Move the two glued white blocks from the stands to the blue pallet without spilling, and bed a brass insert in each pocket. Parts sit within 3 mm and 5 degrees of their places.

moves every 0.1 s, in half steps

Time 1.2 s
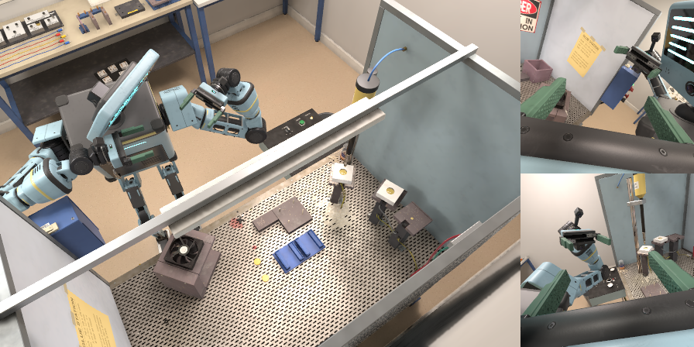C557 R393743444590506542542501409110e276760388 L428750474448507415417471548110e479820516

hold
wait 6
R503506495498504504500
R505514488498510507500
R508520479496516511500
R508526472493522514500
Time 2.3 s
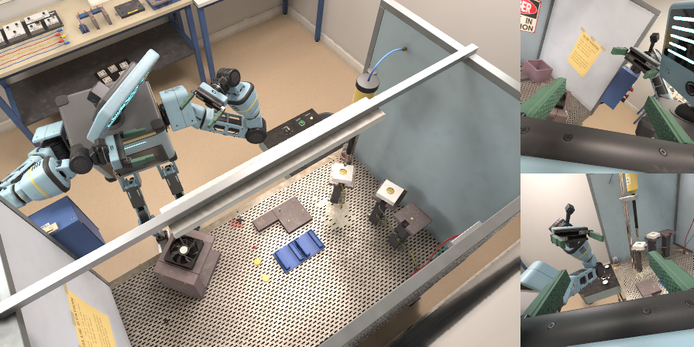C557 R394746441593512536536501407110e274755390 L428750474448507415417471548110e479820516

R500530463492526515500
R486532457493526517500
R465530445493526517500e455488518
R448528437493526517500e436494521
R442526439493524517500
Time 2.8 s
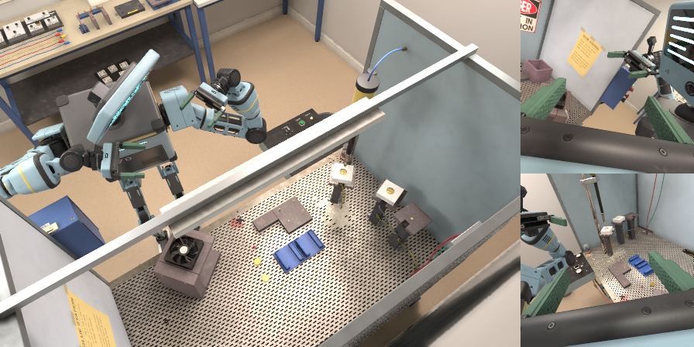C557 R388754427596527511512499401110e263749396 L428750474448507415417471548110e479820516

R447522448495522515500
R462518459495516512500
R475512474497510508500
R488506486498506504500
hold
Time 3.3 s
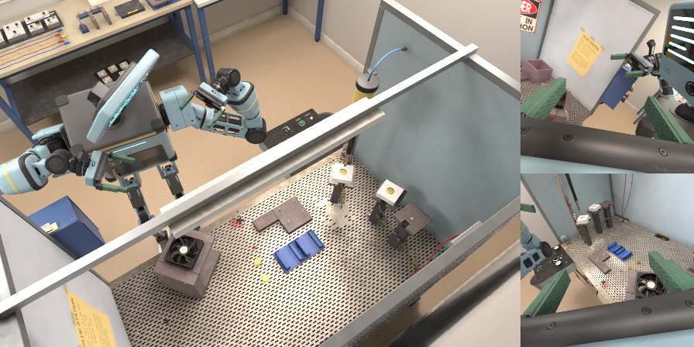C557 R378758418593536497499495400110e253751399 L428750474448507415417471548110e479820516

hold
hold
R500492503e505506493 L498494501
R498476507497500500500e516522478 L497478505499500498500e497482518
R497458508e524526473 L497460508496500498500e491466529
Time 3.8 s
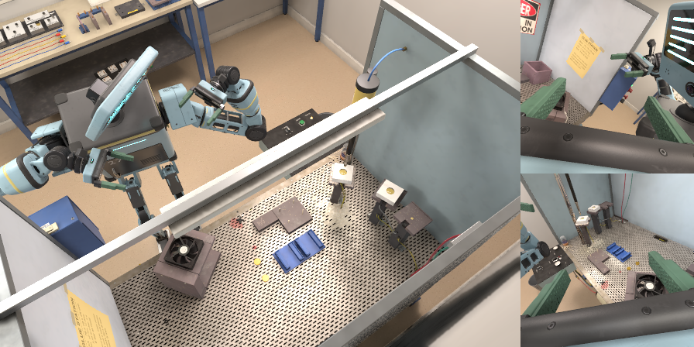C557 R378754419593536496498494400110e255753396 L427746475448506415417472549110e479818518

R498446507499500498500e528520481 L498450507e491456529
R500444503499500498500e529516488 L498448504e491452529
R500454500e527514498 L498456501500500500500e488458526
R503468497e521514506 L502466496e483470523
R505490490504500502500e515524511 L505484490504500502500e477486523
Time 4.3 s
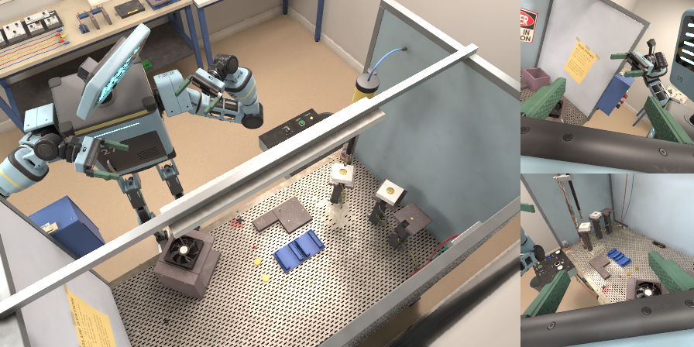C557 R378741419593535496498494400110e262757394 L427734476448506415417473549110e476806526

R505506488e517534504 L505500488e485498519
Re513526497 L505506490
hold
R500490503499500498500
hold
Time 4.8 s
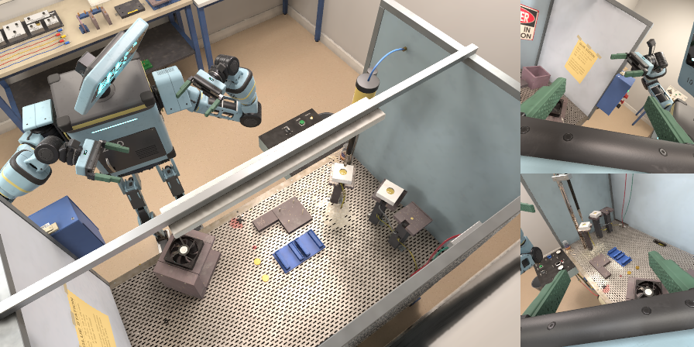C557 R378742417593536497498495400110e265761395 L428735474448507415417472549110e474806528

hold
B499503500
B498507500
B497512500
B495516500
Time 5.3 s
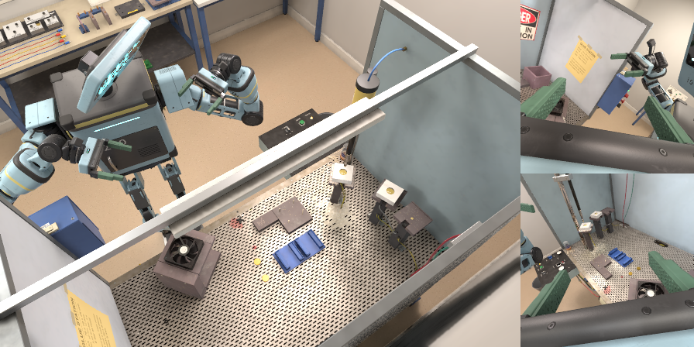C557 R381742420593536497498495400110e267761396 L431734476448507415417472548110e476806530

B494520500
R500500503 B493523500
B492527500
B491530500
B490532500
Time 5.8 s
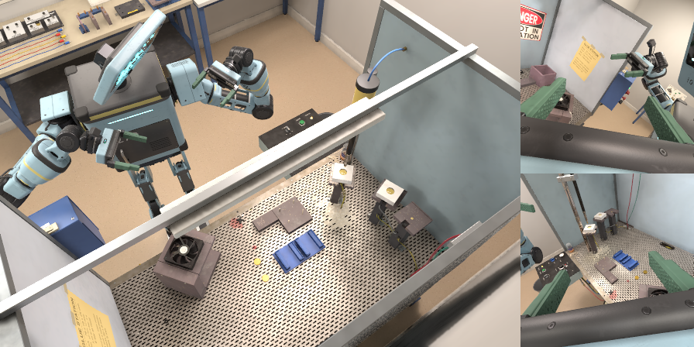C557 R393742430593536497498495400110e278761405 L443734486448507415417472548110e487806539

B489533499
B489535499
B489536500
B489537500
B489537500
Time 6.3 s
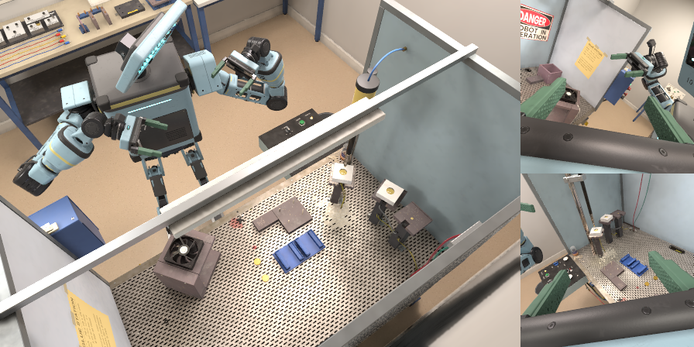C557 R409742443593536497498495400110e293761419 L459734499448507415417472549110e503806552

B489536500
B489535500
L497500500 B490533500
B491531500
B491529500
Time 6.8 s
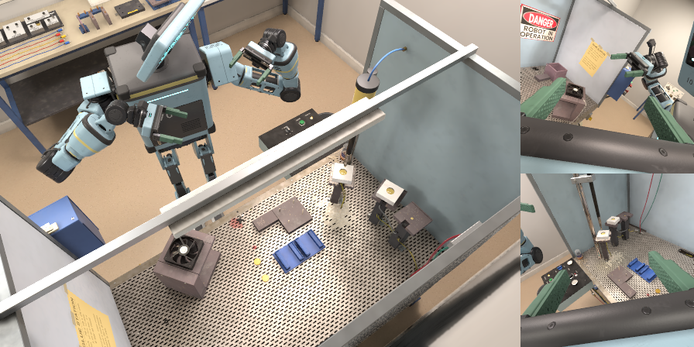C557 R424742455593536497498495400110e309761431 L474735512448507415417472549110e518806564

B492526500
B493522500
B495518500
B496515499
B497511499
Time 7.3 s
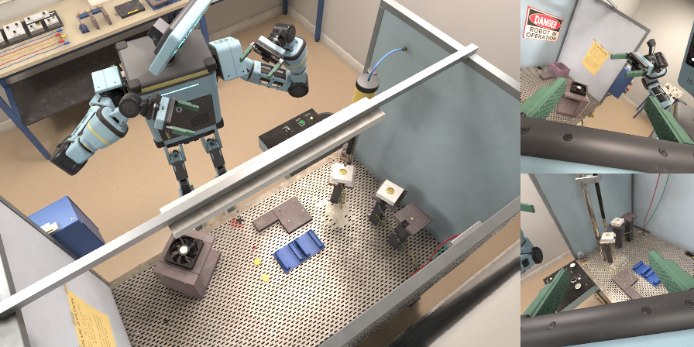C557 R433742462593536496498495400110e318761439 L482735519447507415417472549110e528806572

B498506500
hold
hold
hold
hold
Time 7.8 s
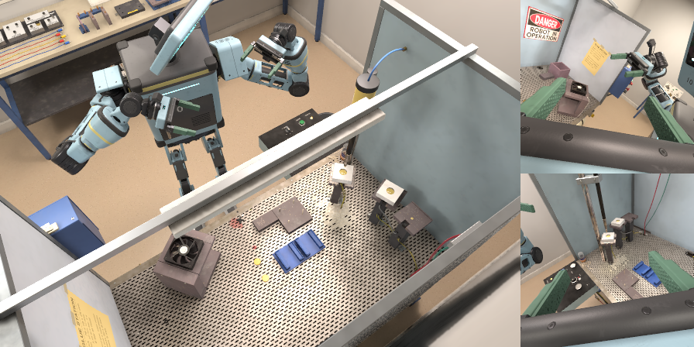C557 R433742463593536497498495400110e319761440 L483734519448507415417472549110e529806573

hold
hold
hold
hold
hold
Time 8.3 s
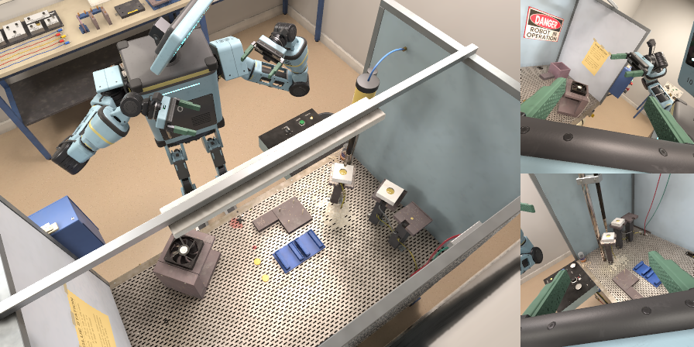C557 R433742463593536497498495400110e320761440 L483734519448507415417472549110e529806573

R503504500
R505512503500496503500e500498500
R510520505501492507500e503494500
R514528504502490509500e503492500
R517538504504486510500e503490500
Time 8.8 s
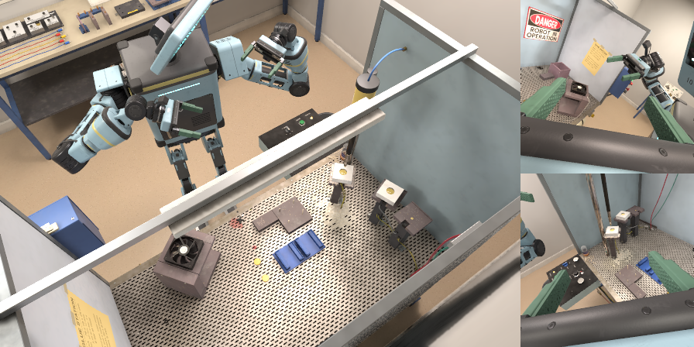C557 R436748464591541503505496400110e320760440 L483734519448507415417472549110e529806573

R518546503505484512500e503488500
R518550503505484512500e504486502
R518554500506484513500e505484503
R519558494508486512500e505484503
R519562486511488509500e504484502
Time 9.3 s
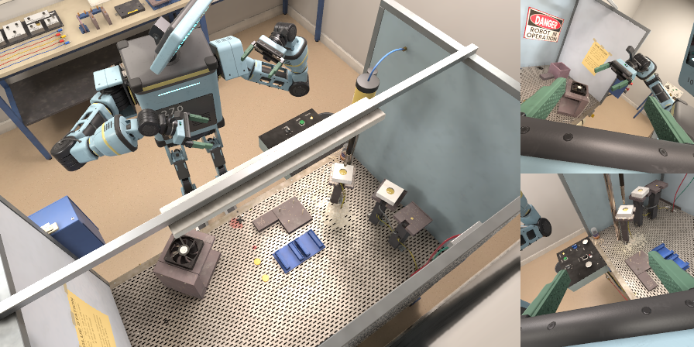C557 R441763463584550519519504402110e321757441 L483734519448507415417472549110e529806573

R517562477511492506500e504482502
R514560467510496505500e503480503
R512560455507500505500e503480503
R508560445504504502500e503480503
R503560434504508499500e501480504
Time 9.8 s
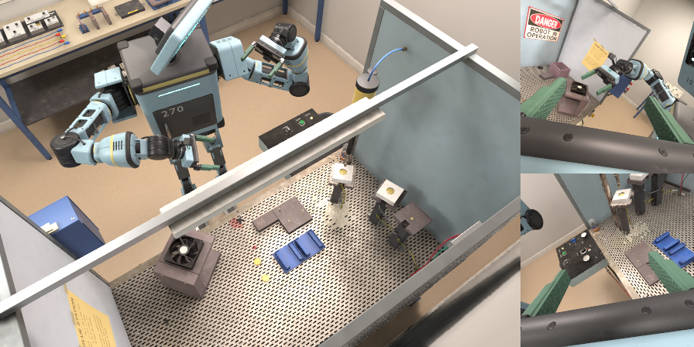C557 R445780451582552523520512403110e322752441 L483735519448507415417472549110e529806573

R497556423503514500500e500480506
R490554416498518501500e500480506
R485552412496520501500e498482504
R479548412493520501500e497482505
R473542415490520501500e498482507
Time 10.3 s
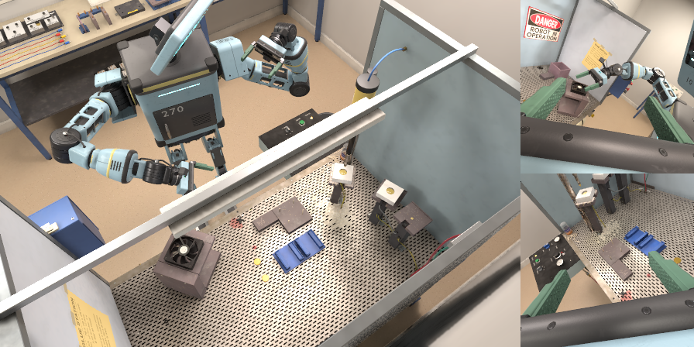C557 R441794428585552508504509400110e322747442 L483734519448507415417472549110e529806573

R470534420491520502500e498484507
R469532428493518504500e498488504
R473528439491516502500e500488503
R478520453491512502500e500488503
R484510466494508502500
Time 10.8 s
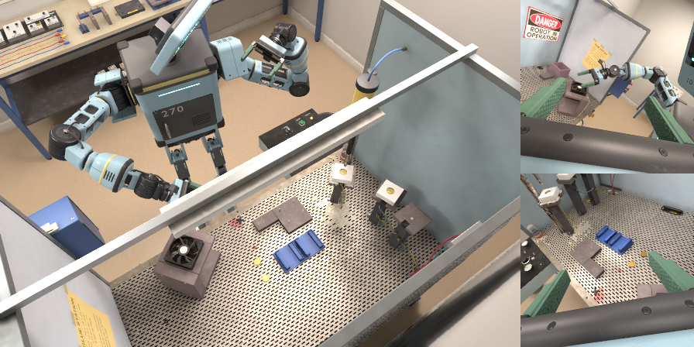C557 R433801410584554491489501401110e321744443 L483735519448507415417472549110e529806573

R490506482497504503500
hold
R500500500
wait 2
B501500501
B506502507
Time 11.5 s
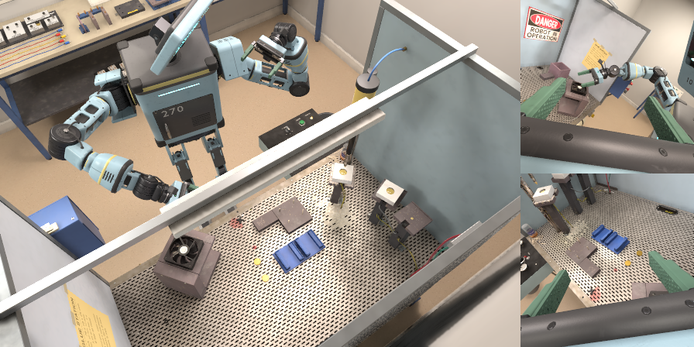C557 R433802409583554490488500401110e321744443 L483734519448507415417472549110e529806573

B515505518
B525509530
B535513541
B543516551
B549519559
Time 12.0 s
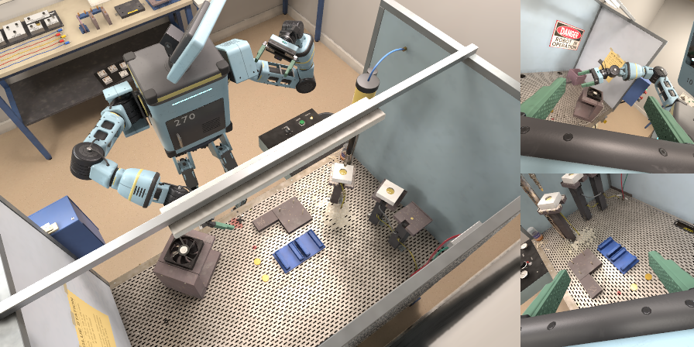C557 R466802403584554503503500400110e346744423 L499734519461507408411472536110e536806578

B555521565
B558523570
B560524573
B561524574
B560524572
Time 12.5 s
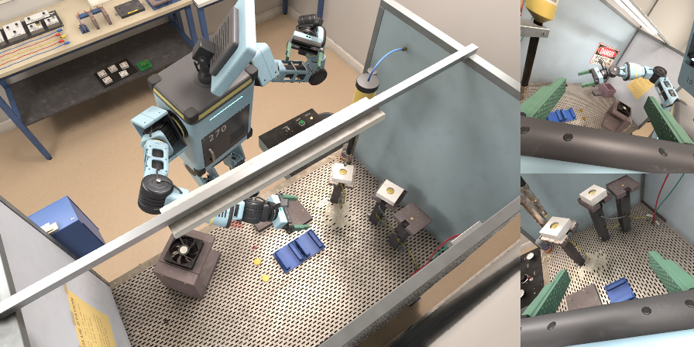C557 R530802404580555526531500405110e407744391 L530734525488507401405472510110e548806592

B557523569
B552521564
B546518557
B540515548
B532512538
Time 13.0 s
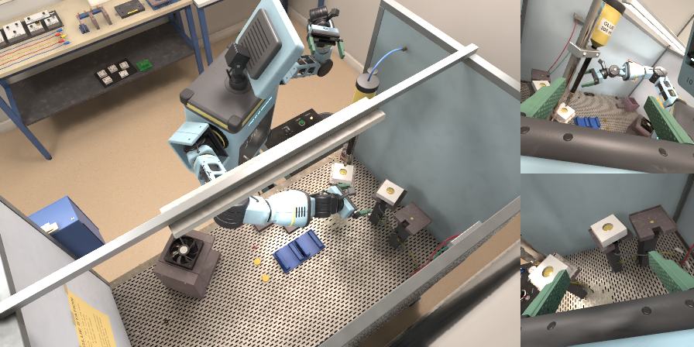C557 R579802418572555542551500414110e465744378 L552735536510507401405472489110e555806606

B523508527
B513504515
hold
hold
hold
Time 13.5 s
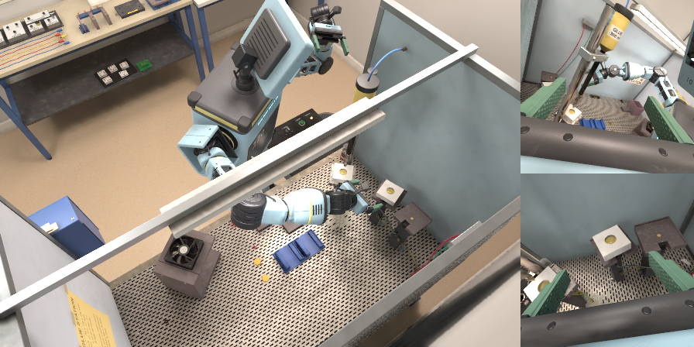C557 R586802422571554545554500416110e478744377 L555734539513507401405472485110e557806609

hold
hold
hold
hold
hold
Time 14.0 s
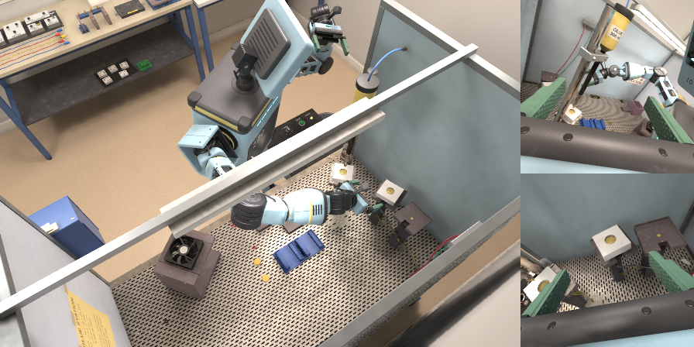C557 R586802422571555545554500416110e478744377 L555734539513507401405472485110e557806609

hold
hold
R511508501500494500500
R523516502500486500497
R534528502500480500500
R545534503500474500500
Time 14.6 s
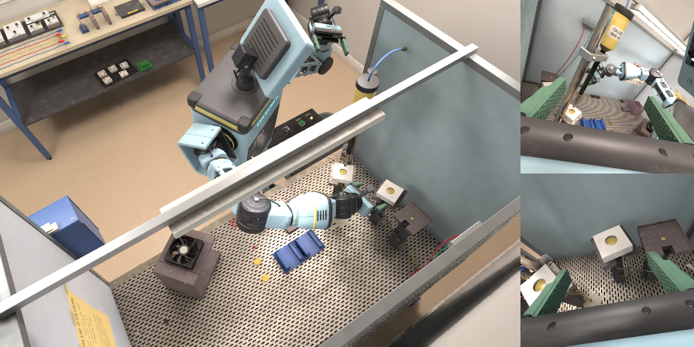C557 R591805422566555551562500421107e483752377 L555734539513507401405472485110e557806609

R548536503500472500500
R545534503502472499497
R534526502502480499500
R521518503500488500500
R510506499499494498500
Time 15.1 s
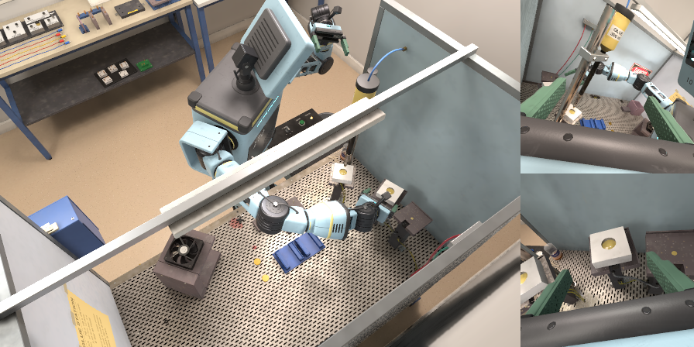C557 R601813423553555565577501436104e496768385 L556734539513507401405472485110e557806609

hold
R500500500
hold
R501502502
R509508511
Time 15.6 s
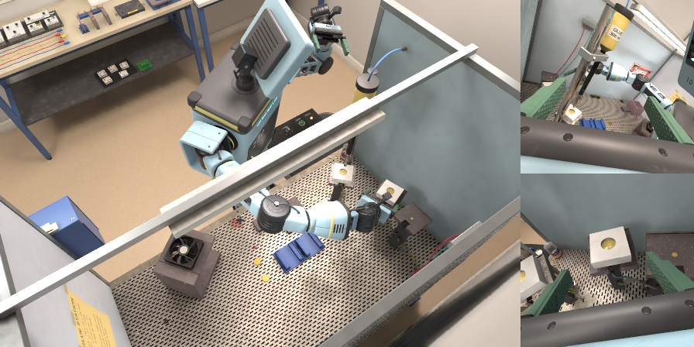C557 R602814423553555565578500437104e497768385 L555734539513507401405472485110e557806609

R518518521
R529528533
R537534542
R539536545500502500500
R538536544
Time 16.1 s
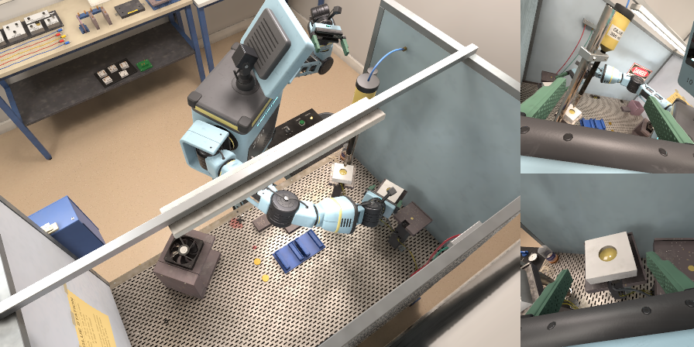C557 R610821432553555565578500437104e505774394 L556735539513507401405472485110e557806609

R533530538
R526522530
R518518521
R513514515
R507508508
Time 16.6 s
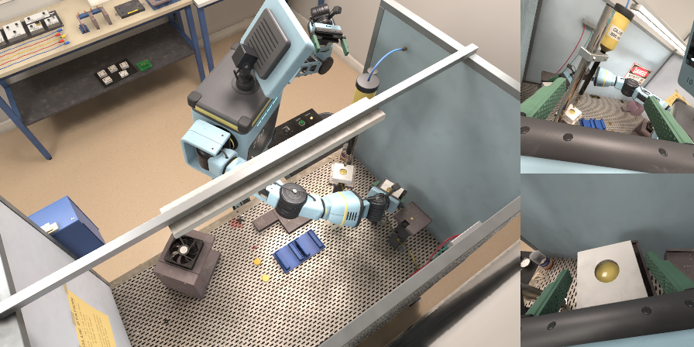C557 R616828440553555565577500437104e512780404 L555734539513507401405472485110e557806609

hold
hold
R500500500500500500460
R500500500500500500460
R500500500500500500460
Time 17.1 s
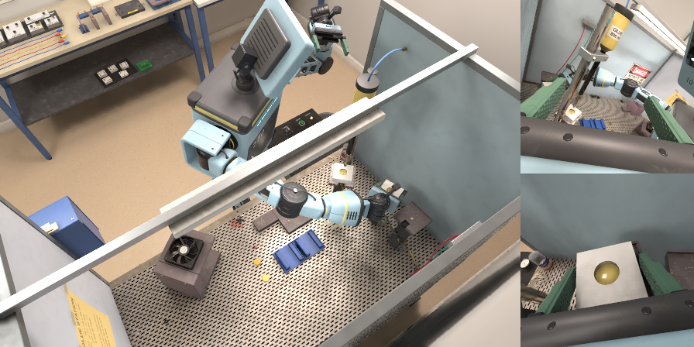C557 R616828440553555565577500436079e512780404 L555734539513507401405472485110e557806609

R500500500500500500460
R500500500500500500490
R500500500500500500490
R500500500500500500490
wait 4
R495482494
R486468483498502501500
R468474457500504500500e467466450
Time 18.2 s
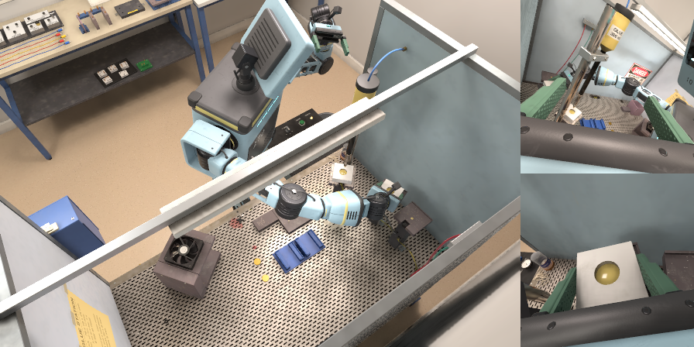C557 R615824439554555564577500436079e510777401 L556734539513507401405472485110e557806609

R448492434500504500500
R436500421500506500500
R432504422501506502500
R425518430501506502500
R422532441500508500500
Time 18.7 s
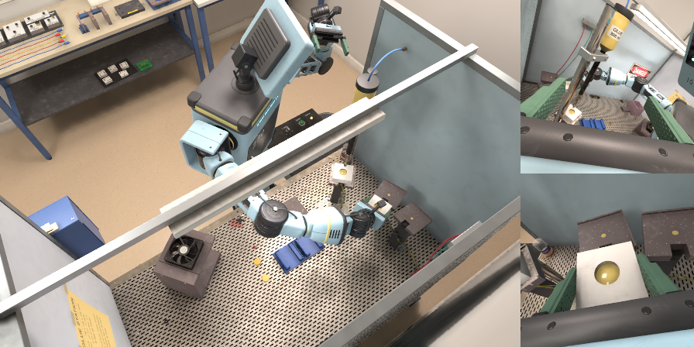C557 R598825419557555561573500431079e492773382 L555734539513507401405472485110e557806609

R421546455500510500500
R422556465500510500500
R421560471500510500500
R420562472500510500500e428518470
R420562472501510502500
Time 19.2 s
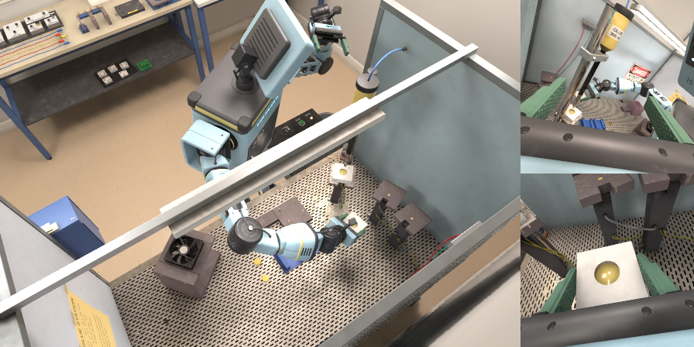C557 R576841408563555554566500424079e472778370 L555735539513507401405472485110e557806609

R421562471501510502500
R421560471500512500500
R421560471500512500500
R423562472500510500500
R428566475500508500500
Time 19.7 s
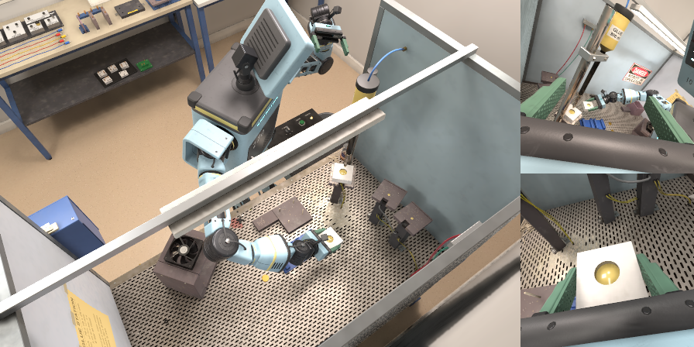C557 R554858400568555548557500418079e451787366 L555734539513507401405472485110e557806609

R446570484500508500500
R464570492500506500500
R480558499
R493542504
R498522501
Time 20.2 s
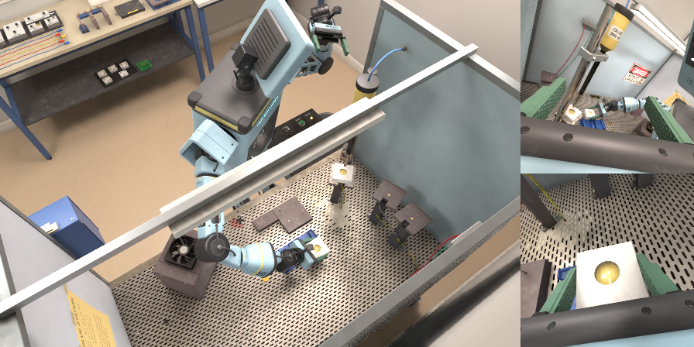C557 R545875398570555545554500416079e444798369 L555734539513507401405472485110e557806609

hold
hold
hold
R493502514
R487504527
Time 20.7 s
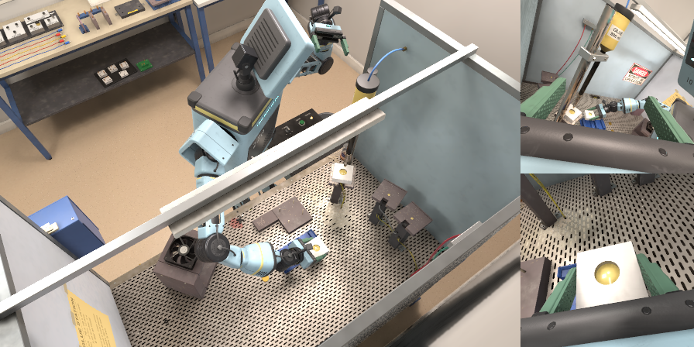C557 R544876400570556545554500416079e444799369 L556734539513507401405472485110e557806609

R482506537
R480506541500500497500
R480508538
R482510531
R490506522
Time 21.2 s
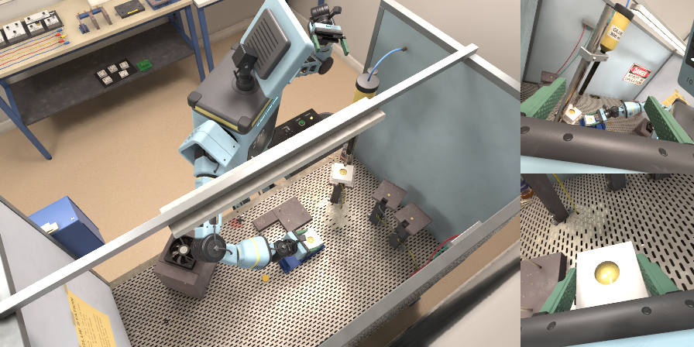C557 R539879410571555545554499416079e440801370 L555734539513507401405472485110e557806609

R495506512
R497508505
R498508501
R500508500
R500510500
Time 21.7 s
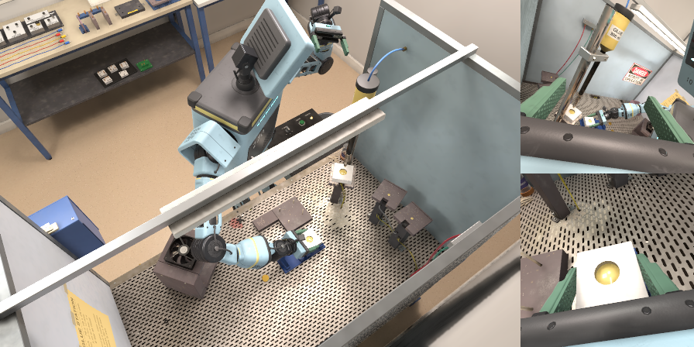C557 R538881411571555545554500416079e440803371 L555734539513507401405472485110e557806609

R500510500
R500508500
R500506500
hold
hold
R500500500500500500517
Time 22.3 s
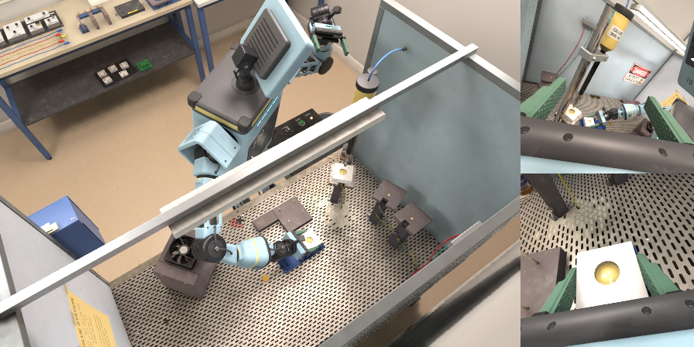C557 R539882411571555545554500416079e440805372 L555734539513507401405472485110e557806609

hold
hold
hold
R500490500
R500474500
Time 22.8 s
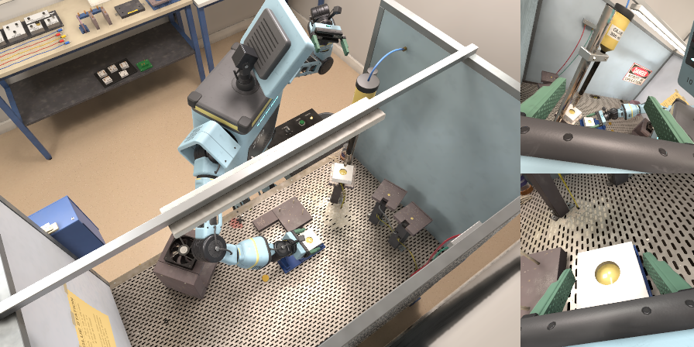C557 R539882411571555545554500416096e440804371 L555735539513507401405472485110e557806609

R505452506500496500500
R516434515498488501500
R528426526498478501503e550430478
R537424537498470501500e563434484
R541426541498466501500e568442493
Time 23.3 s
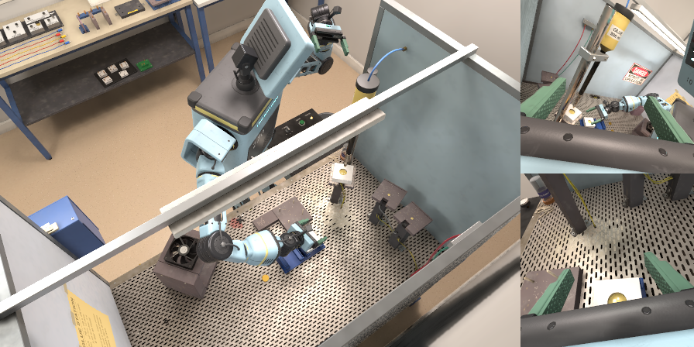C557 R544864416563555554566499425099e449789367 L555735539513507401405472485110e557806609

R541426541498466501500e567446500
R541426541500466500500e565452504
R541426541500464500500e565458510
R541426541498464501503
R543424540498466501500
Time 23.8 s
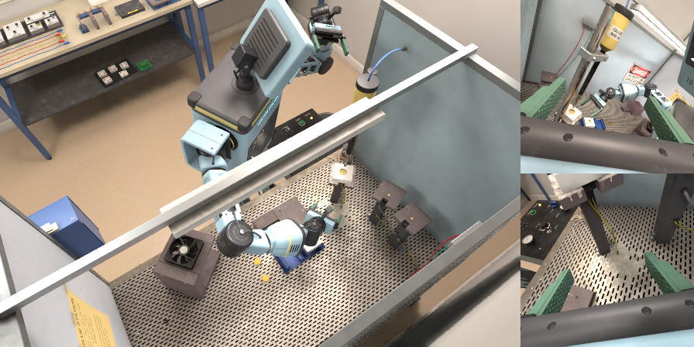C557 R556843428541557571587499451102e467776368 L555734539513507401405472485110e557806609

R540428540498468501500
R540426542498468501500
R538430549500472500500
R532442557500482500500
R522456553500490500503
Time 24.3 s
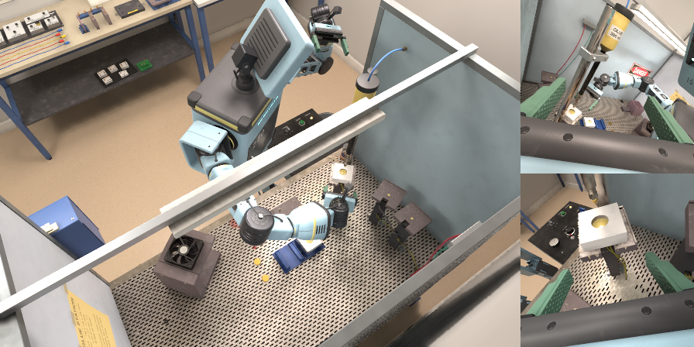C557 R566824441521558579597500475102e484768376 L556735539513507401405472485110e557806609

R511470540e524478516
R505484524
hold
R501500502500500500500
hold
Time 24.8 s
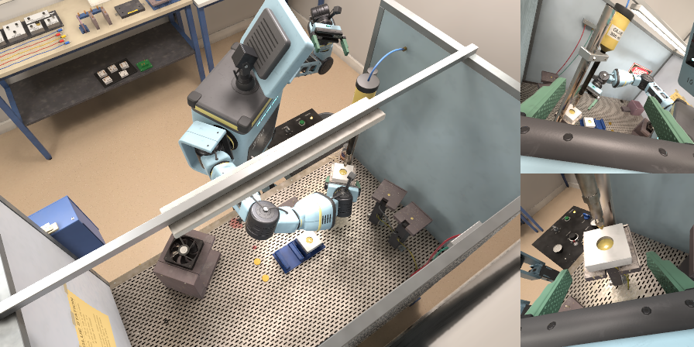C557 R568820447519558579597500477105e488765378 L555734539513507401405472485110e557806609

hold
hold
hold
R503508513
R506516532
R511522549
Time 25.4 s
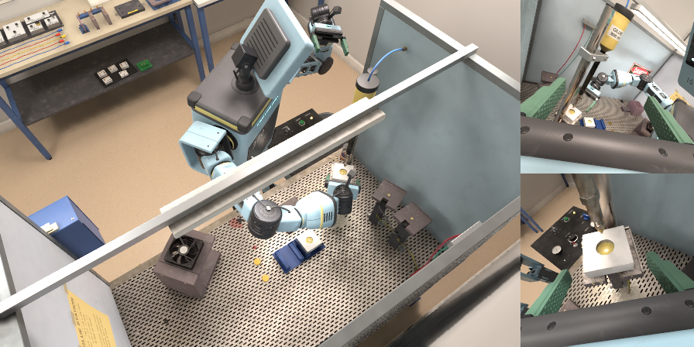C557 R569822452519558579597500477105e490766379 L555734539513507401405472485110e557806609

R512524556
R511524552
R507520542
R507516529
R506514522
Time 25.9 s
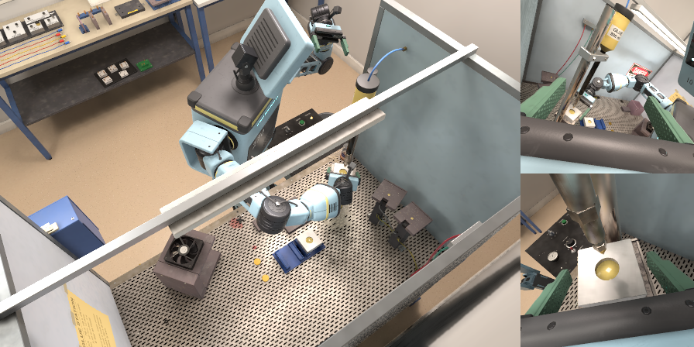C557 R571828464519558579597499477105e497769385 L555734539513507401405472485110e557806609

R502508511
hold
hold
R500500500501500502460
R500500500501500502460
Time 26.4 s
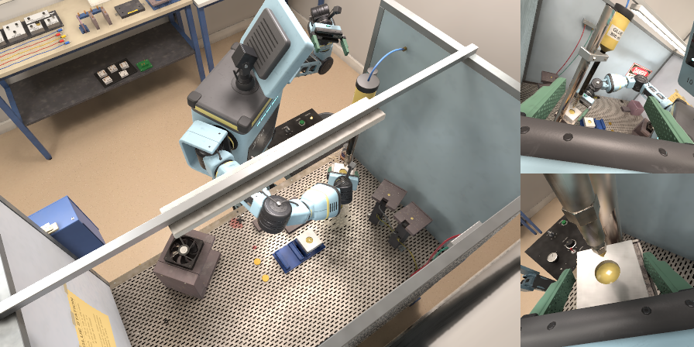C557 R571829465519558580597500477089e497770386 L555734539513507401405472485110e557806609

R500500500500500500460
R500500500500500500460
R500500500500500500490
R500500500500500500490
R500500500500500500490
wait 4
R499484493
R497470481500502500500e488470489
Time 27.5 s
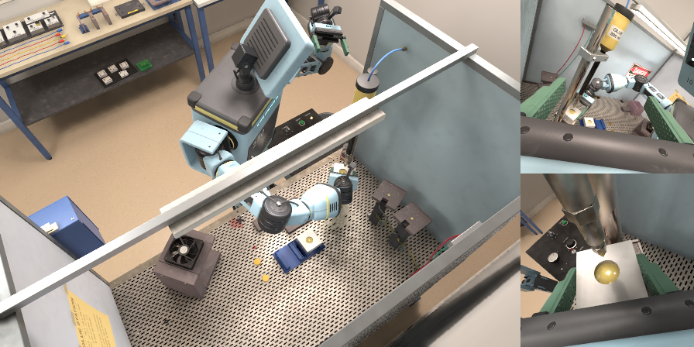C557 R571827464519558580597500477079e497770385 L556735539513507401405472485110e557806609

R490474453500508500500e470472475
R484490424500512500500
R481498405500514500500
R477502403500514500500
R468512411500518500500
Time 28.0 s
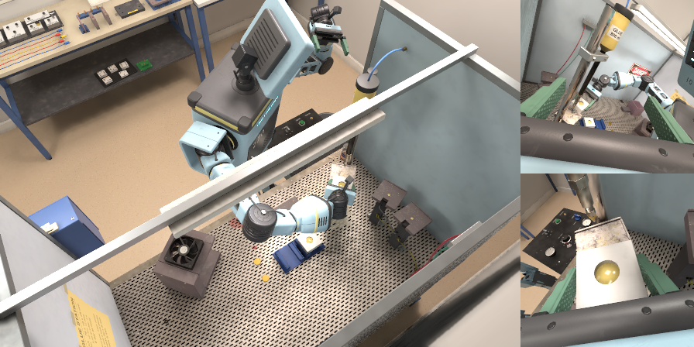C557 R567824443528558577594500466079e484766375 L555734538513507401405472485110e557806609

R454526420498520501500
R441540435498522501500
R433548450500522500500e418510470
R428552457500524500500e418512476
R429552458500524500500e416516480
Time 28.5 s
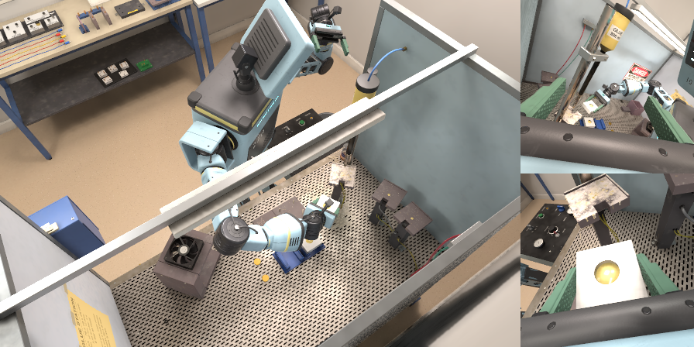C557 R551836426543558569585500447079e461769366 L555735539513507401405472485110e557806609

R429554458500522500500
R429556458500522500500
R428554457501524502500
R428552457501524502500
R428552457500522500500
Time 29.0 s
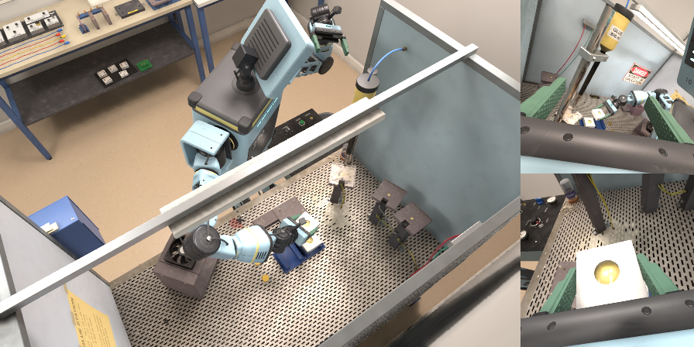C557 R531851414558558558570500429079e437776364 L555734539513507401405472485110e557806609

R429554458498522501500
R430558460498522501500
R437560462500522500500
R452566473500516500500
R467566486500510500500
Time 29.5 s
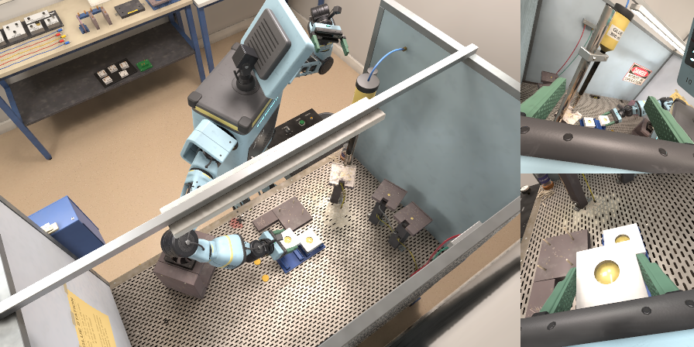C557 R513867404567558545556500417079e420783368 L555734539513507401405472485110e557806609

R482556497
R491540502
R497520503
hold
R500500500
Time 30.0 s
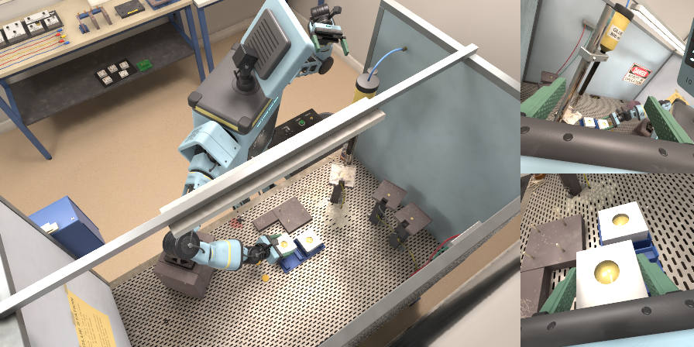C557 R511877403568558544554500416079e420789369 L555734539513507401405472485110e557806609

R500500500
hold
R505502493
R511504485499500498500
R516506478
R519508476e521504497
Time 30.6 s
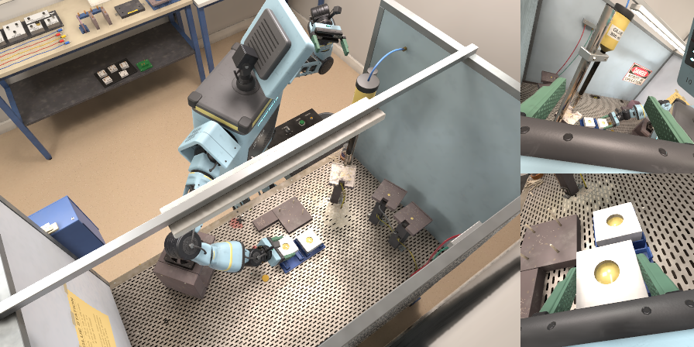C557 R513878400569558544554500416079e421790369 L555734539513507401405472485110e557806609

R517508477e521504497
R515508481e514506498
R506510489500500500500e510508499
R505504493
R502504496
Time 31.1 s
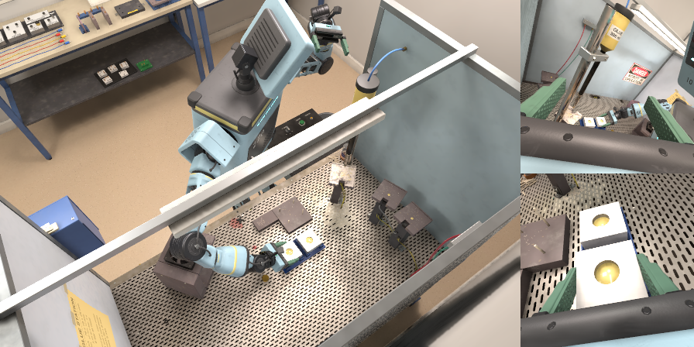C557 R516880396569558544554499416079e425791369 L555734539513507401405472485110e557806609

R500510500
R500510500
R502510499
R500510500
R498508501
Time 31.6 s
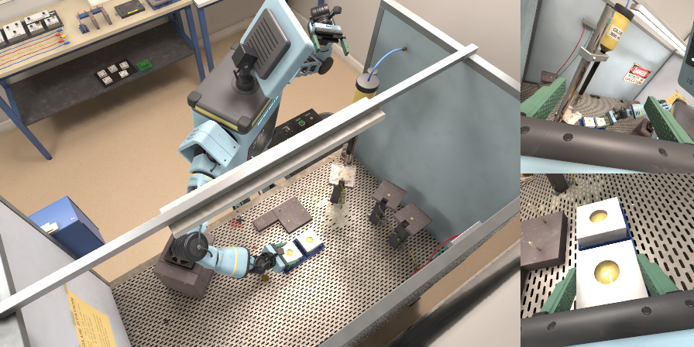C557 R516882396569558544554499416079e426793369 L555734539513507401405472485110e557806609

R500506500
hold
hold
R500504500497500500517
hold
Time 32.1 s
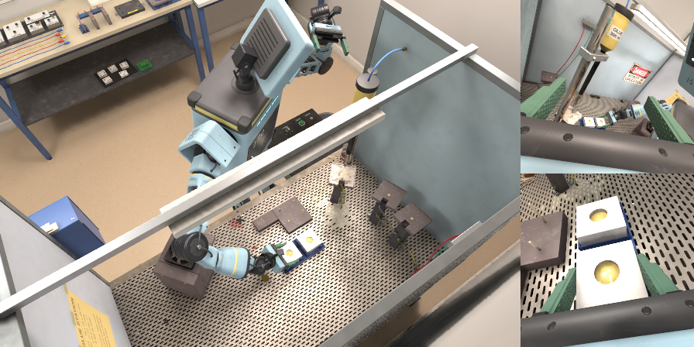C557 R516883396569557544554500416080e426794369 L555735539513507401405472485110e557806609

hold
hold
R500496500
R500480500
R499464498500498500494
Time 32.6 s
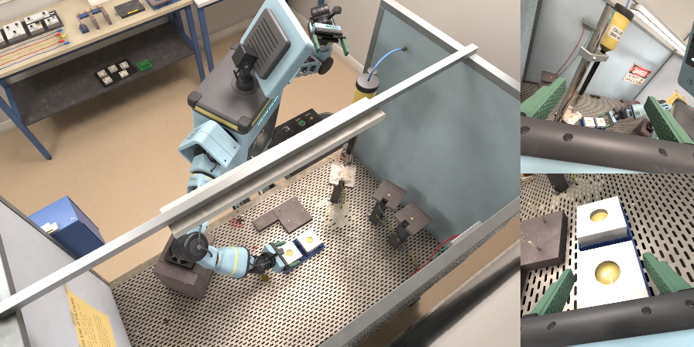C557 R516881396569558544554499416096e426793369 L555734539513507401405472485110e557806609

R488456489500490500500
R477458480500480500491
R471474472498472501500
R464492468497466503491
R461498465498464501500
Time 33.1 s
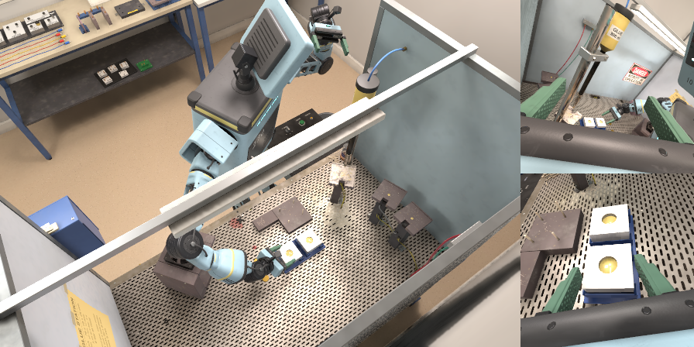C557 R510873390558559556570499429072e424786367 L555734539513507401405472485110e557806609

R461500465498466501490
R461500465498466501500
R460500463498466501490e524500495
R457504460496466501500
R456510456496466501500
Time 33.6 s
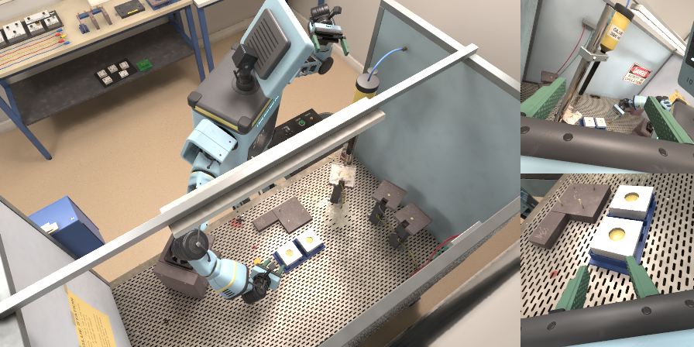C557 R498873380536561570589498455052e429786367 L556735539513507401405472485110e557806609

R455528452498474501500
R455544452500486500500
R466540464500494500500
R479528476
R491514489
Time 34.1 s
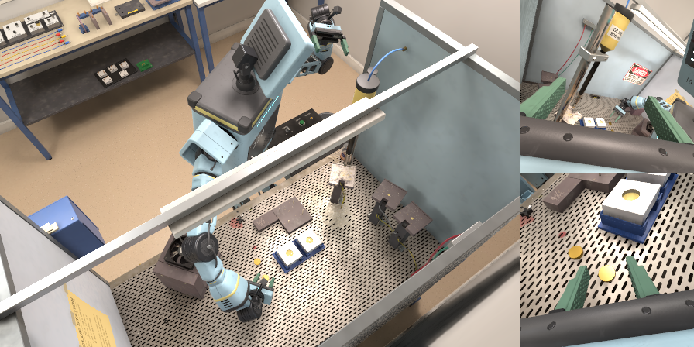C557 R488882369527562574595498467052e435793367 L555734539513507401405472485110e557806609

hold
R500502500
hold
R500502500
R501512510500500503500
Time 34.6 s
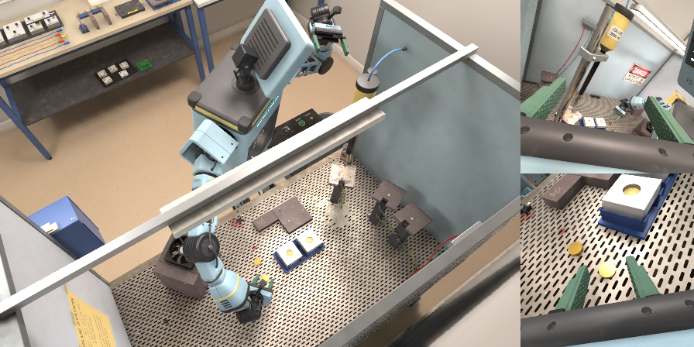C557 R488883369526562574594499467052e436793368 L555734539513507401405472485110e557806609

R500522521
R501528523500500503500
R500528516
R499526508
R500520503
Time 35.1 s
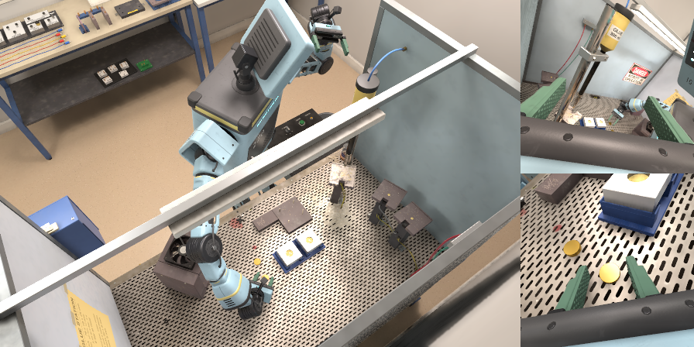C557 R488890373525563574595500467052e438797369 L555734539513507401405472485110e557806609

R500510503
R500504500
hold
R500500500500502500460
R501498502500500500460
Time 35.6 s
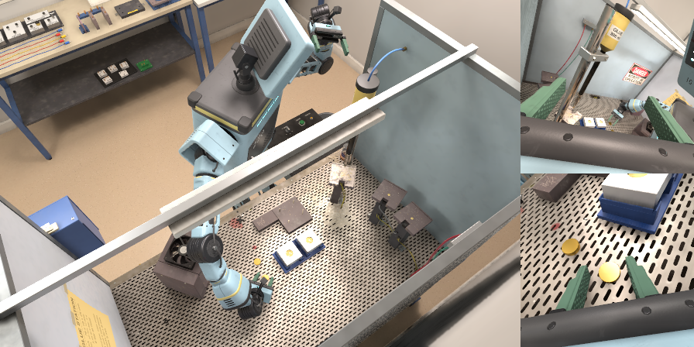C557 R488891373526563574594500467043e438798369 L555734539513507401405472485110e557806609

R500500500500500500460
R502500499500500500464
hold
hold
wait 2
R501484502
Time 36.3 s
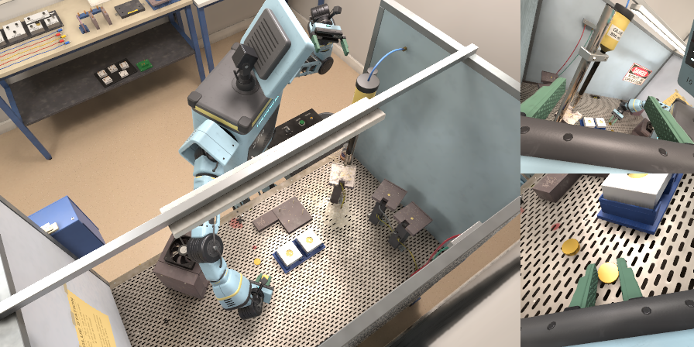C557 R488891373525563574594500467028e438798369 L555734539513507401405472485110e557806609

R504464502
R512440508e477454488
R522428516e477448488
R539430524
R553444533501498502500
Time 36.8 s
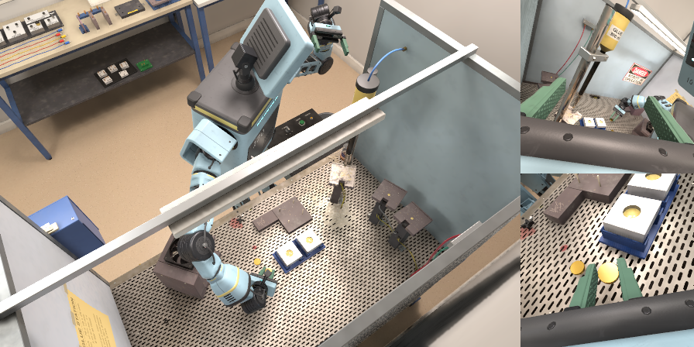C557 R493876376526563573594500467028e432787366 L555735539513507401405472485110e557806609

R567468540500496500500
R575492546500494500500
R580504549502494499500
R582506548500496500500
R579506548500496500500
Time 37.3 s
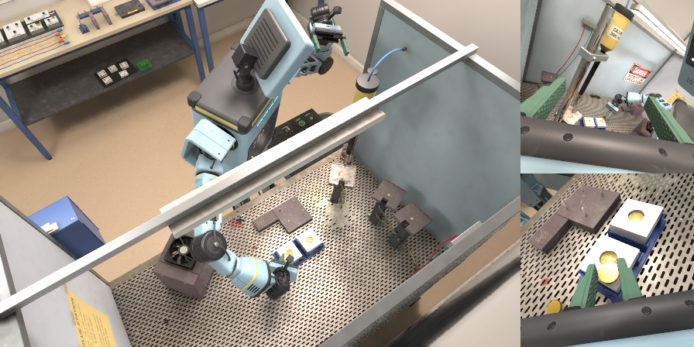C557 R514872389522563575596501471028e444789366 L556735539513507401405472485110e557806609

R579504548500496500500e569512509
R574506545500496500500e569510512
R567504540500496500500
R550504530
R533502519499498498500
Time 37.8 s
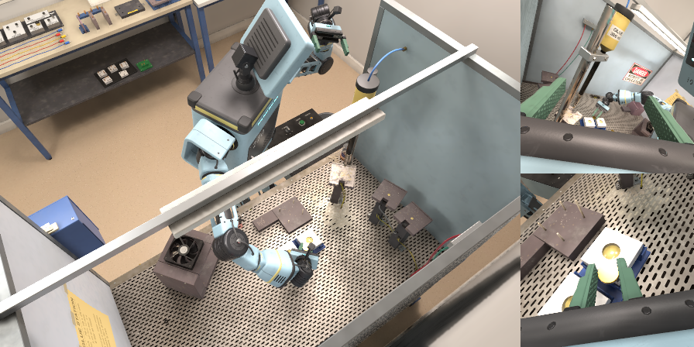C557 R533873401519563576597501475028e461793370 L556735539513507401405472485110e557806609

R515502508
hold
hold
R501500510
R503502521
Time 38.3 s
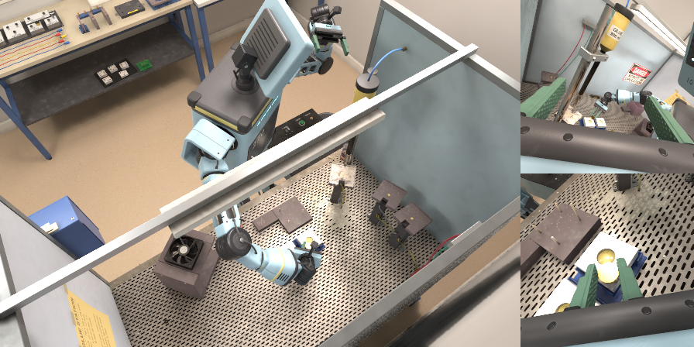C557 R535874402519563575597500475028e463793370 L555734539513507401405472485110e557806609

R504504529501500502500
R505506530
R505506527
R503506521
R502506511
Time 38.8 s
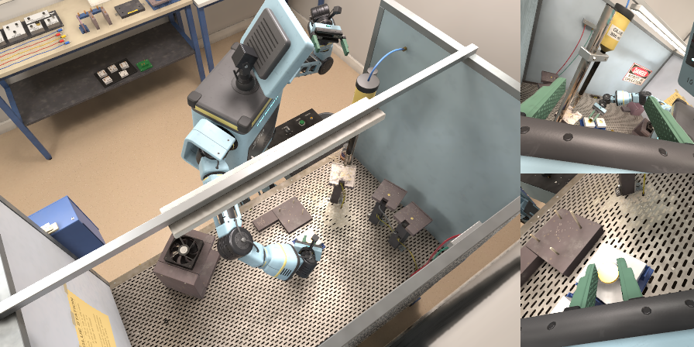C557 R536875410519563576597501475028e464794371 L555734539513507401405472485110e557806609

R500504506
R501506502
R500508500
R500508500
R500506500
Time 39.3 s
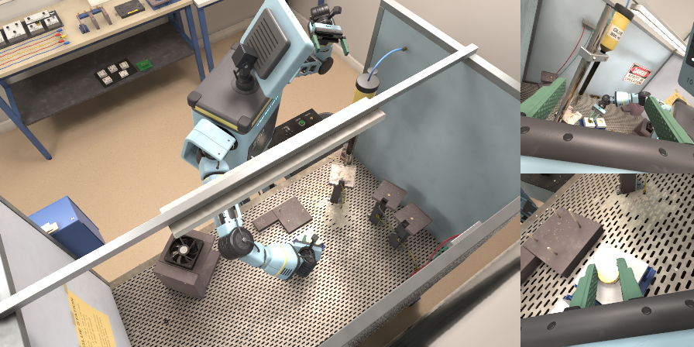C557 R536877410519563576597501475028e465796372 L555734539513507401405472485110e557806609

R500504500
hold
hold
R500502500500500500511
hold
hold
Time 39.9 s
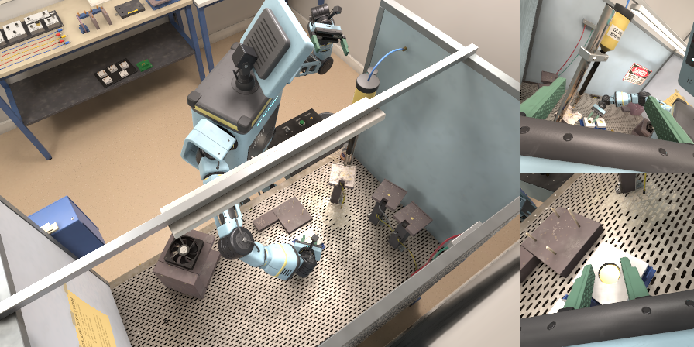C557 R536878410519563576597501475039e465796372 L555734539513507401405472485110e557806609

hold
R497492500
R497474500
R482466492500502500500
R449474481500502500503e449470478
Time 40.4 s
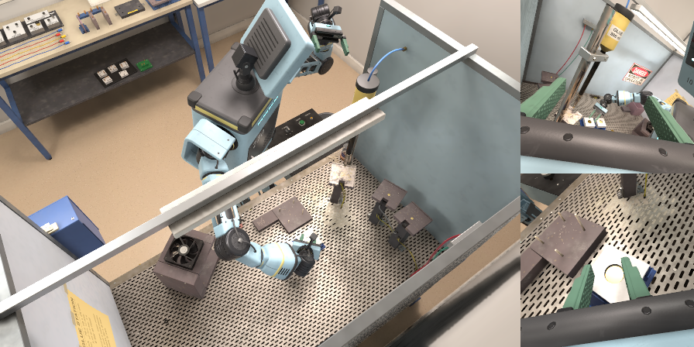C557 R533873409519563575597501475039e461793370 L556735539513507401405472485110e557806609

R423486472502502499504e431472478
R414492466502502499500
R412496466500502500503
R409498468500502500500
R410498467500502500500
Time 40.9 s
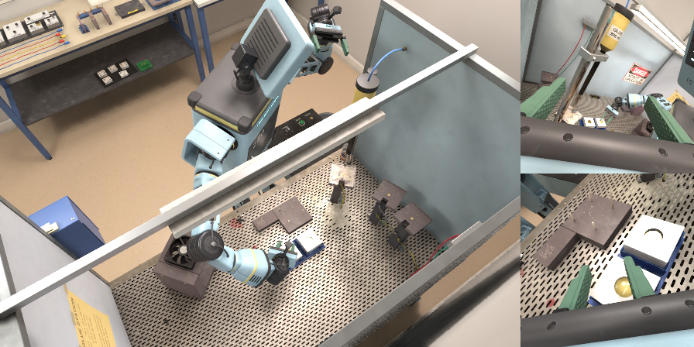C557 R509871400522563575596500472046e440787366 L555734539513507401405472485110e557806609

R412498466500504500500
R410504467502502499504
R413512467502502499500
R421526471
R432542474
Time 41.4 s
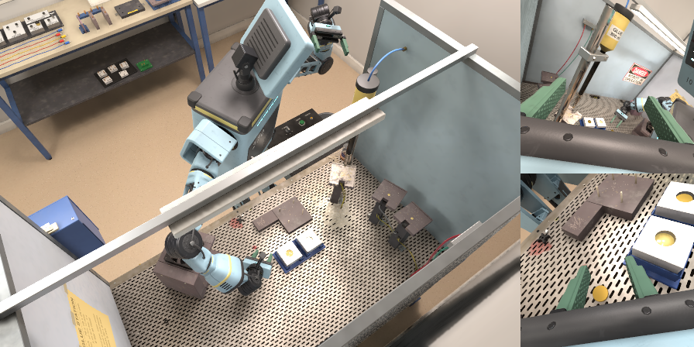C557 R485875391524562575595499470050e423784367 L555734539513507401405472485110e557806609

R448544479
R465534488
R482522492
hold
hold
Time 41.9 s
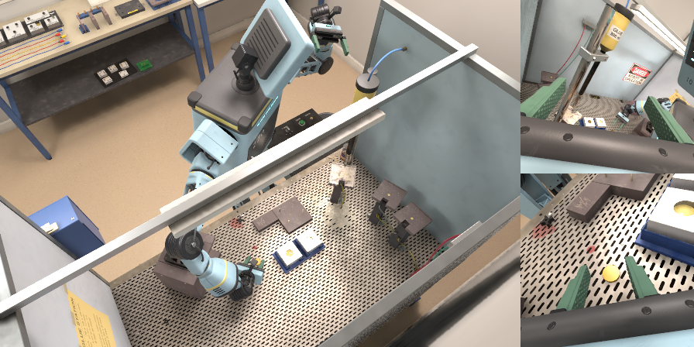C557 R478882388524562575595499470050e423787368 L555734539513507401405472485110e557806609

R500500500
hold
R501508504
R502522511498500501500
R503530513e520512499
R503530513
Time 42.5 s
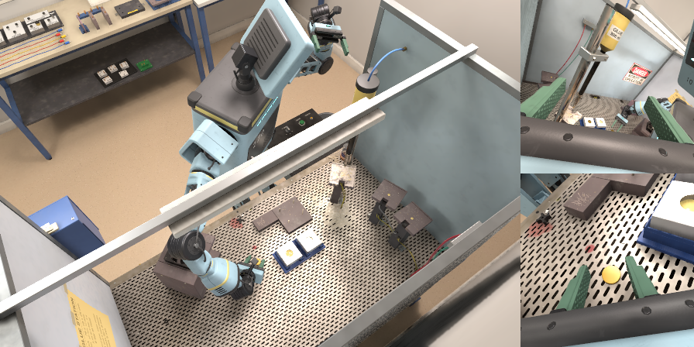C557 R479886390523562575596500470050e425788368 L555734539513507401405472485110e557806609

R502528509
R498524504
R500516500
hold
hold
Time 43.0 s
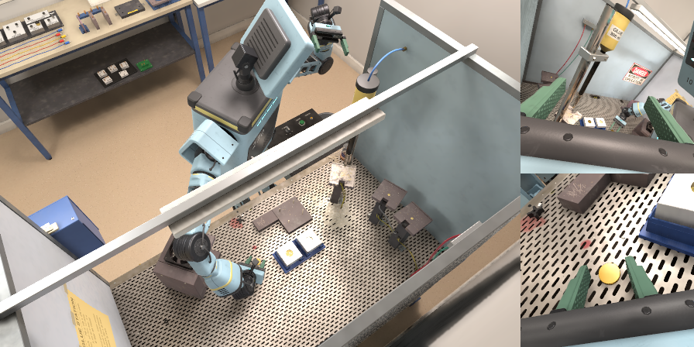C557 R479891392523562575596500470050e428792368 L555734539513507401405472485110e557806609

R499500498500502503460
R499500498500500503460
R500500500500500500460
R500500500500500500470
R500500500
hold
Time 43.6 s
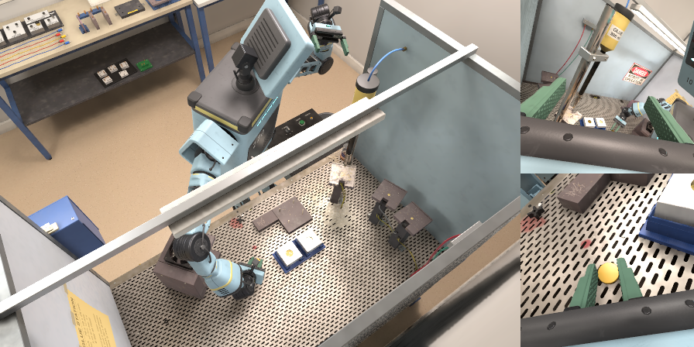C557 R479891391523563574595501470028e428792368 L555734539513507401405472485110e557806609

hold
R503482500
R506462500
R514442498
R526428496
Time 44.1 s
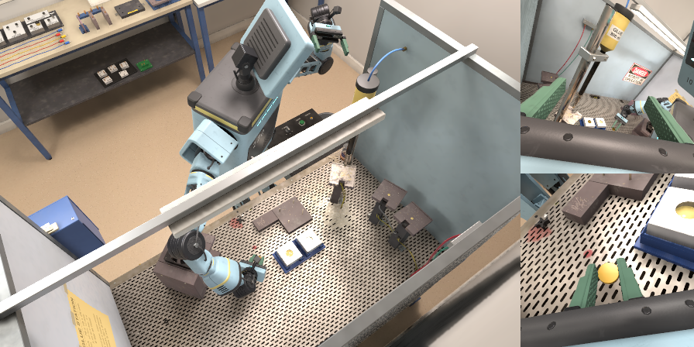C557 R481881391523563574595501470028e425787368 L555734539513507401405472485110e557806609

R546430495502498499500
R564446492502496499500
R580474491500494500500e557504490
R589498489500492500500
R586508489500492500500
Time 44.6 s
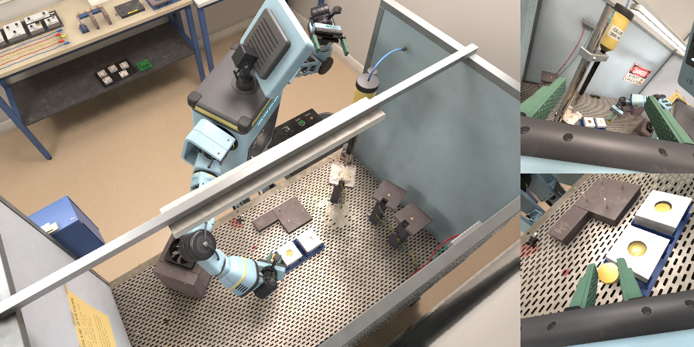C557 R501873389519563576597501475028e434786366 L556735539513507401405472485110e557806609

R577510491500494500500
R557506493500494500500
R537504494
R519502497
R506502500499500498500
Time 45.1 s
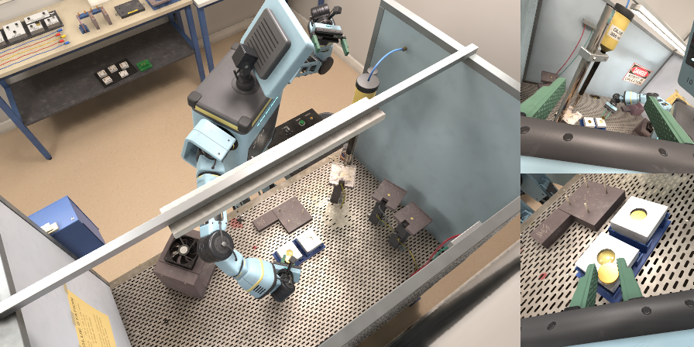C557 R513874387516563576598501478028e448790367 L556734539513507401405472485110e557806609

R500500500
hold
R498500501
R501502510
R501502520
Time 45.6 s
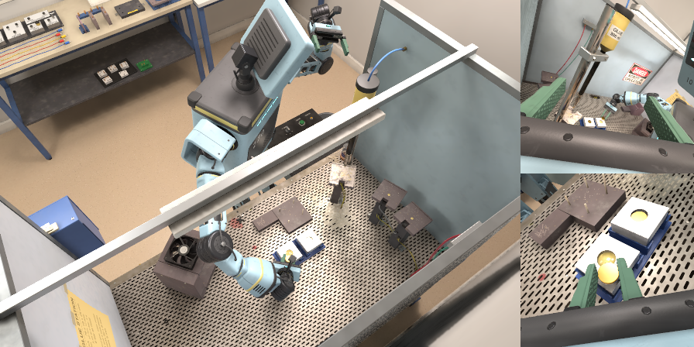C557 R513874389517563576598500478028e448790367 L555734539513507401405472485110e557806609

R502504527
R502504530501500502500
R502504527
R503504519
R501506513
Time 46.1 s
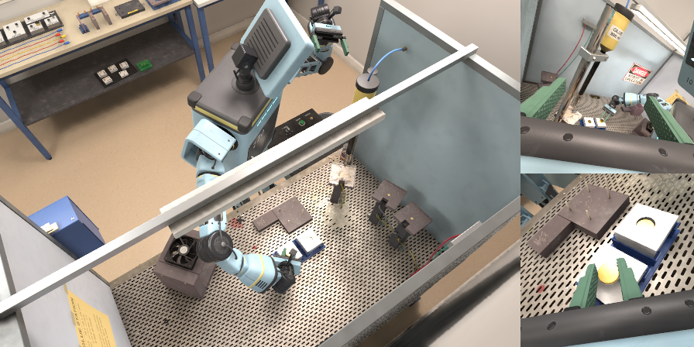C557 R514875395516563576598501479028e447791367 L555734539513507401405472485110e557806609

R501506507
R501506502
R500508500
R500508500
R500508500
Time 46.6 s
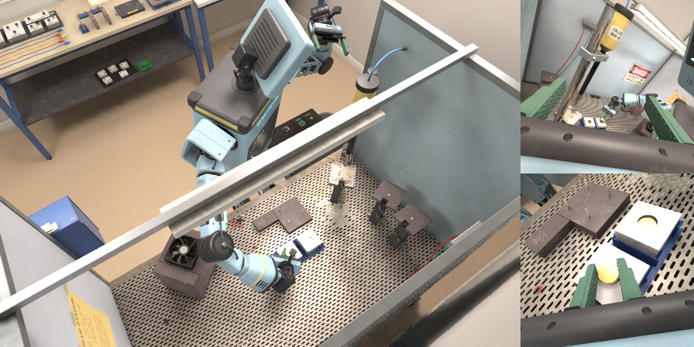C557 R514877396516562577598501479028e448792367 L555734539513507401405472485110e557806609

hold
hold
hold
R500498500497500500500e502490496
R500492500
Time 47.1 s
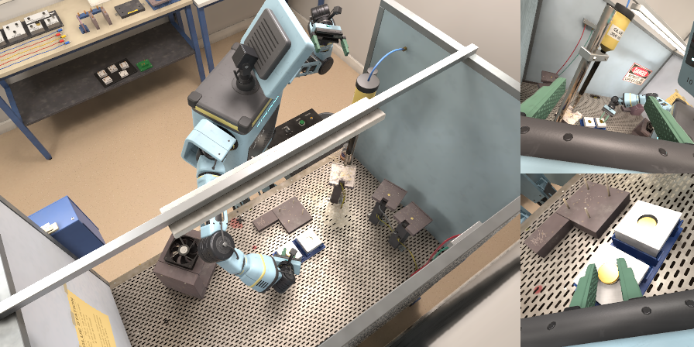C557 R514877396516563576598501479028e449791367 L556735539513507401405472485110e557806609

R502490499
hold
R500502500
R500506500
R500508500
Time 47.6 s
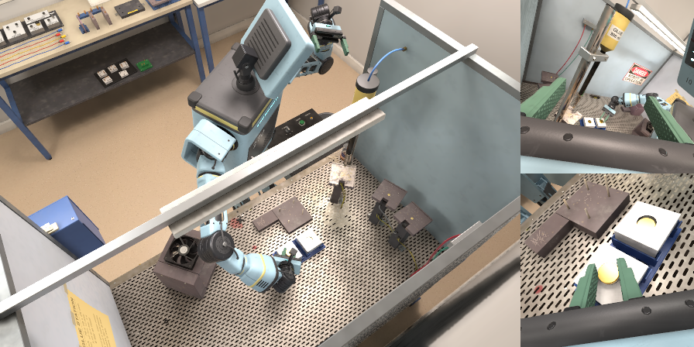C557 R514877396516563576598501479028e448791367 L555734539513507401405472485110e557806609

R500508500
hold
R500502500
hold
R500500500498500501500
hold
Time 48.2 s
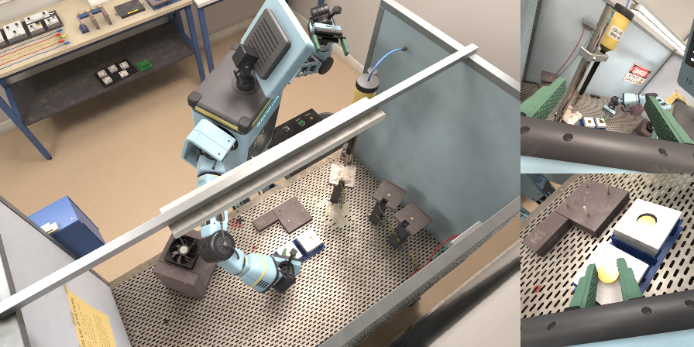C557 R514878396516564575598501479028e449791367 L555734539513507401405472485110e557806609

hold
R500502500500502500511
hold
R499502498500500500500
R500502500
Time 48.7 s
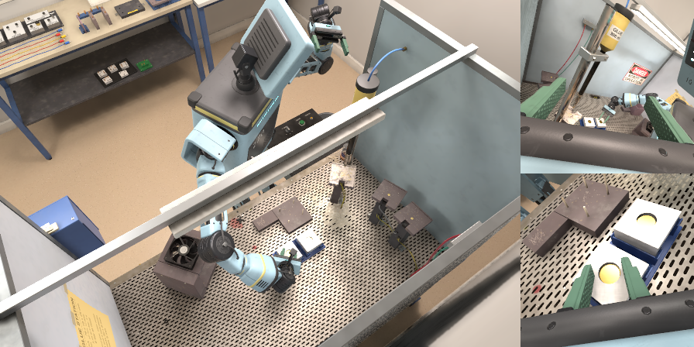C557 R514878396516564575598501478039e449791367 L555734539513507401405472485110e557806609

R500498500
R500484500
R499464496500500500528
R497446481
R492434467500500500540
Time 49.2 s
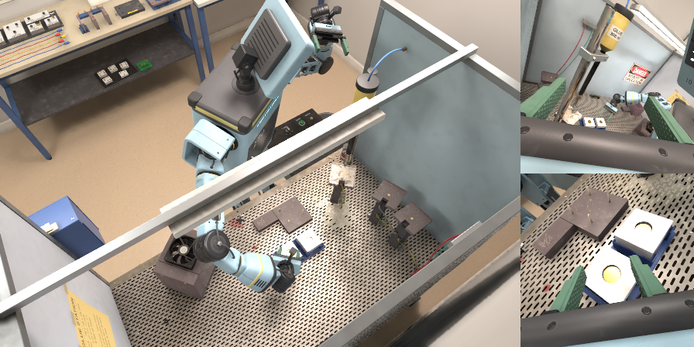C557 R513869393517564575598501478069e445787366 L555734539513507401405472485110e557806609

R492432457500500500536
R490438455500500500534
R493454464
R496470477e496484498
R499484490
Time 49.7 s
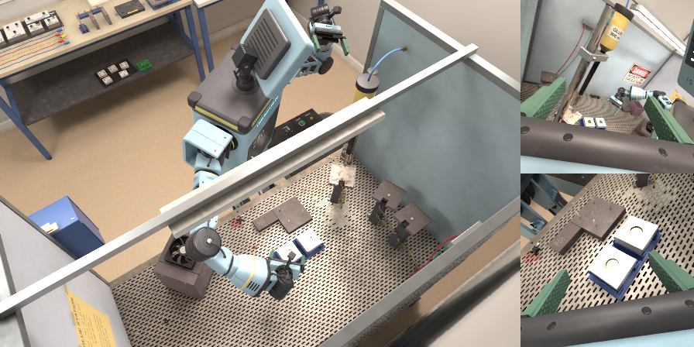C557 R511855384517564575597501478110e440781365 L555734539513507401405472485110e557806609

hold
hold
hold
R500500500
hold
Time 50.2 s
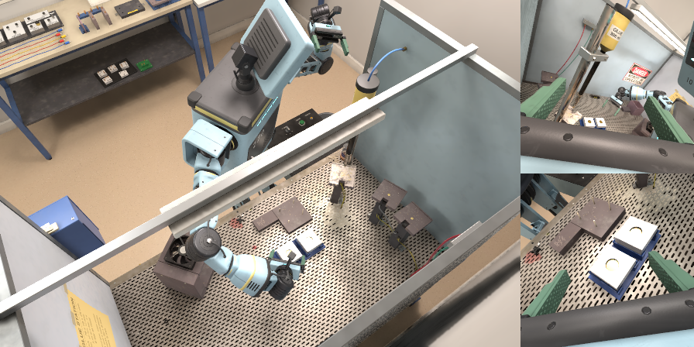C557 R511855384517564575598501478110e440780365 L555734539513507401405472485110e557806609

hold
hold
hold
hold
hold
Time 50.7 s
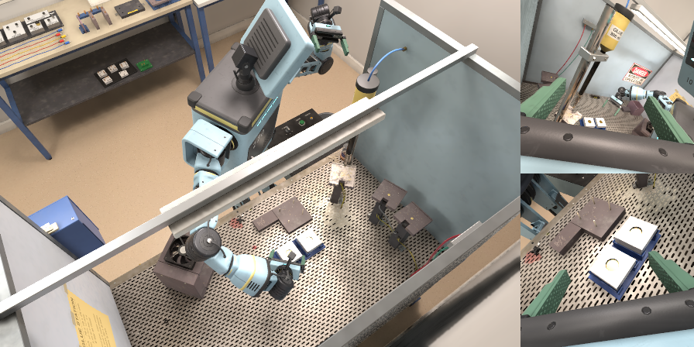C557 R511855384517564575598501478110e440780365 L555734539513507401405472485110e557806609

done
